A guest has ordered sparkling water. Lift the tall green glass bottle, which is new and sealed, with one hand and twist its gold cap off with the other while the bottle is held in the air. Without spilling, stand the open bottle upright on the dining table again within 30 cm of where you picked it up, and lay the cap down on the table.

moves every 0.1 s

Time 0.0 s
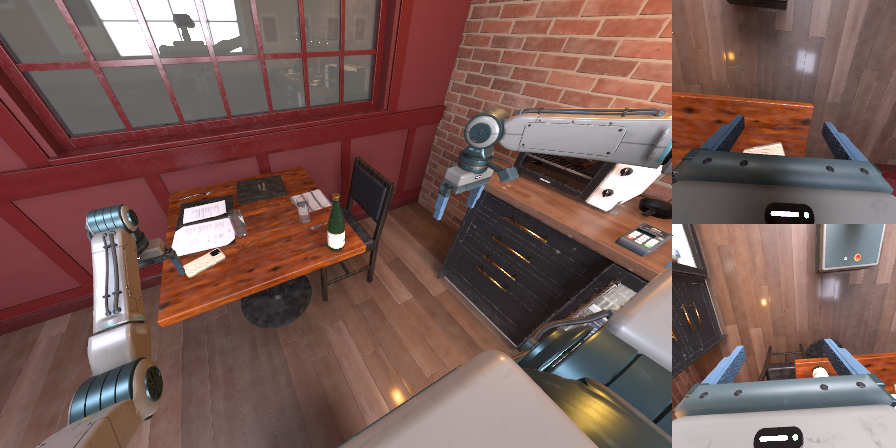C541 R580594373500600500410500456110e638525305 L373639349500600500410500456110e410617274

R500498498 L500499499
R499499497500501501500
R497500496501504503500
R494504497500508507500
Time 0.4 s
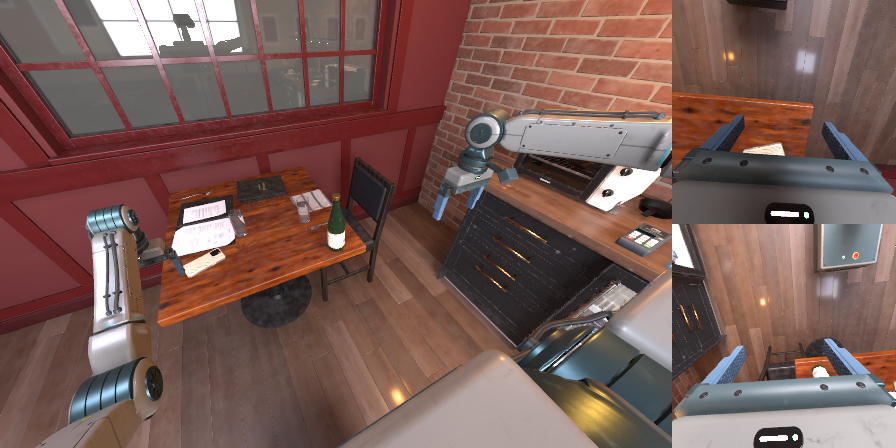C541 R580594373498600500409498458110e639527304 L374639350500600500410500456110e410617274

R492510500500512510500 L500498498
R489516504498517514500
R485521507498521517500
R482523509497523519500e506568501 Le501499501
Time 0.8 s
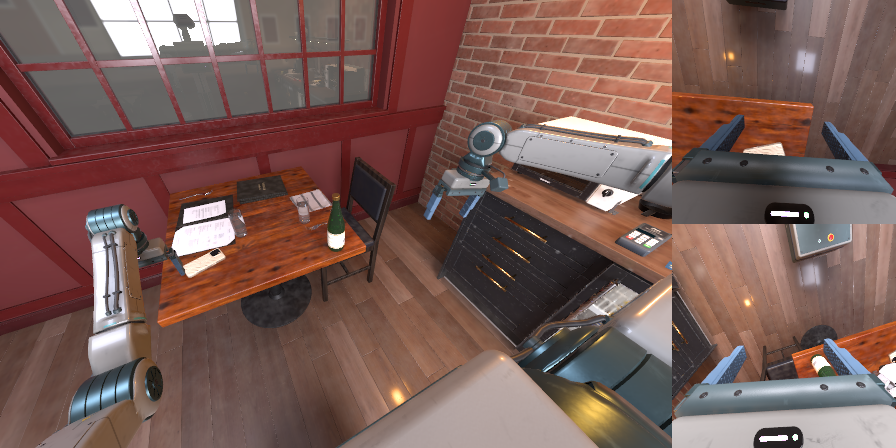C540 R576600375482598500404483477110e642540304 L373638349500600500410500456110e410617274

R478526511496525521500e502563501
R477527512494526521500e500548501
R477527513493527522500
R476527514492528522500
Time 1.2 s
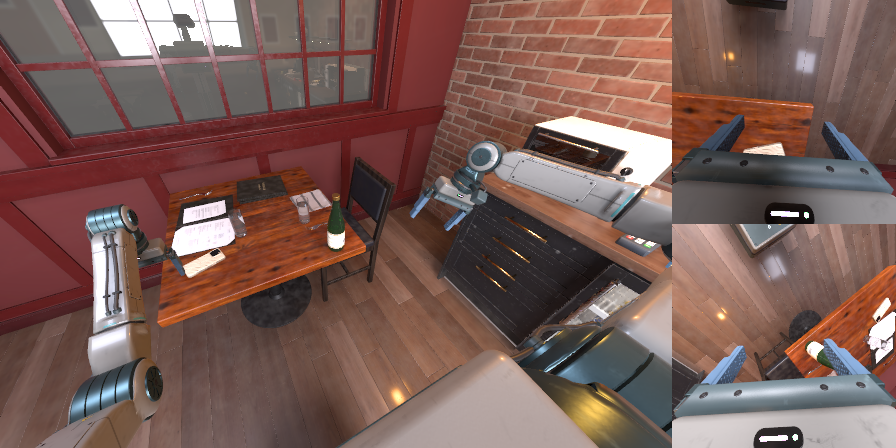C541 R569608379462593502407462503110e643557304 L373638349500600500410500456110e410617274

R475527516491528521500
R474527518490528521500
R473527519489527521500
R472527521489527521500
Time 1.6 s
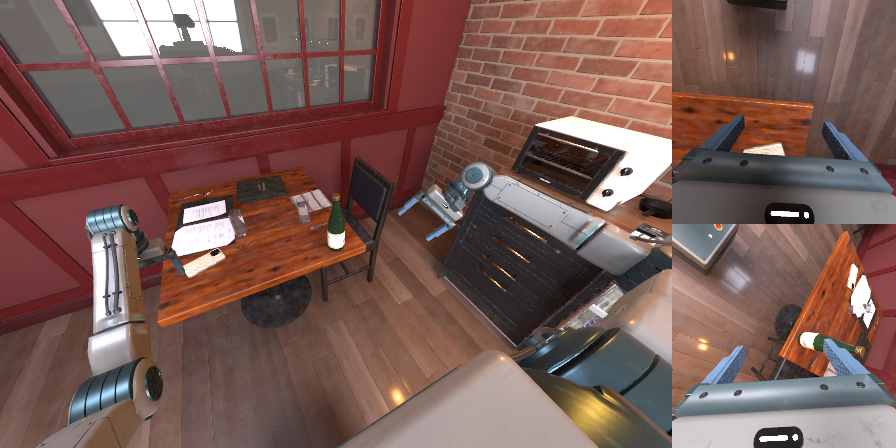C541 R560619387440580508428443539110e639578304 L373638349500600500410500456110e410617274

R472527521488527520500
R471527522487527520500
R472528523486526520500
R471528524486526520500
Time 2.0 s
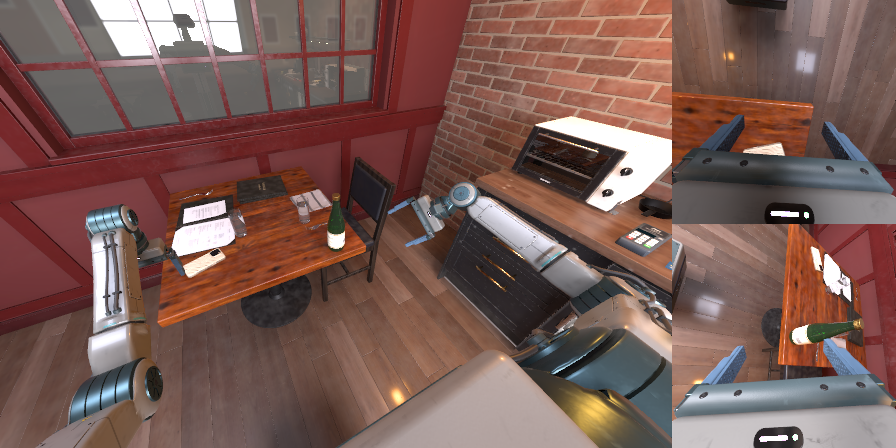C541 R551628395427567517458437566110e631598304 L373638349500600500410500456110e410617274

R472528525485526519500
R472528526485526519500
R472528526484525519500
R471529526484525519500
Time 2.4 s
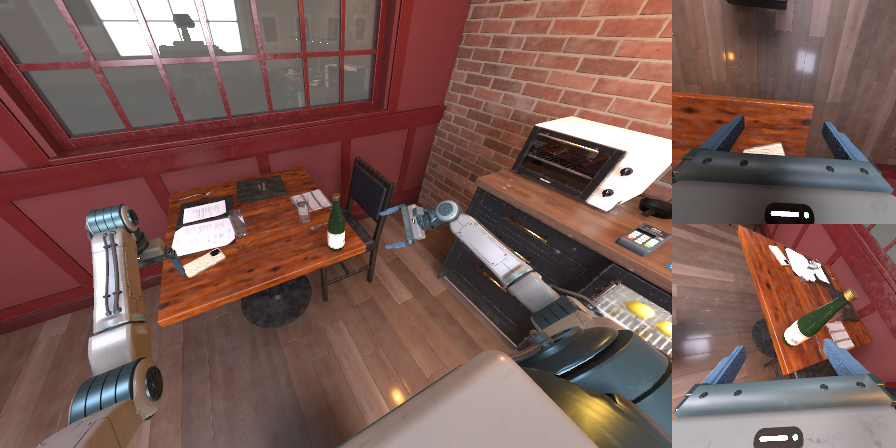C541 R543637402421555527488444582110e619614303 L373638349500600500410500456110e410617274

R471529527483525519500
R472530527483525519500
R472530528483525519500
R473530527483525519500
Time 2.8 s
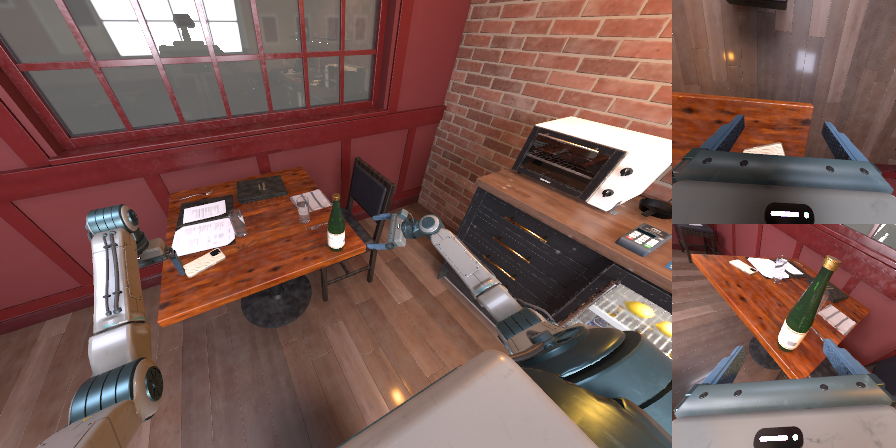C541 R533648413420543541527466590110e606626303 L374638349500600500410500456110e410617274

R473530527483525519500
R475528525484523518500
R478525522486521516500
R482520518489517513500
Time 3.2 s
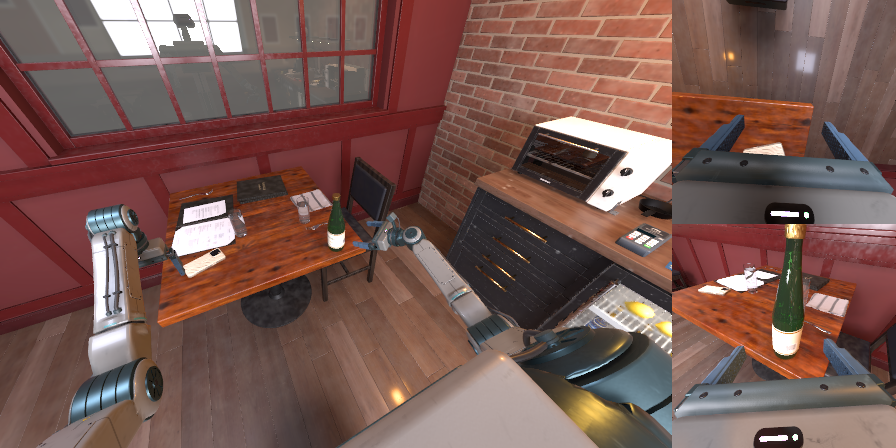C541 R525658421424536554554490584110e592634304 L374638349500600500410500456110e411617274

R486515513491513510500
R491509508494509507500
hold
hold
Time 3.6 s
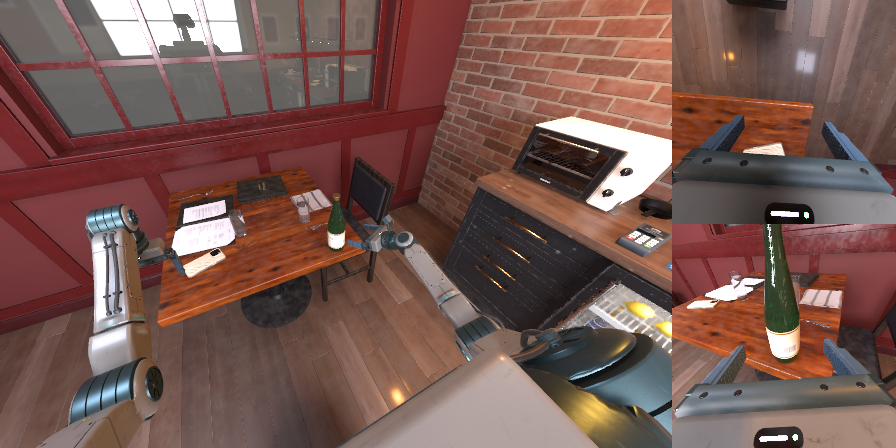C541 R522662424427534559562500578110e586636304 L374638349500600500410500456110e411617274

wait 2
R499498499
hold
R495501502
R490504506
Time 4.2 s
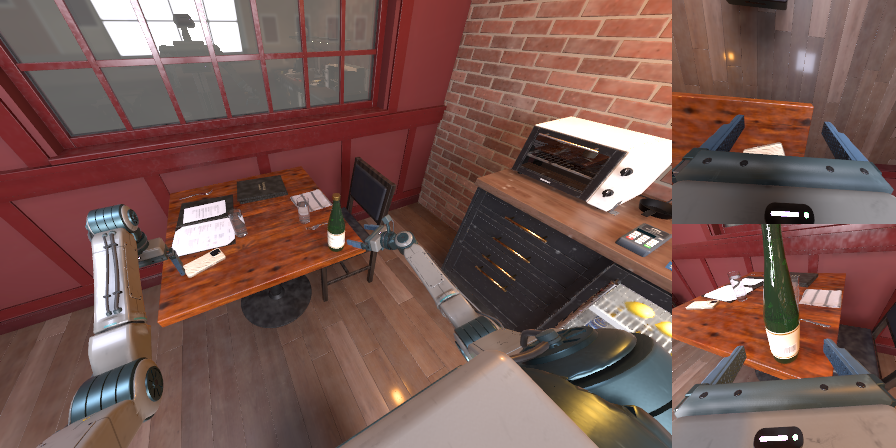C541 R522662425427534559563500578110e585637305 L374638349500600500410500456110e410617274

R481510512
R473515517 L499499499
R466519521
R463519524
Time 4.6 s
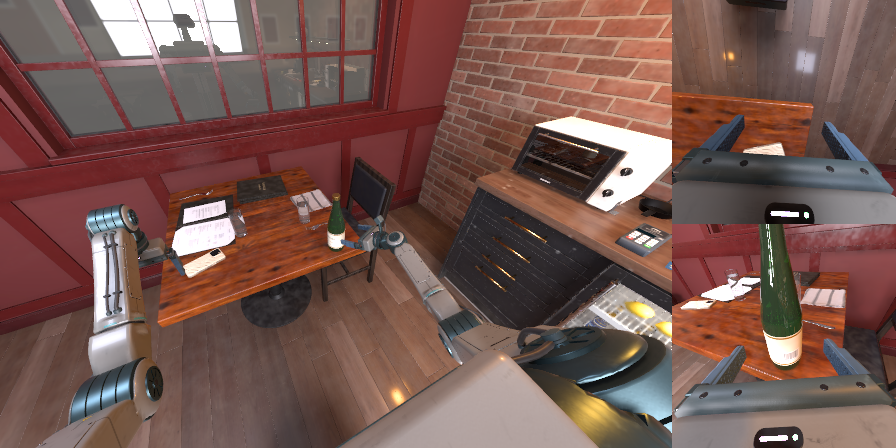C541 R514667430427534559563500578110e575637310 L374638349500600500410500456110e410617274

R462517526
R463514526
R466511523
R472507519
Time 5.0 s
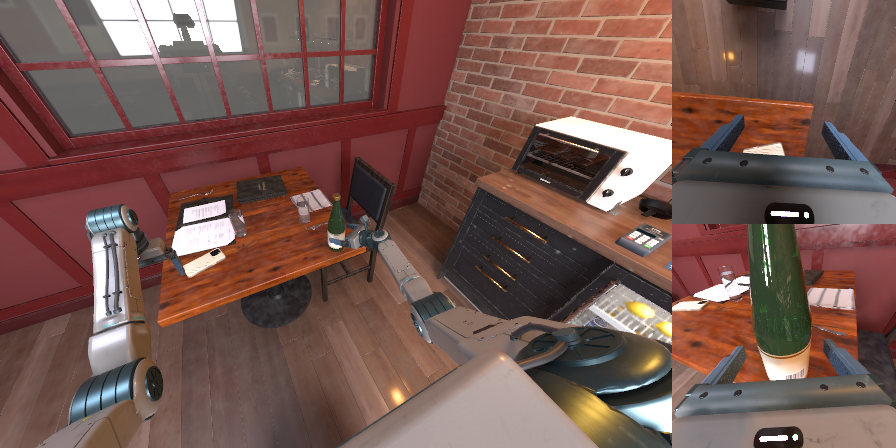C541 R504672438427534559563500578110e560632320 L374638349500600500410500456110e411617274

R478505515
R484503511
R490501507
hold
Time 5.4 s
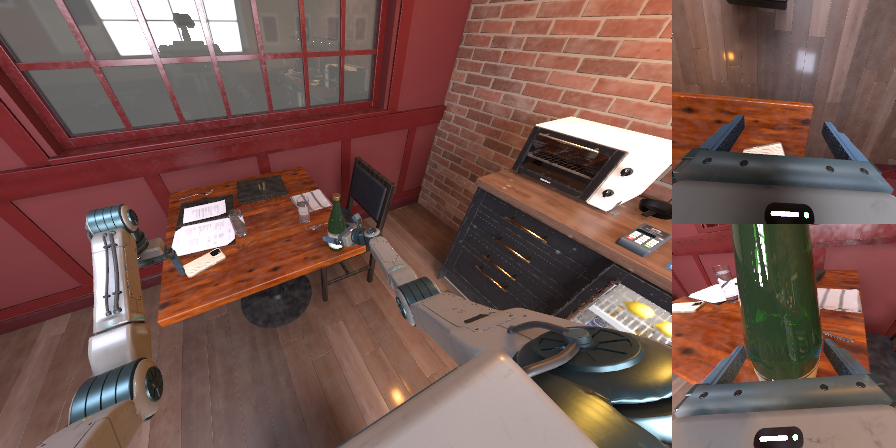C541 R496674443427534559563500578110e553626326 L374638349500600500410500456110e411617273

hold
R500498499500500500460
R500498498500500500460
R500498498500500500460
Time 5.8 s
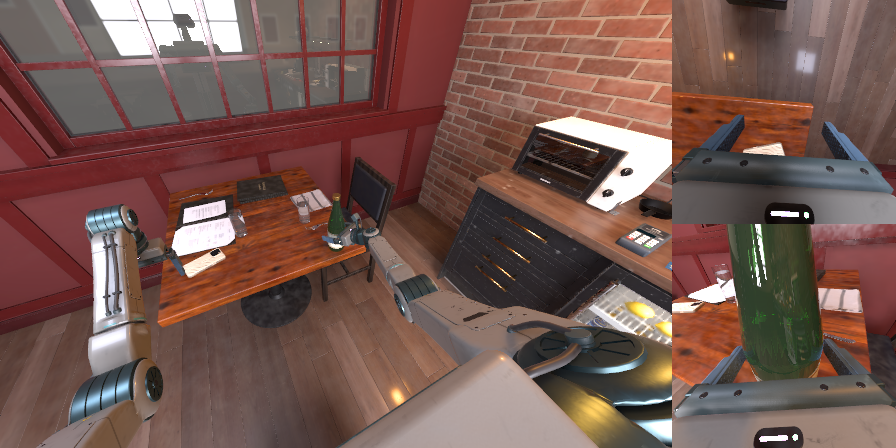C541 R496675444427534559563500578110e552626327 L374638349500600500410500456110e411617273

hold
R500497498500500500460
R499497498500500500490
R499497498501500500490
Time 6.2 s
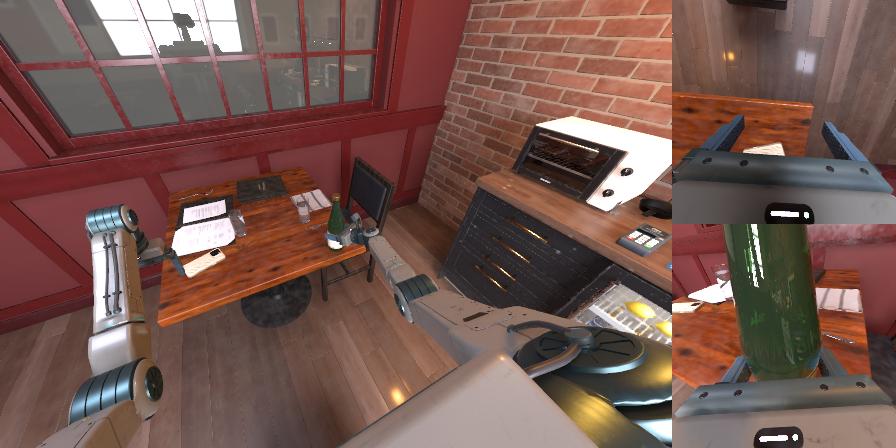C541 R496675444427534559563500578077e552626327 L374638349500600500410500456110e410617273

R499497498501500500490
hold
hold
hold
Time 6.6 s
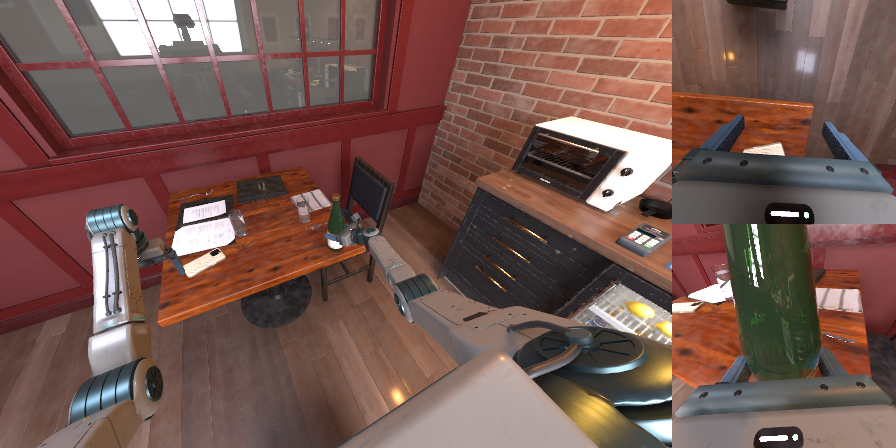C541 R496675444427534559563500578077e552625327 L374638349500600500410500456110e411617273

hold
hold
R499490498 L501497500501503500460
R499481498 L503495502502507501460
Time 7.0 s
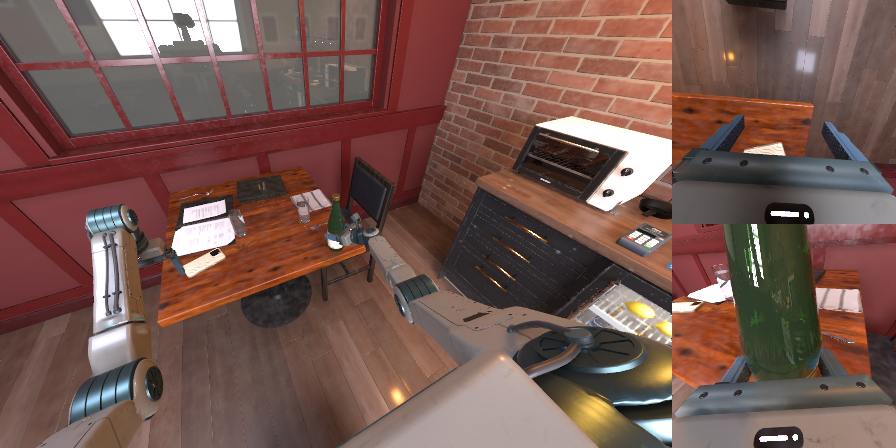C541 R496674443427534559563500578077e552626326 L374638349500600500409500457109e411617273

R499467498500500500500 L506492506503513501460
R498453497 L508490510503519501461
R490447490501496499500 L511487514504525502500
R480450483501492499500 L513485518504530502500
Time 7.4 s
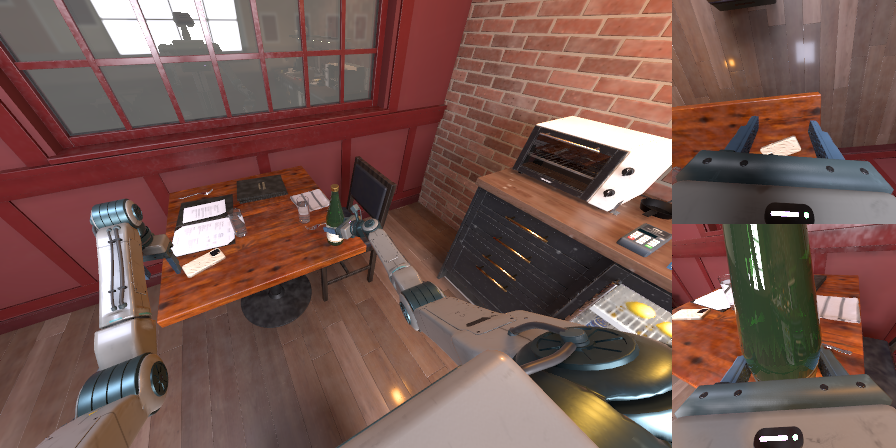C541 R494662442426535557561500579077e555629323 L377635353499600504402499478070e412616275

R468459476501487498500 L515483521504533502500
R459469472501484498500 L515481523504535502500
R450478467501481497500 L515478524504536502500
R445483463501478497500 L516475523505536502500
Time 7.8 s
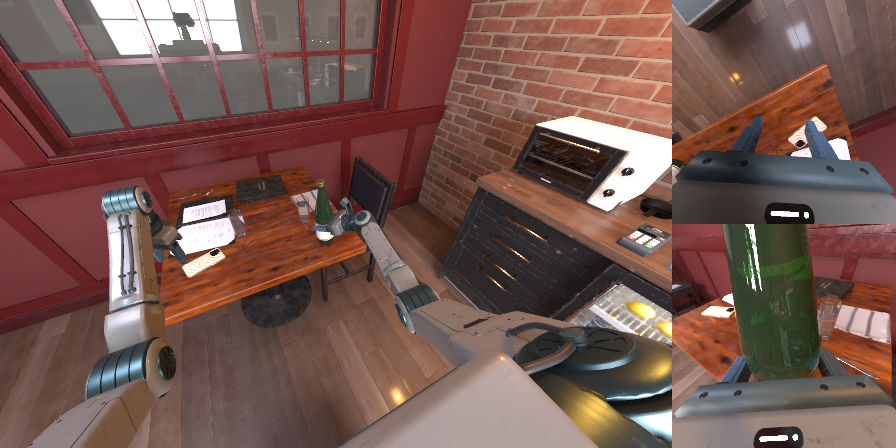C541 R481654434418538543546498589077e552629322 L382630362499600508402497518060e415612279

R442487460501476497500 L517472522505536502500
R441489458500476497500 L518471520505536502500
R440490457500476497500 L518469520504536502500
R441491458500476496500 L518469519504536502500
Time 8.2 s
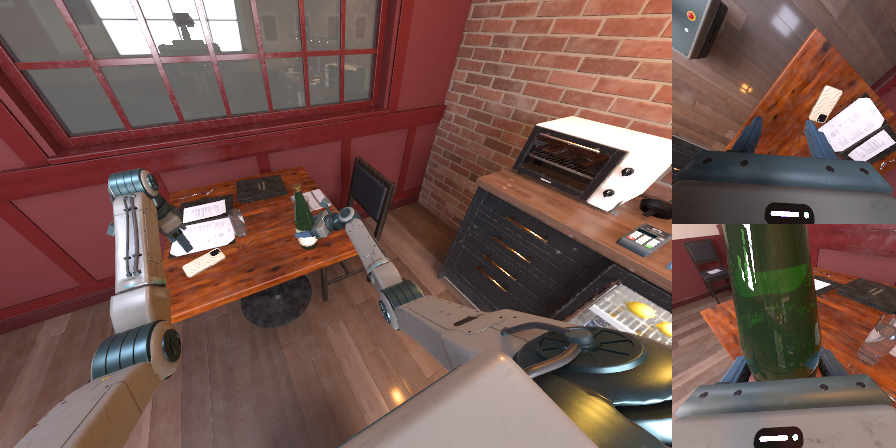C541 R462653421411541520521496598077e542628323 L388621370501599513417494555060e418605285

R441492458501475496500 L517467519504536502500
R441492458501475496500 L518468518504536502500
R442493457501475497500 L519467516504536502500
R444493458500476497500 L519467515504536502500
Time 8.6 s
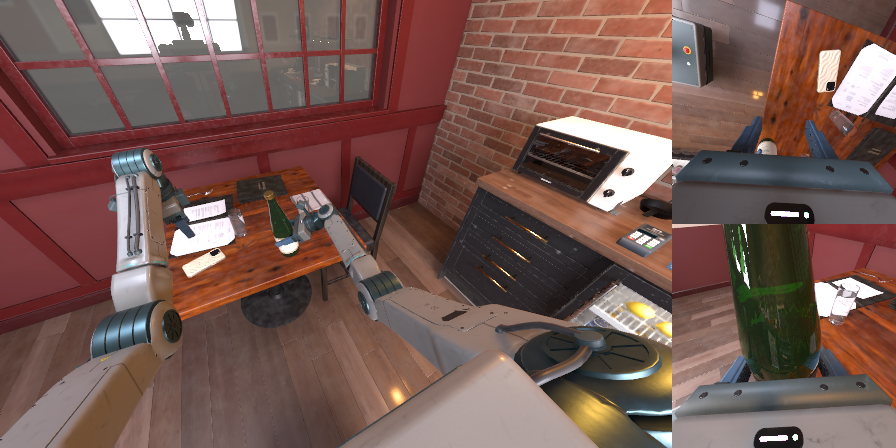C541 R446653410411545499497495600077e529622325 L393613375504599515442490581060e419597290

R450494462500478497500 L520467514504536502500
R457494467500481497500 L521468514504536502500
R468494473500486498500 L521469513504536502500
R478494480500490499500 L521471512504536503500
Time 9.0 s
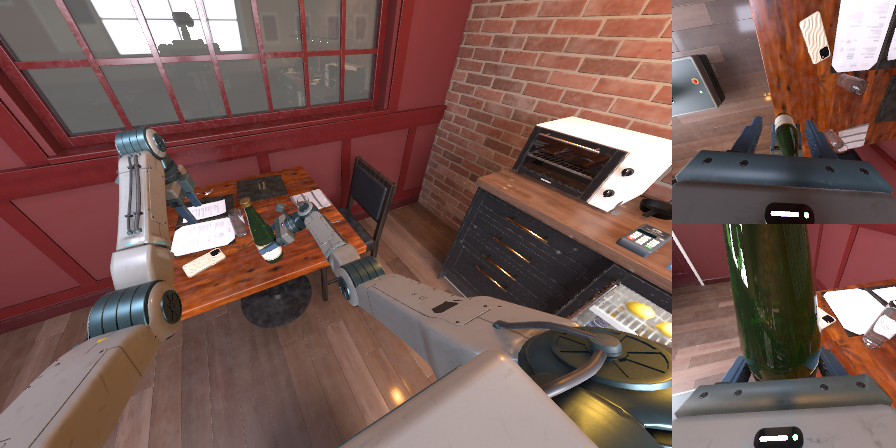C541 R430653399415549478473496596077e518612329 L400602382509598517484485598060e421588294

R488494487500494500500 L522472511505536503500
L523474511504536503500
L523476510504536503500
L523479510504536503500
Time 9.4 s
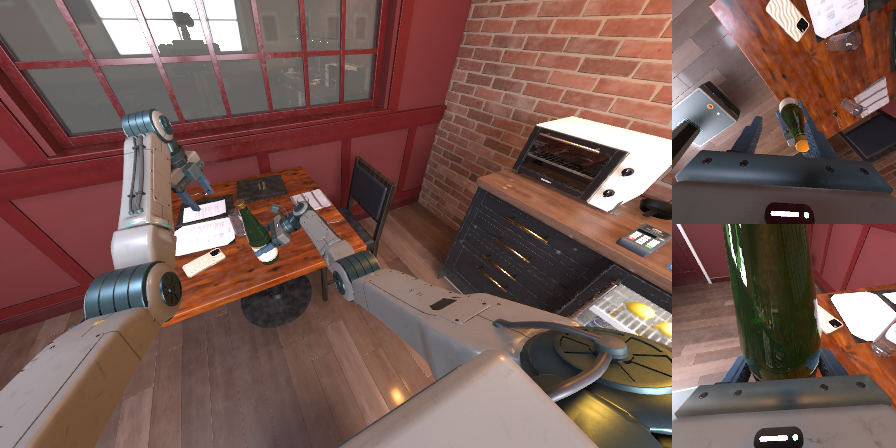C541 R427652397416549475469496595077e514609330 L407594386513598516525481595060e423580297

L523483509504536503500
L523486508504536504500
L523490507503536504500
L524494507503535504500
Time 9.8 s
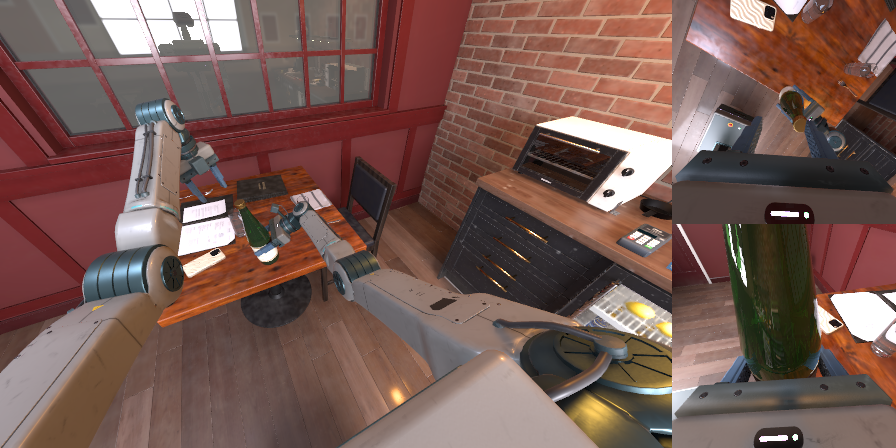C541 R427652397416548475469496595077e514608330 L414591390515598514562480576060e426572300

L525498507503535504500
L524503506503534504500
L522506504502531504500
L519508502501527504500
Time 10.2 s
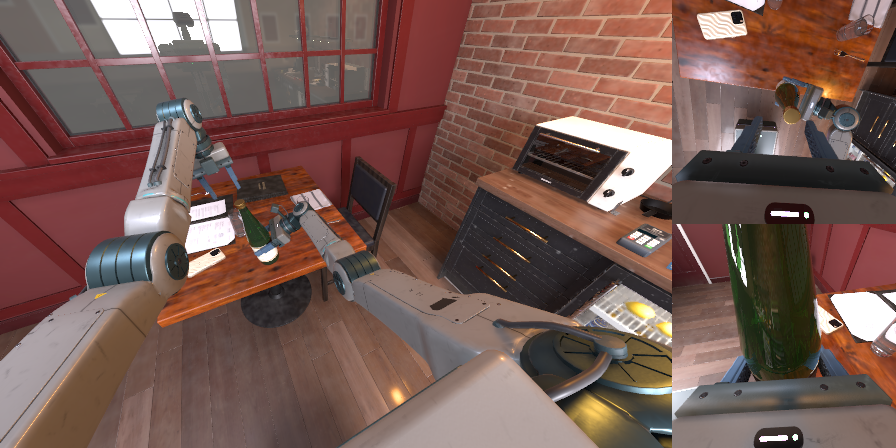C541 R427652397416548475470496595077e514609330 L422593393515598510586482548060e429566301

L515507501501521503500
L510506499501515503500
L506503497501509502500
hold
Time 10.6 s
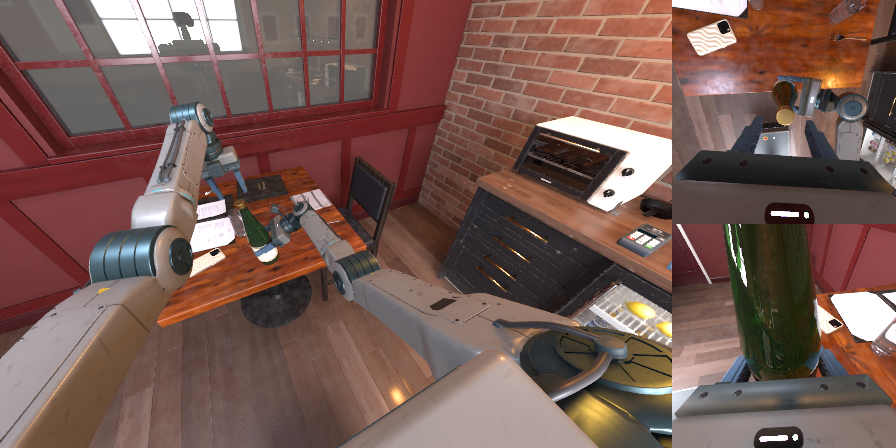C541 R427653397416548475470496595077e514609330 L425595394514599508593484533060e432564302

hold
hold
hold
hold
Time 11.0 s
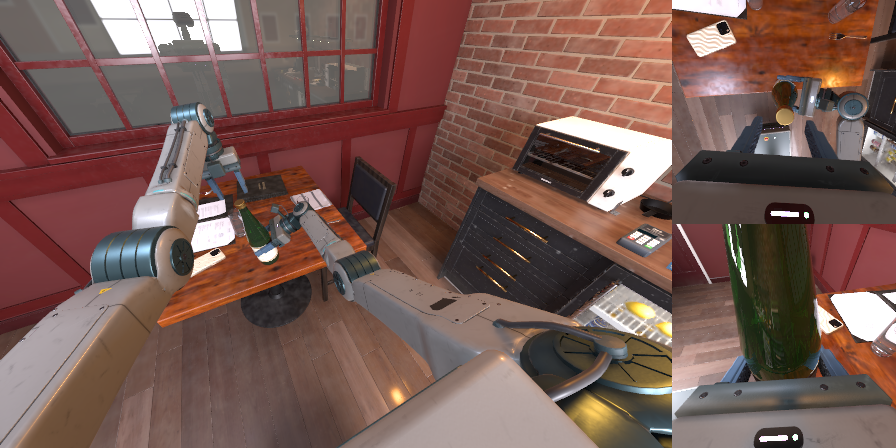C541 R427653397416548475470496595077e514609330 L425595394514599508594484532060e432564302

L502504496500500500488
L503510496
L505518497
L506523497501500500500
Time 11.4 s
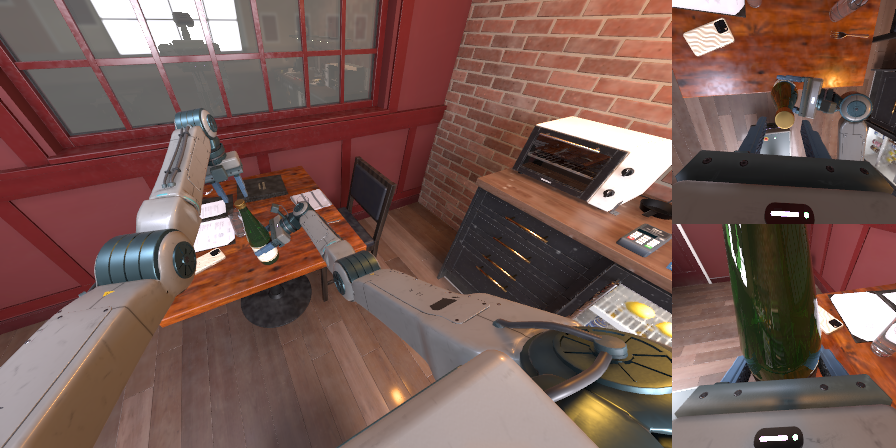C541 R427652397416548475470496595077e514609330 L426599395514599508594484532048e432566302

L505522497
L504518497
L503510496
L502504496
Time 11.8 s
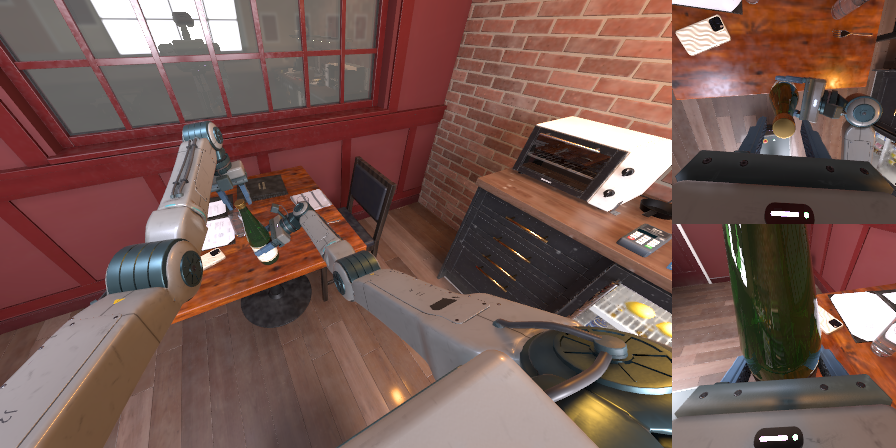C541 R427653397416548475470496595077e514609330 L427606395514599508594484532048e434570301

hold
L500498496500500500460
L500498496500500500460
L500497496500500500460
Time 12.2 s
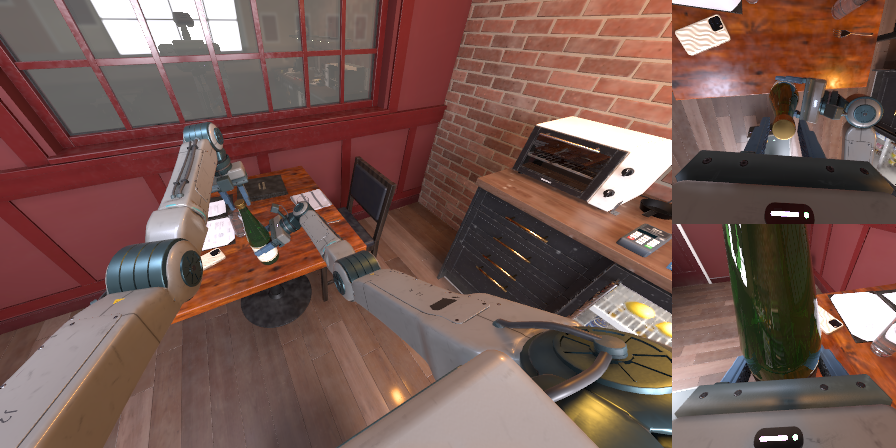C541 R427652397416548475470496595077e514609330 L427606395514599508594484532030e434570301

L501497495501500500461
L501497495
hold
L501497496500498500500
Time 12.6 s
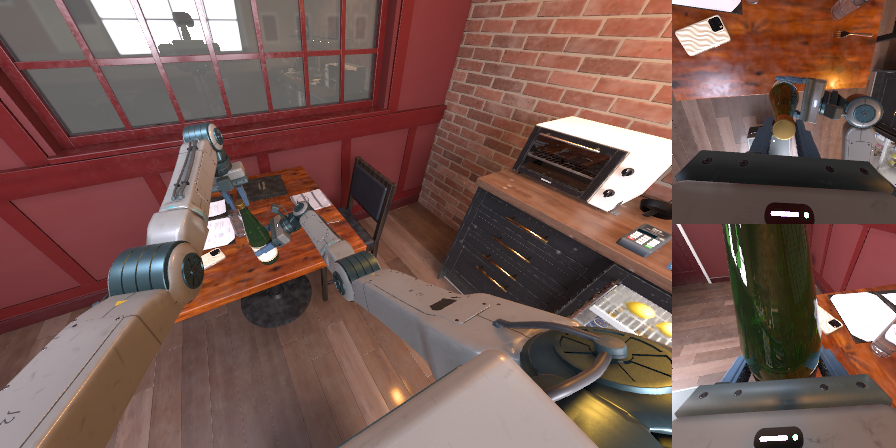C541 R427652397416548475469496595077e514609330 L427606395514599509593484532030e434571301

R502495497500501500500 L500497496499491499500
R501495497500503500500 L500497496497481498500
R501495498501506500500 L500497496496467497500
R500495499502508501500 L500497496494454496500
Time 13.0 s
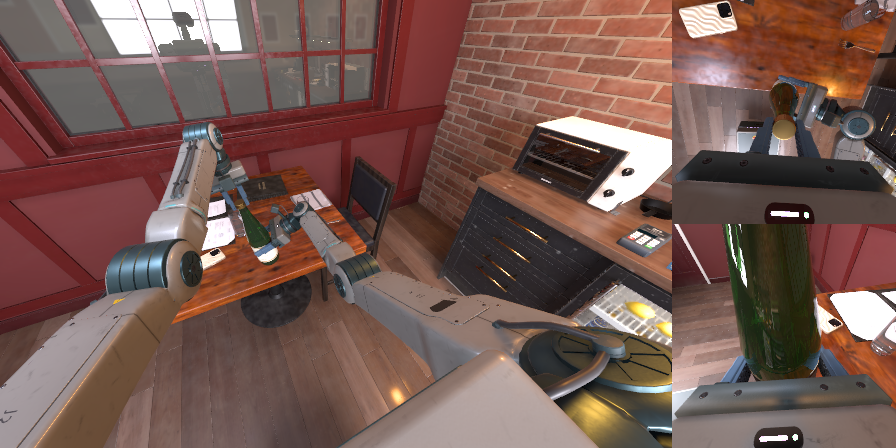C541 R427653397416549477471496596077e515610329 L427606395514599508584484552030e434570301

R500495500502510501500 L501497496493443495500
R501495499502510501500 L501497496491436495500
R501495499502510501500 L501498496491433494500
R501495499502509501500 L501497496491431494500
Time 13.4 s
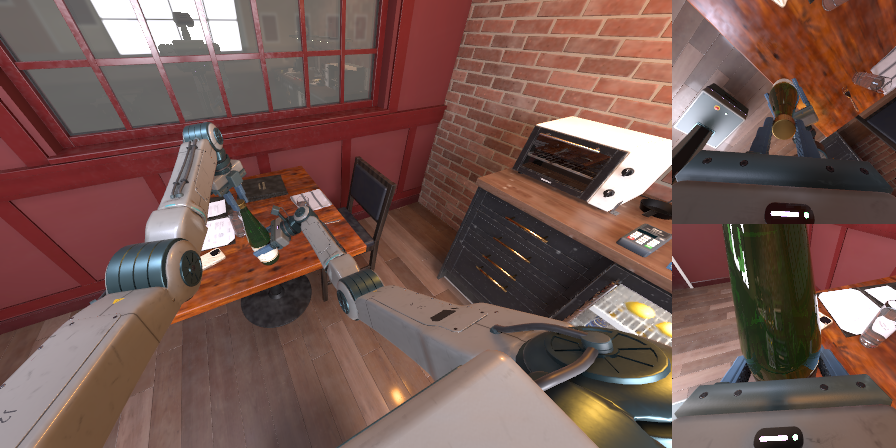C541 R427653398413548487483495598077e517618324 L427606395514599508528488595030e433570302

R500495500502509501500 L500497496491431494500
R500495499502509501500 L500498496490430494500
R501495499502510501500 L500498496490430494500
R501495499502510501500 L501497496490430494500
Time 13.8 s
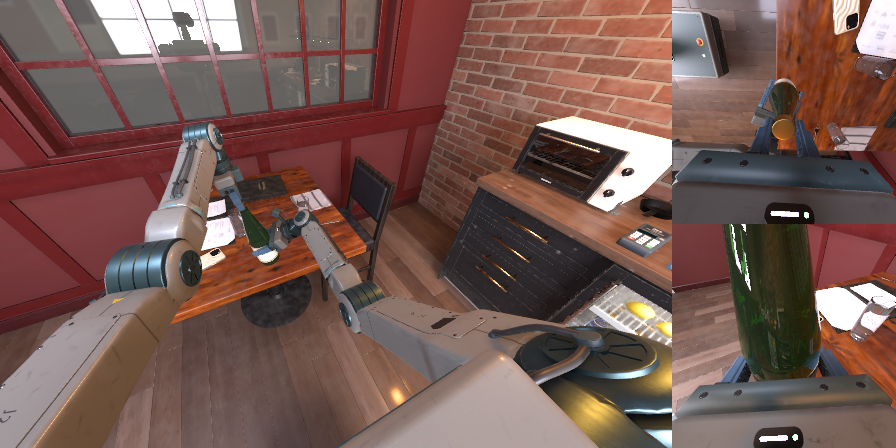C541 R427653398412548497493493600077e518623319 L427606395514599508452500588030e433570301

R501495499502510501500 L501497495491430494500
R501495500502509501500 L501497496491431494500
R501495500502509501500 L501498496490431494500
R502495500502509501500 L500498496490430494500
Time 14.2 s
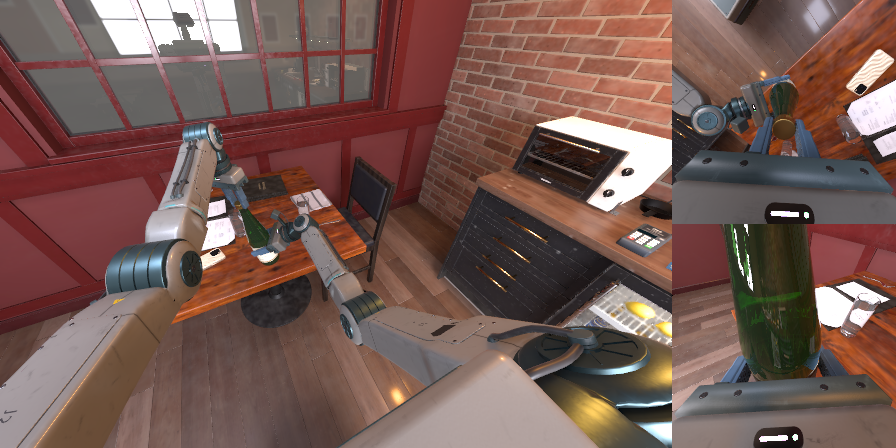C541 R427653399412547507504491600077e518627314 L427606395514599508405511527030e433570302

R501495500502510501500 L500498496490430494500
R501495499502510501500 L500498496490430494500
R501495499502510501500 L501497496491430494500
R501495499502509501500 L501497495491430494500
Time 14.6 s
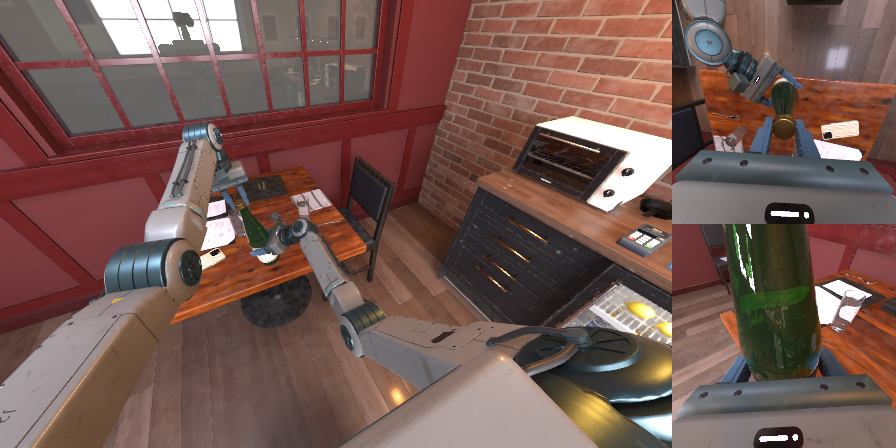C541 R427653400413546518515490598077e519631310 L427606395514599508415516450030e433570302

R502495499502509501500 L501497495491431494500
R502495499502509501500 L501497496490431494500
R502495499502510501500 L501498496490430494500
R501495500502510501500 L500497497490430494500
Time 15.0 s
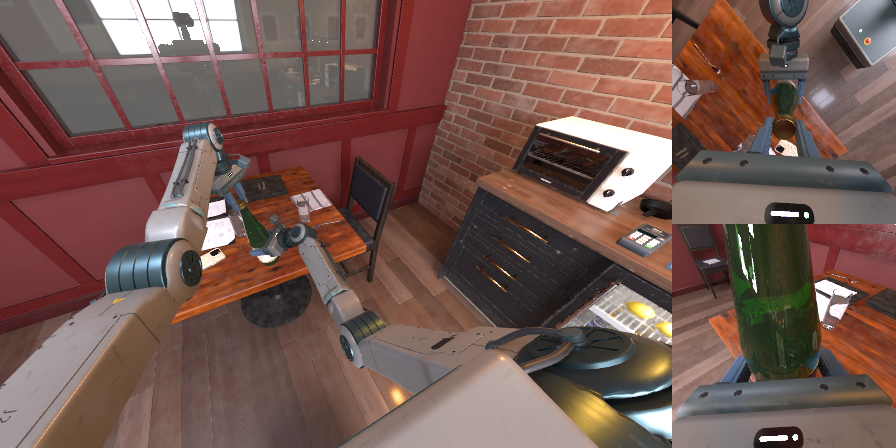C541 R428653400415545528525489596077e518634305 L427606395514599508476511403030e433570302

R501495499502509501500 L500498496491430494500
R501495499502509501500 L500497496491430494500
R502495499503509501500 L501497496491430494500
R502495499502510501500 L501497496491430494500
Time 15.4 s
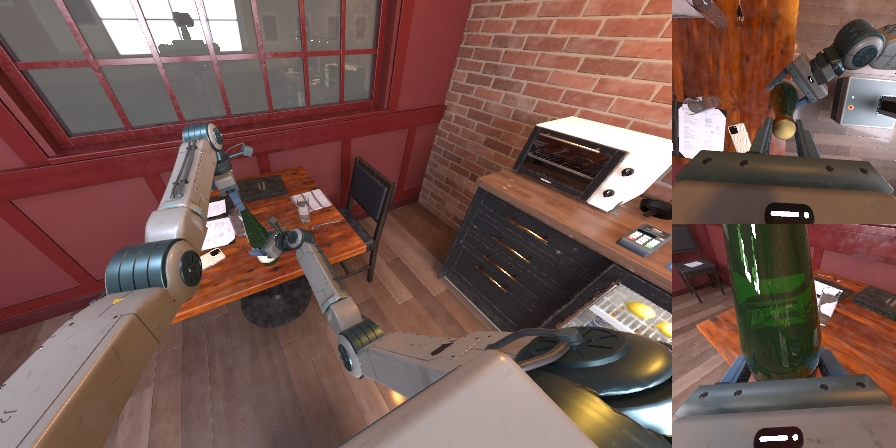C541 R428653401418544537536488593077e517636301 L427606395514599508552500415030e433570302

R502495499502510501500 L501498497491431494500
R502495499502509501500 L501497497491432494500
R502495499502508501500 L501497497492441495500
R502495499502506501500 L500497496494453496500
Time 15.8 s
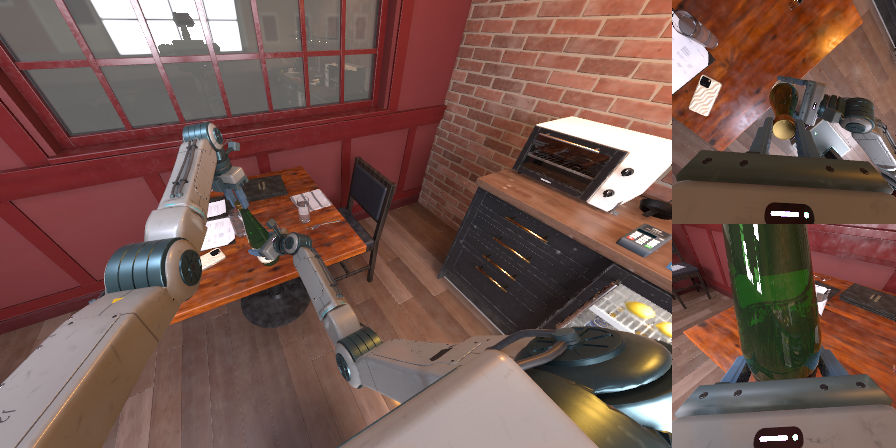C541 R428653402422542546545487588077e516638297 L427606395514599508595489472030e433570302

R502494498502504501500 L500495496497471498500
R501494498 L500493496498485499500
hold
hold
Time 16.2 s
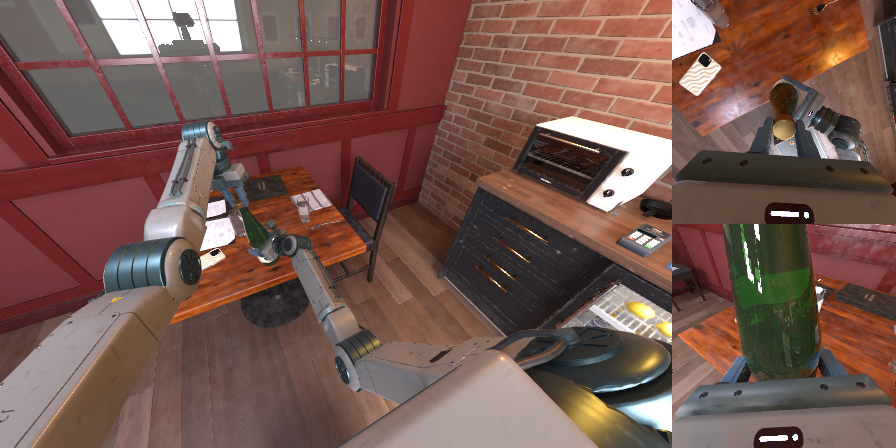C541 R428653402423542548547487587077e516638296 L427605395514599508599487490030e433570302

hold
hold
L500492495
L499486495
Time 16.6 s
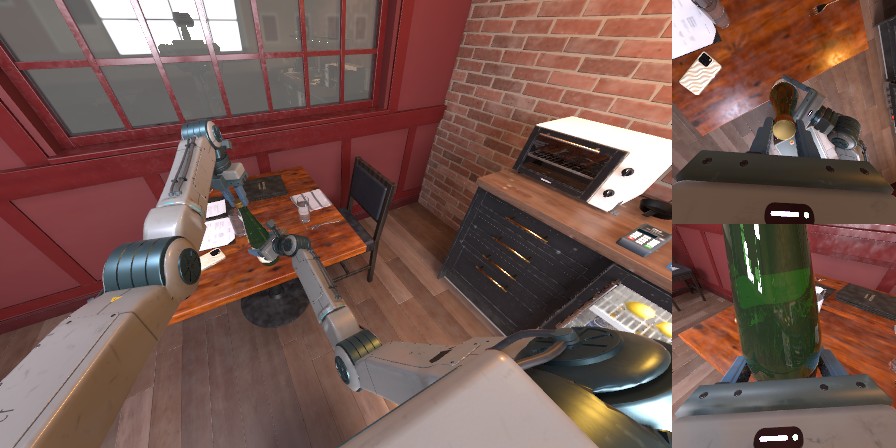C541 R428653402423542548547487587077e516638296 L427604395514599508599487490030e433569302

L498480494
R502494498 L498478494
R503495504500501501500 L499483494
R506495512499503503500 L499491495
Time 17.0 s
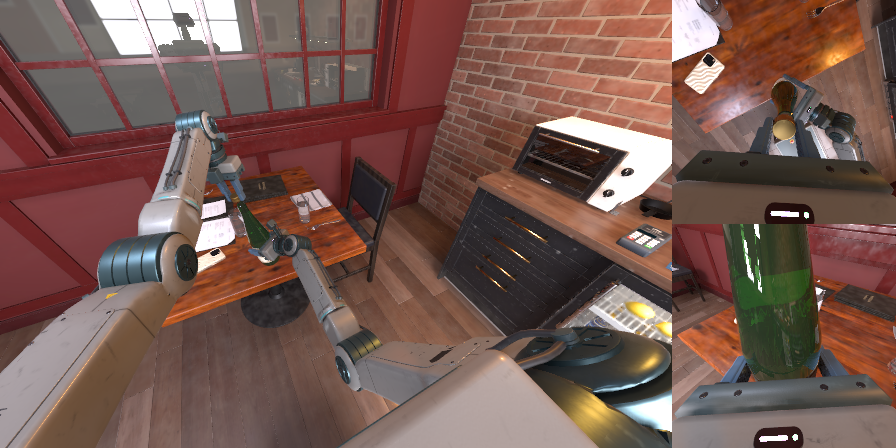C541 R429653403423541549548486587077e516638296 L426599394514599508599487490030e433567302

R509496524498505505500 L496501496501499500500
R513498535497508506500 L492511496
R516504542497509507500 L484523495502497501500
R516511544497510507500 L477534494502496501500
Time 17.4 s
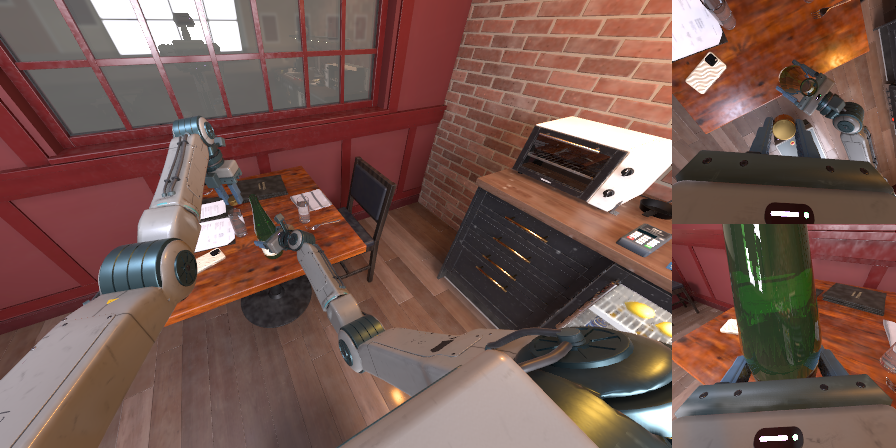C541 R432654414424537553555493583077e517635303 L422603394514599510599487492030e431570301

R516520540497509507500 L470543493503494501500
R514526534497508506500 L465550492503493501500
R511531522498506504500 L463553491504493501500
R508533511 L463554489504493502500
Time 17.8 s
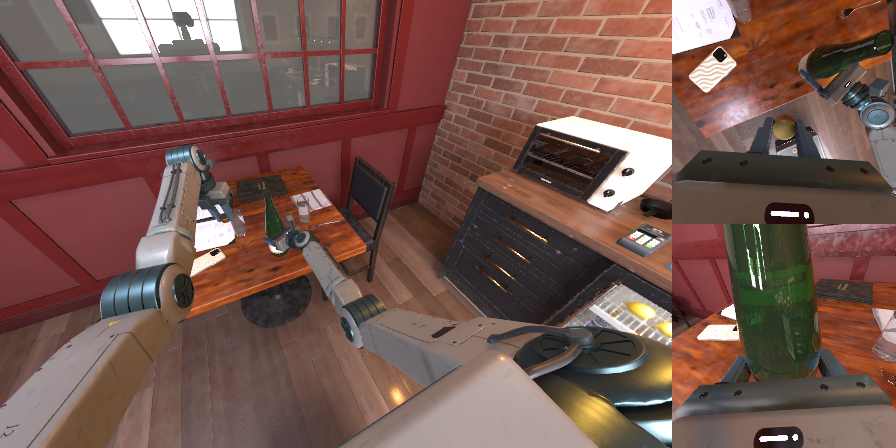C541 R435663425426534558561499579077e519628313 L413618393512598513599488498030e427581298

R505529503 L462554488505493502500
R503522499 L463554487505492503500
R502514498 L462554486506492503500
R502510497 L463554485507492503500
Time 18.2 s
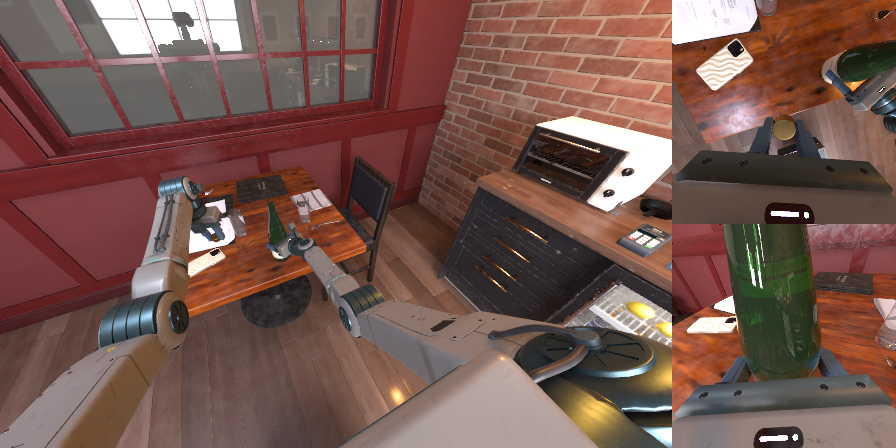C541 R436674426427534559563500578077e518625317 L399639389507598520599491507030e423594292

R502504497500501500500 L463554484507493503500
L463553483507493504500
L463553483507492504500
L463553482508492505500
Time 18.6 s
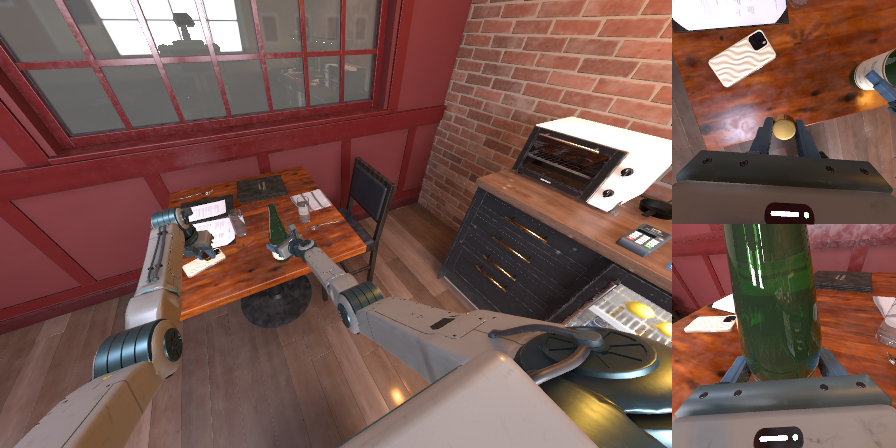C541 R436675427427534560563500577077e517623319 L386657385502596528599494515030e419605285

L463553481508492505500
L463552480509492505500
L464552478509492505500
L465551477509493505500
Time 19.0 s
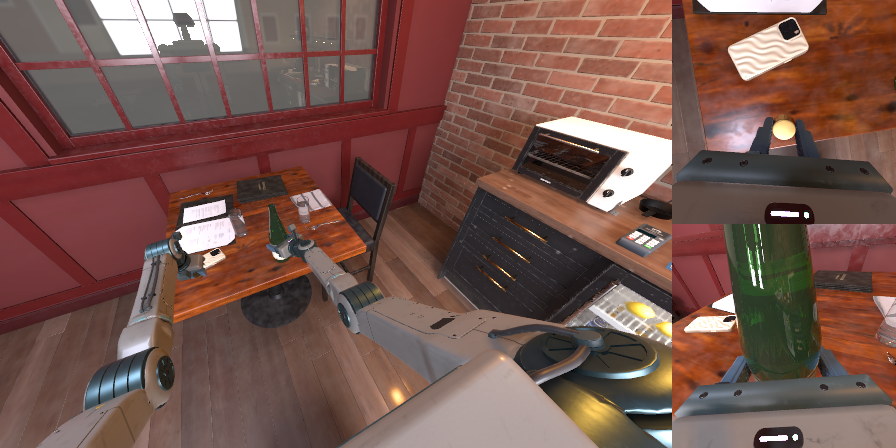C541 R436675427427534560563500577077e517623319 L374675379494593537597497523030e415615277

L471548480508494505500
L477544483507495504500
L487536489
L493526493502498502500
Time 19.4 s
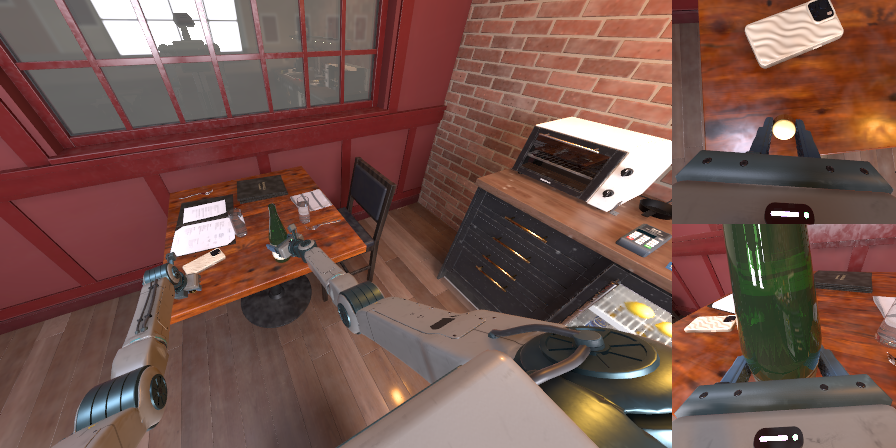C541 R436675427427534560563500577077e517623319 L367690375488590542596499528030e413621271

L498515496
hold
hold
hold
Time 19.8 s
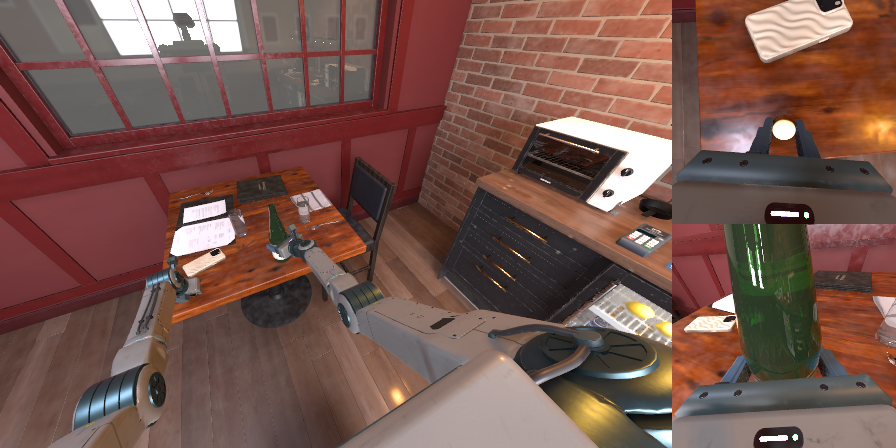C541 R436675427427534560563500577077e517623319 L366693374487590542596500529030e412620272

hold
hold
hold
L502496498
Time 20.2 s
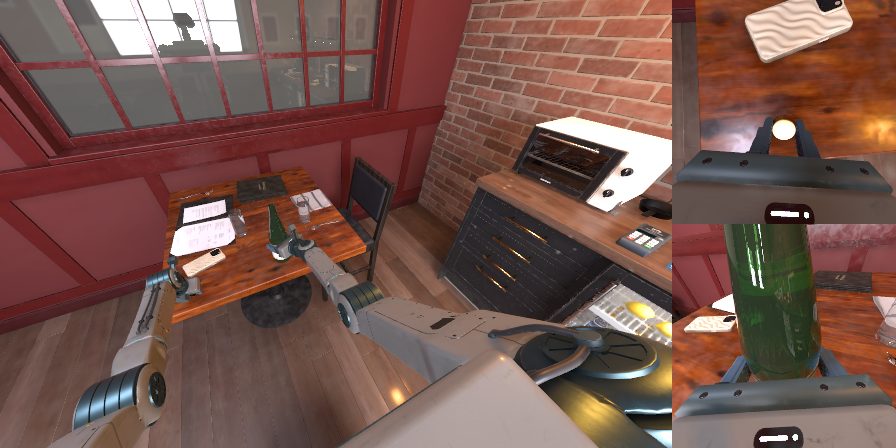C541 R436675427427534560563500577077e517623319 L367693375487590542596500529030e412620272

L502495497
hold
hold
hold
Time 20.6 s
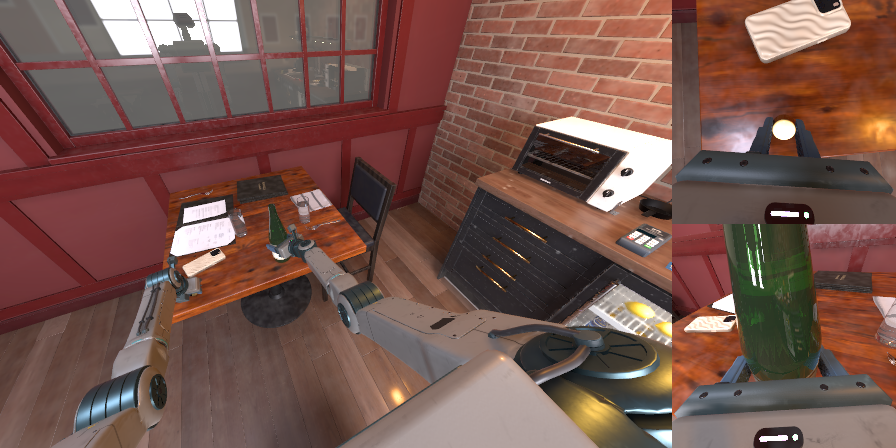C541 R436675427427534560563500577077e517623319 L367692374487590542596500529030e413621271

hold
R502495497
hold
hold
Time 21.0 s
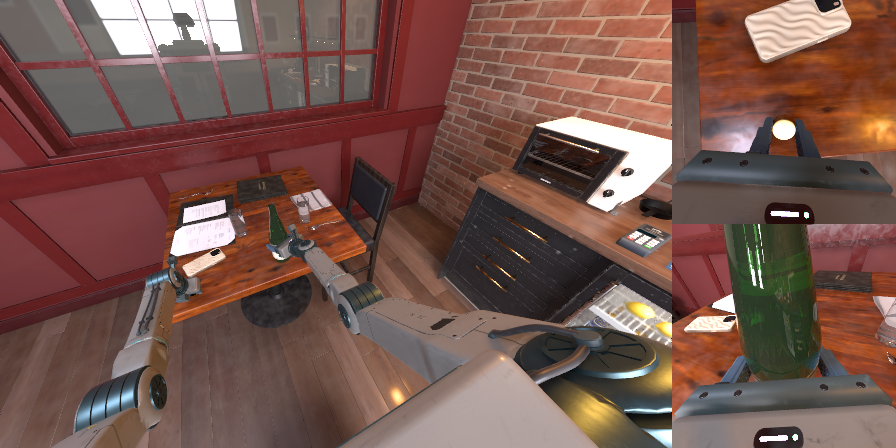C541 R436674427427534560563500577077e517623319 L367692374487590542596500529030e413621271

hold
R502494497
hold
hold
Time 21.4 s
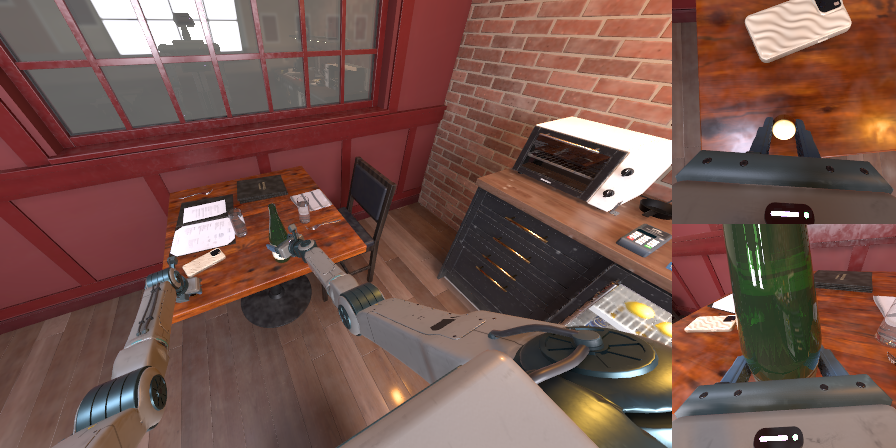C541 R437674427427534560563500577077e517624318 L367692374487590542596500529030e413621271

L501497498
R502494497
hold
hold
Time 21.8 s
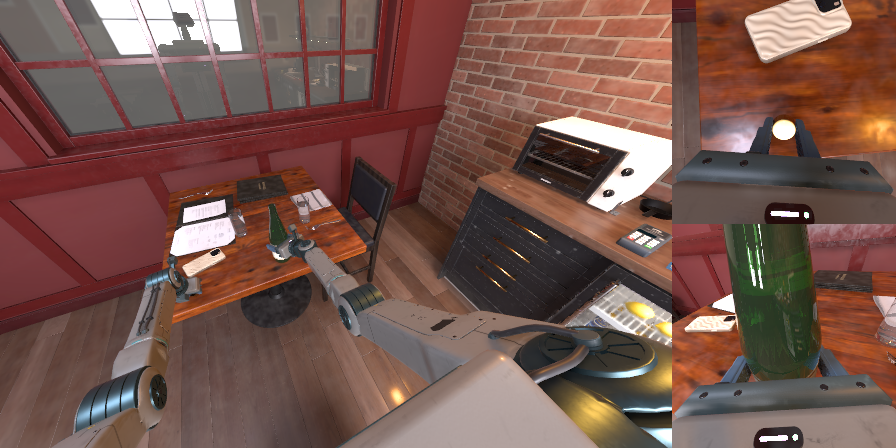C541 R437674427427534559563500577077e518624318 L367692374487590542596500529030e413621271

hold
R501496497500500500533 L501497498501500500509
L501499498
L501501497
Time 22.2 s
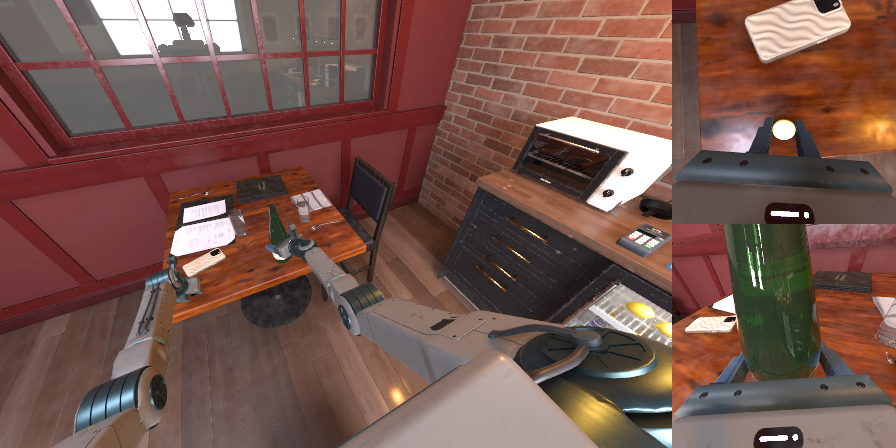C541 R436673427427533560563500577097e517624319 L367692374487589543596500529030e413621271

L501497498
L501496499500500500509
hold
L501498499
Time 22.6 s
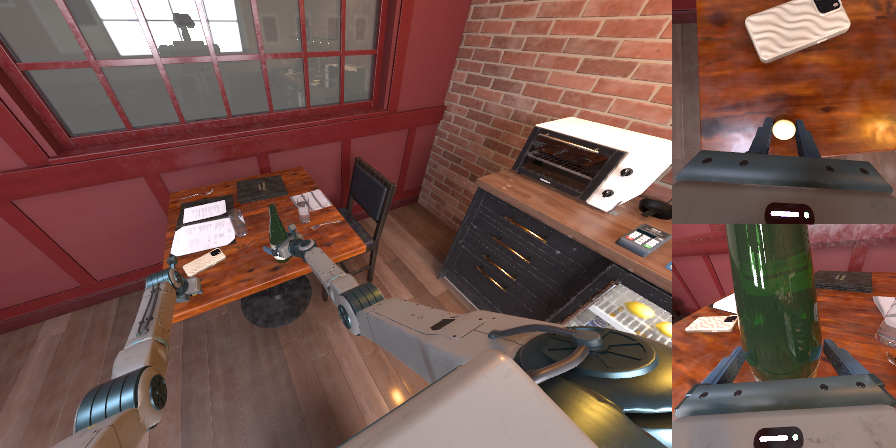C541 R436674427427534559563500577110e517624319 L367692375487589543596500529031e413621271

L501498499500500500509
hold
L500498498500500500529
hold
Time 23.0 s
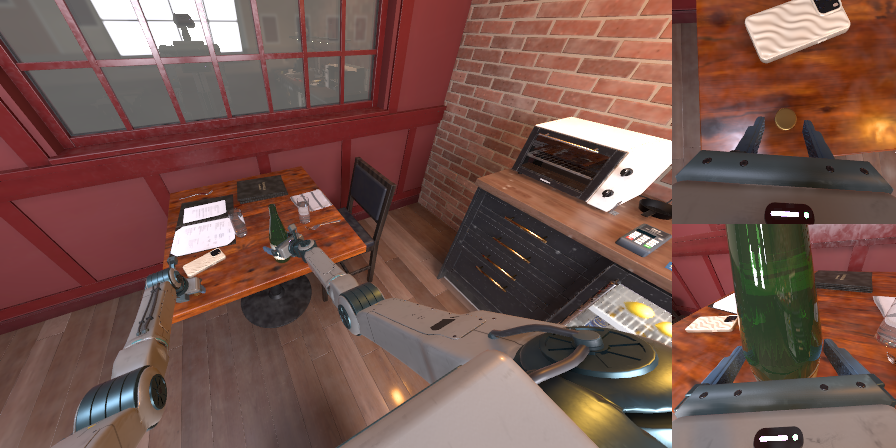C541 R436674427427534559563500577110e517624319 L367692375487589543596500529060e412621271

hold
hold
R502497498 L501497499
R506495494 L501493498
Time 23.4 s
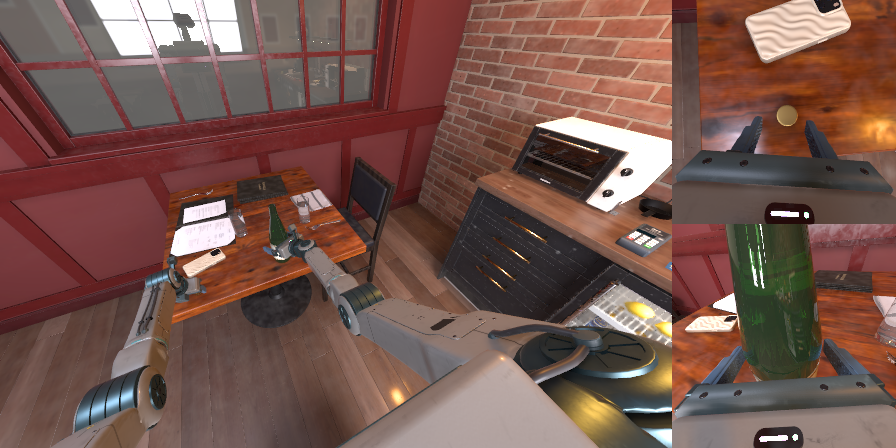C541 R437674427427534559563500577110e517624319 L367692374487590543596500529060e412620271

R512493490 L502488497
R521490482 L502480496
R531486474 L502471494
R539481467 L503462493
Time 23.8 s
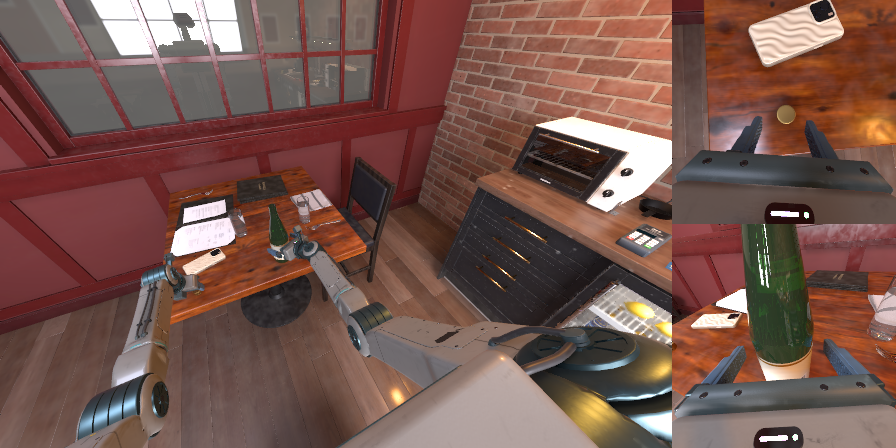C541 R442672423427534559563500577110e523632311 L367687374487590543596500529060e414623269

R543475463 L503457491
R542470464 L503457491
R538469468 L502460492
R529473475 L502469493
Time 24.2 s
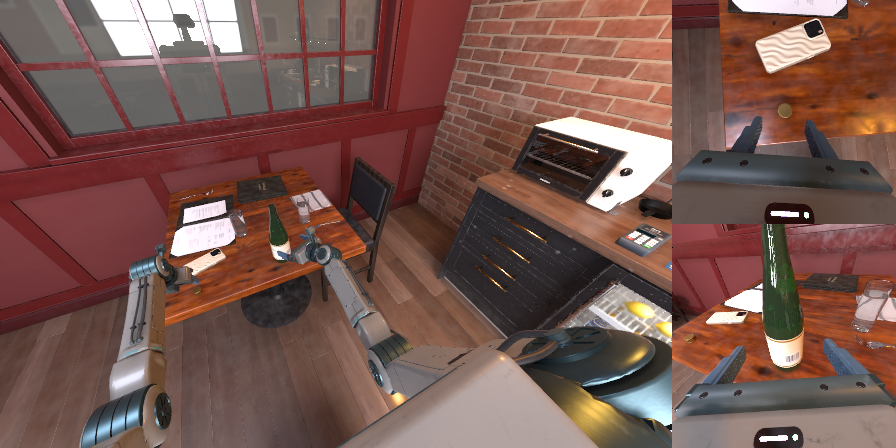C540 R456663411427534560564500577110e534644297 L368673371487589543596500529060e414627266

R521479482 L501476495
R512486489 L501486497
R506492494 L501492498
hold
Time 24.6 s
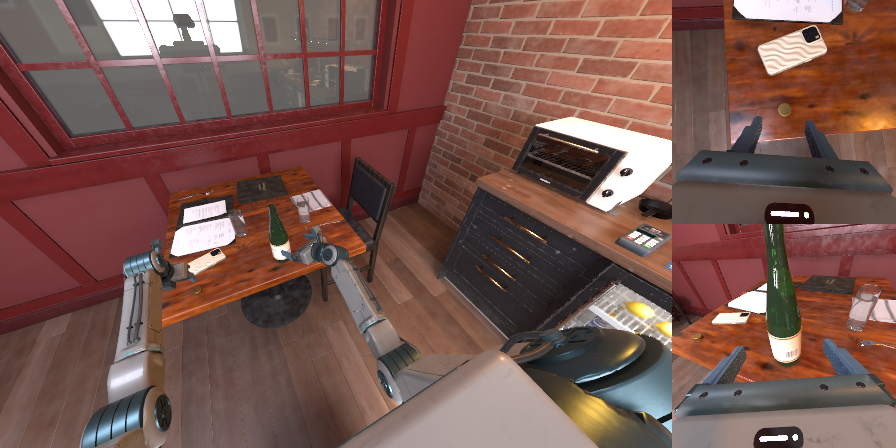C540 R461659407427534560563500577110e539647293 L368668370487589543596500529060e415627265

hold
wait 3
R501498498 L500499499
R501497498
hold
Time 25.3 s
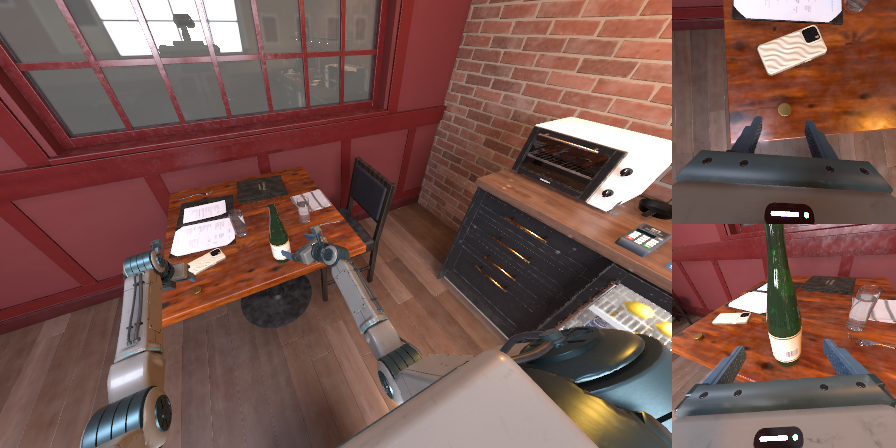C541 R461659407427534559563500577110e540647292 L368668370487590543596500529060e415627265

L500499499
hold
hold
hold
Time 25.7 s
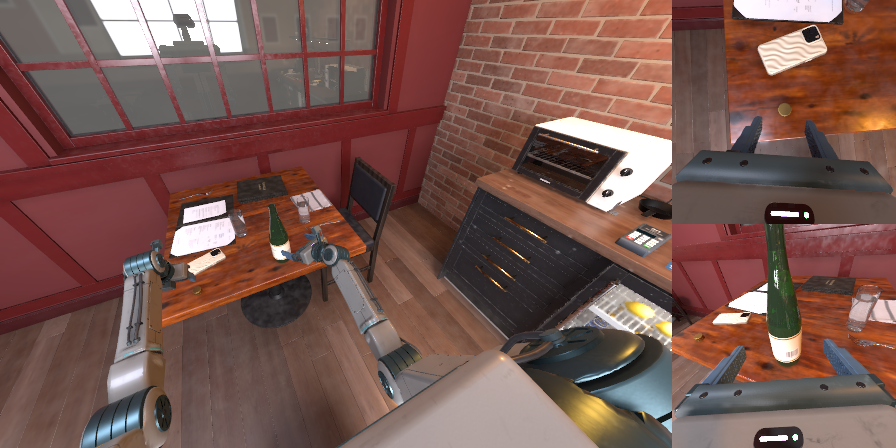C541 R461658407427534559563500577110e540647292 L368668370487590543596500529060e415627265

hold
hold
hold
hold
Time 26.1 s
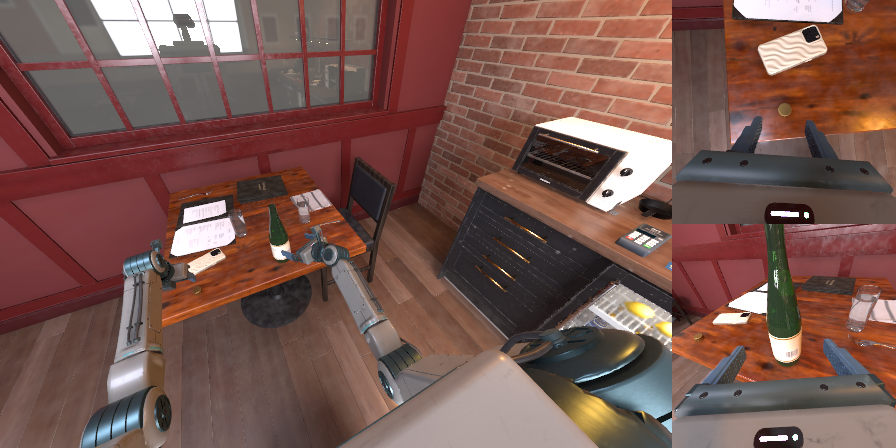C541 R461658407427534559563500577110e540647292 L368668370487590543596500529060e415627265

done
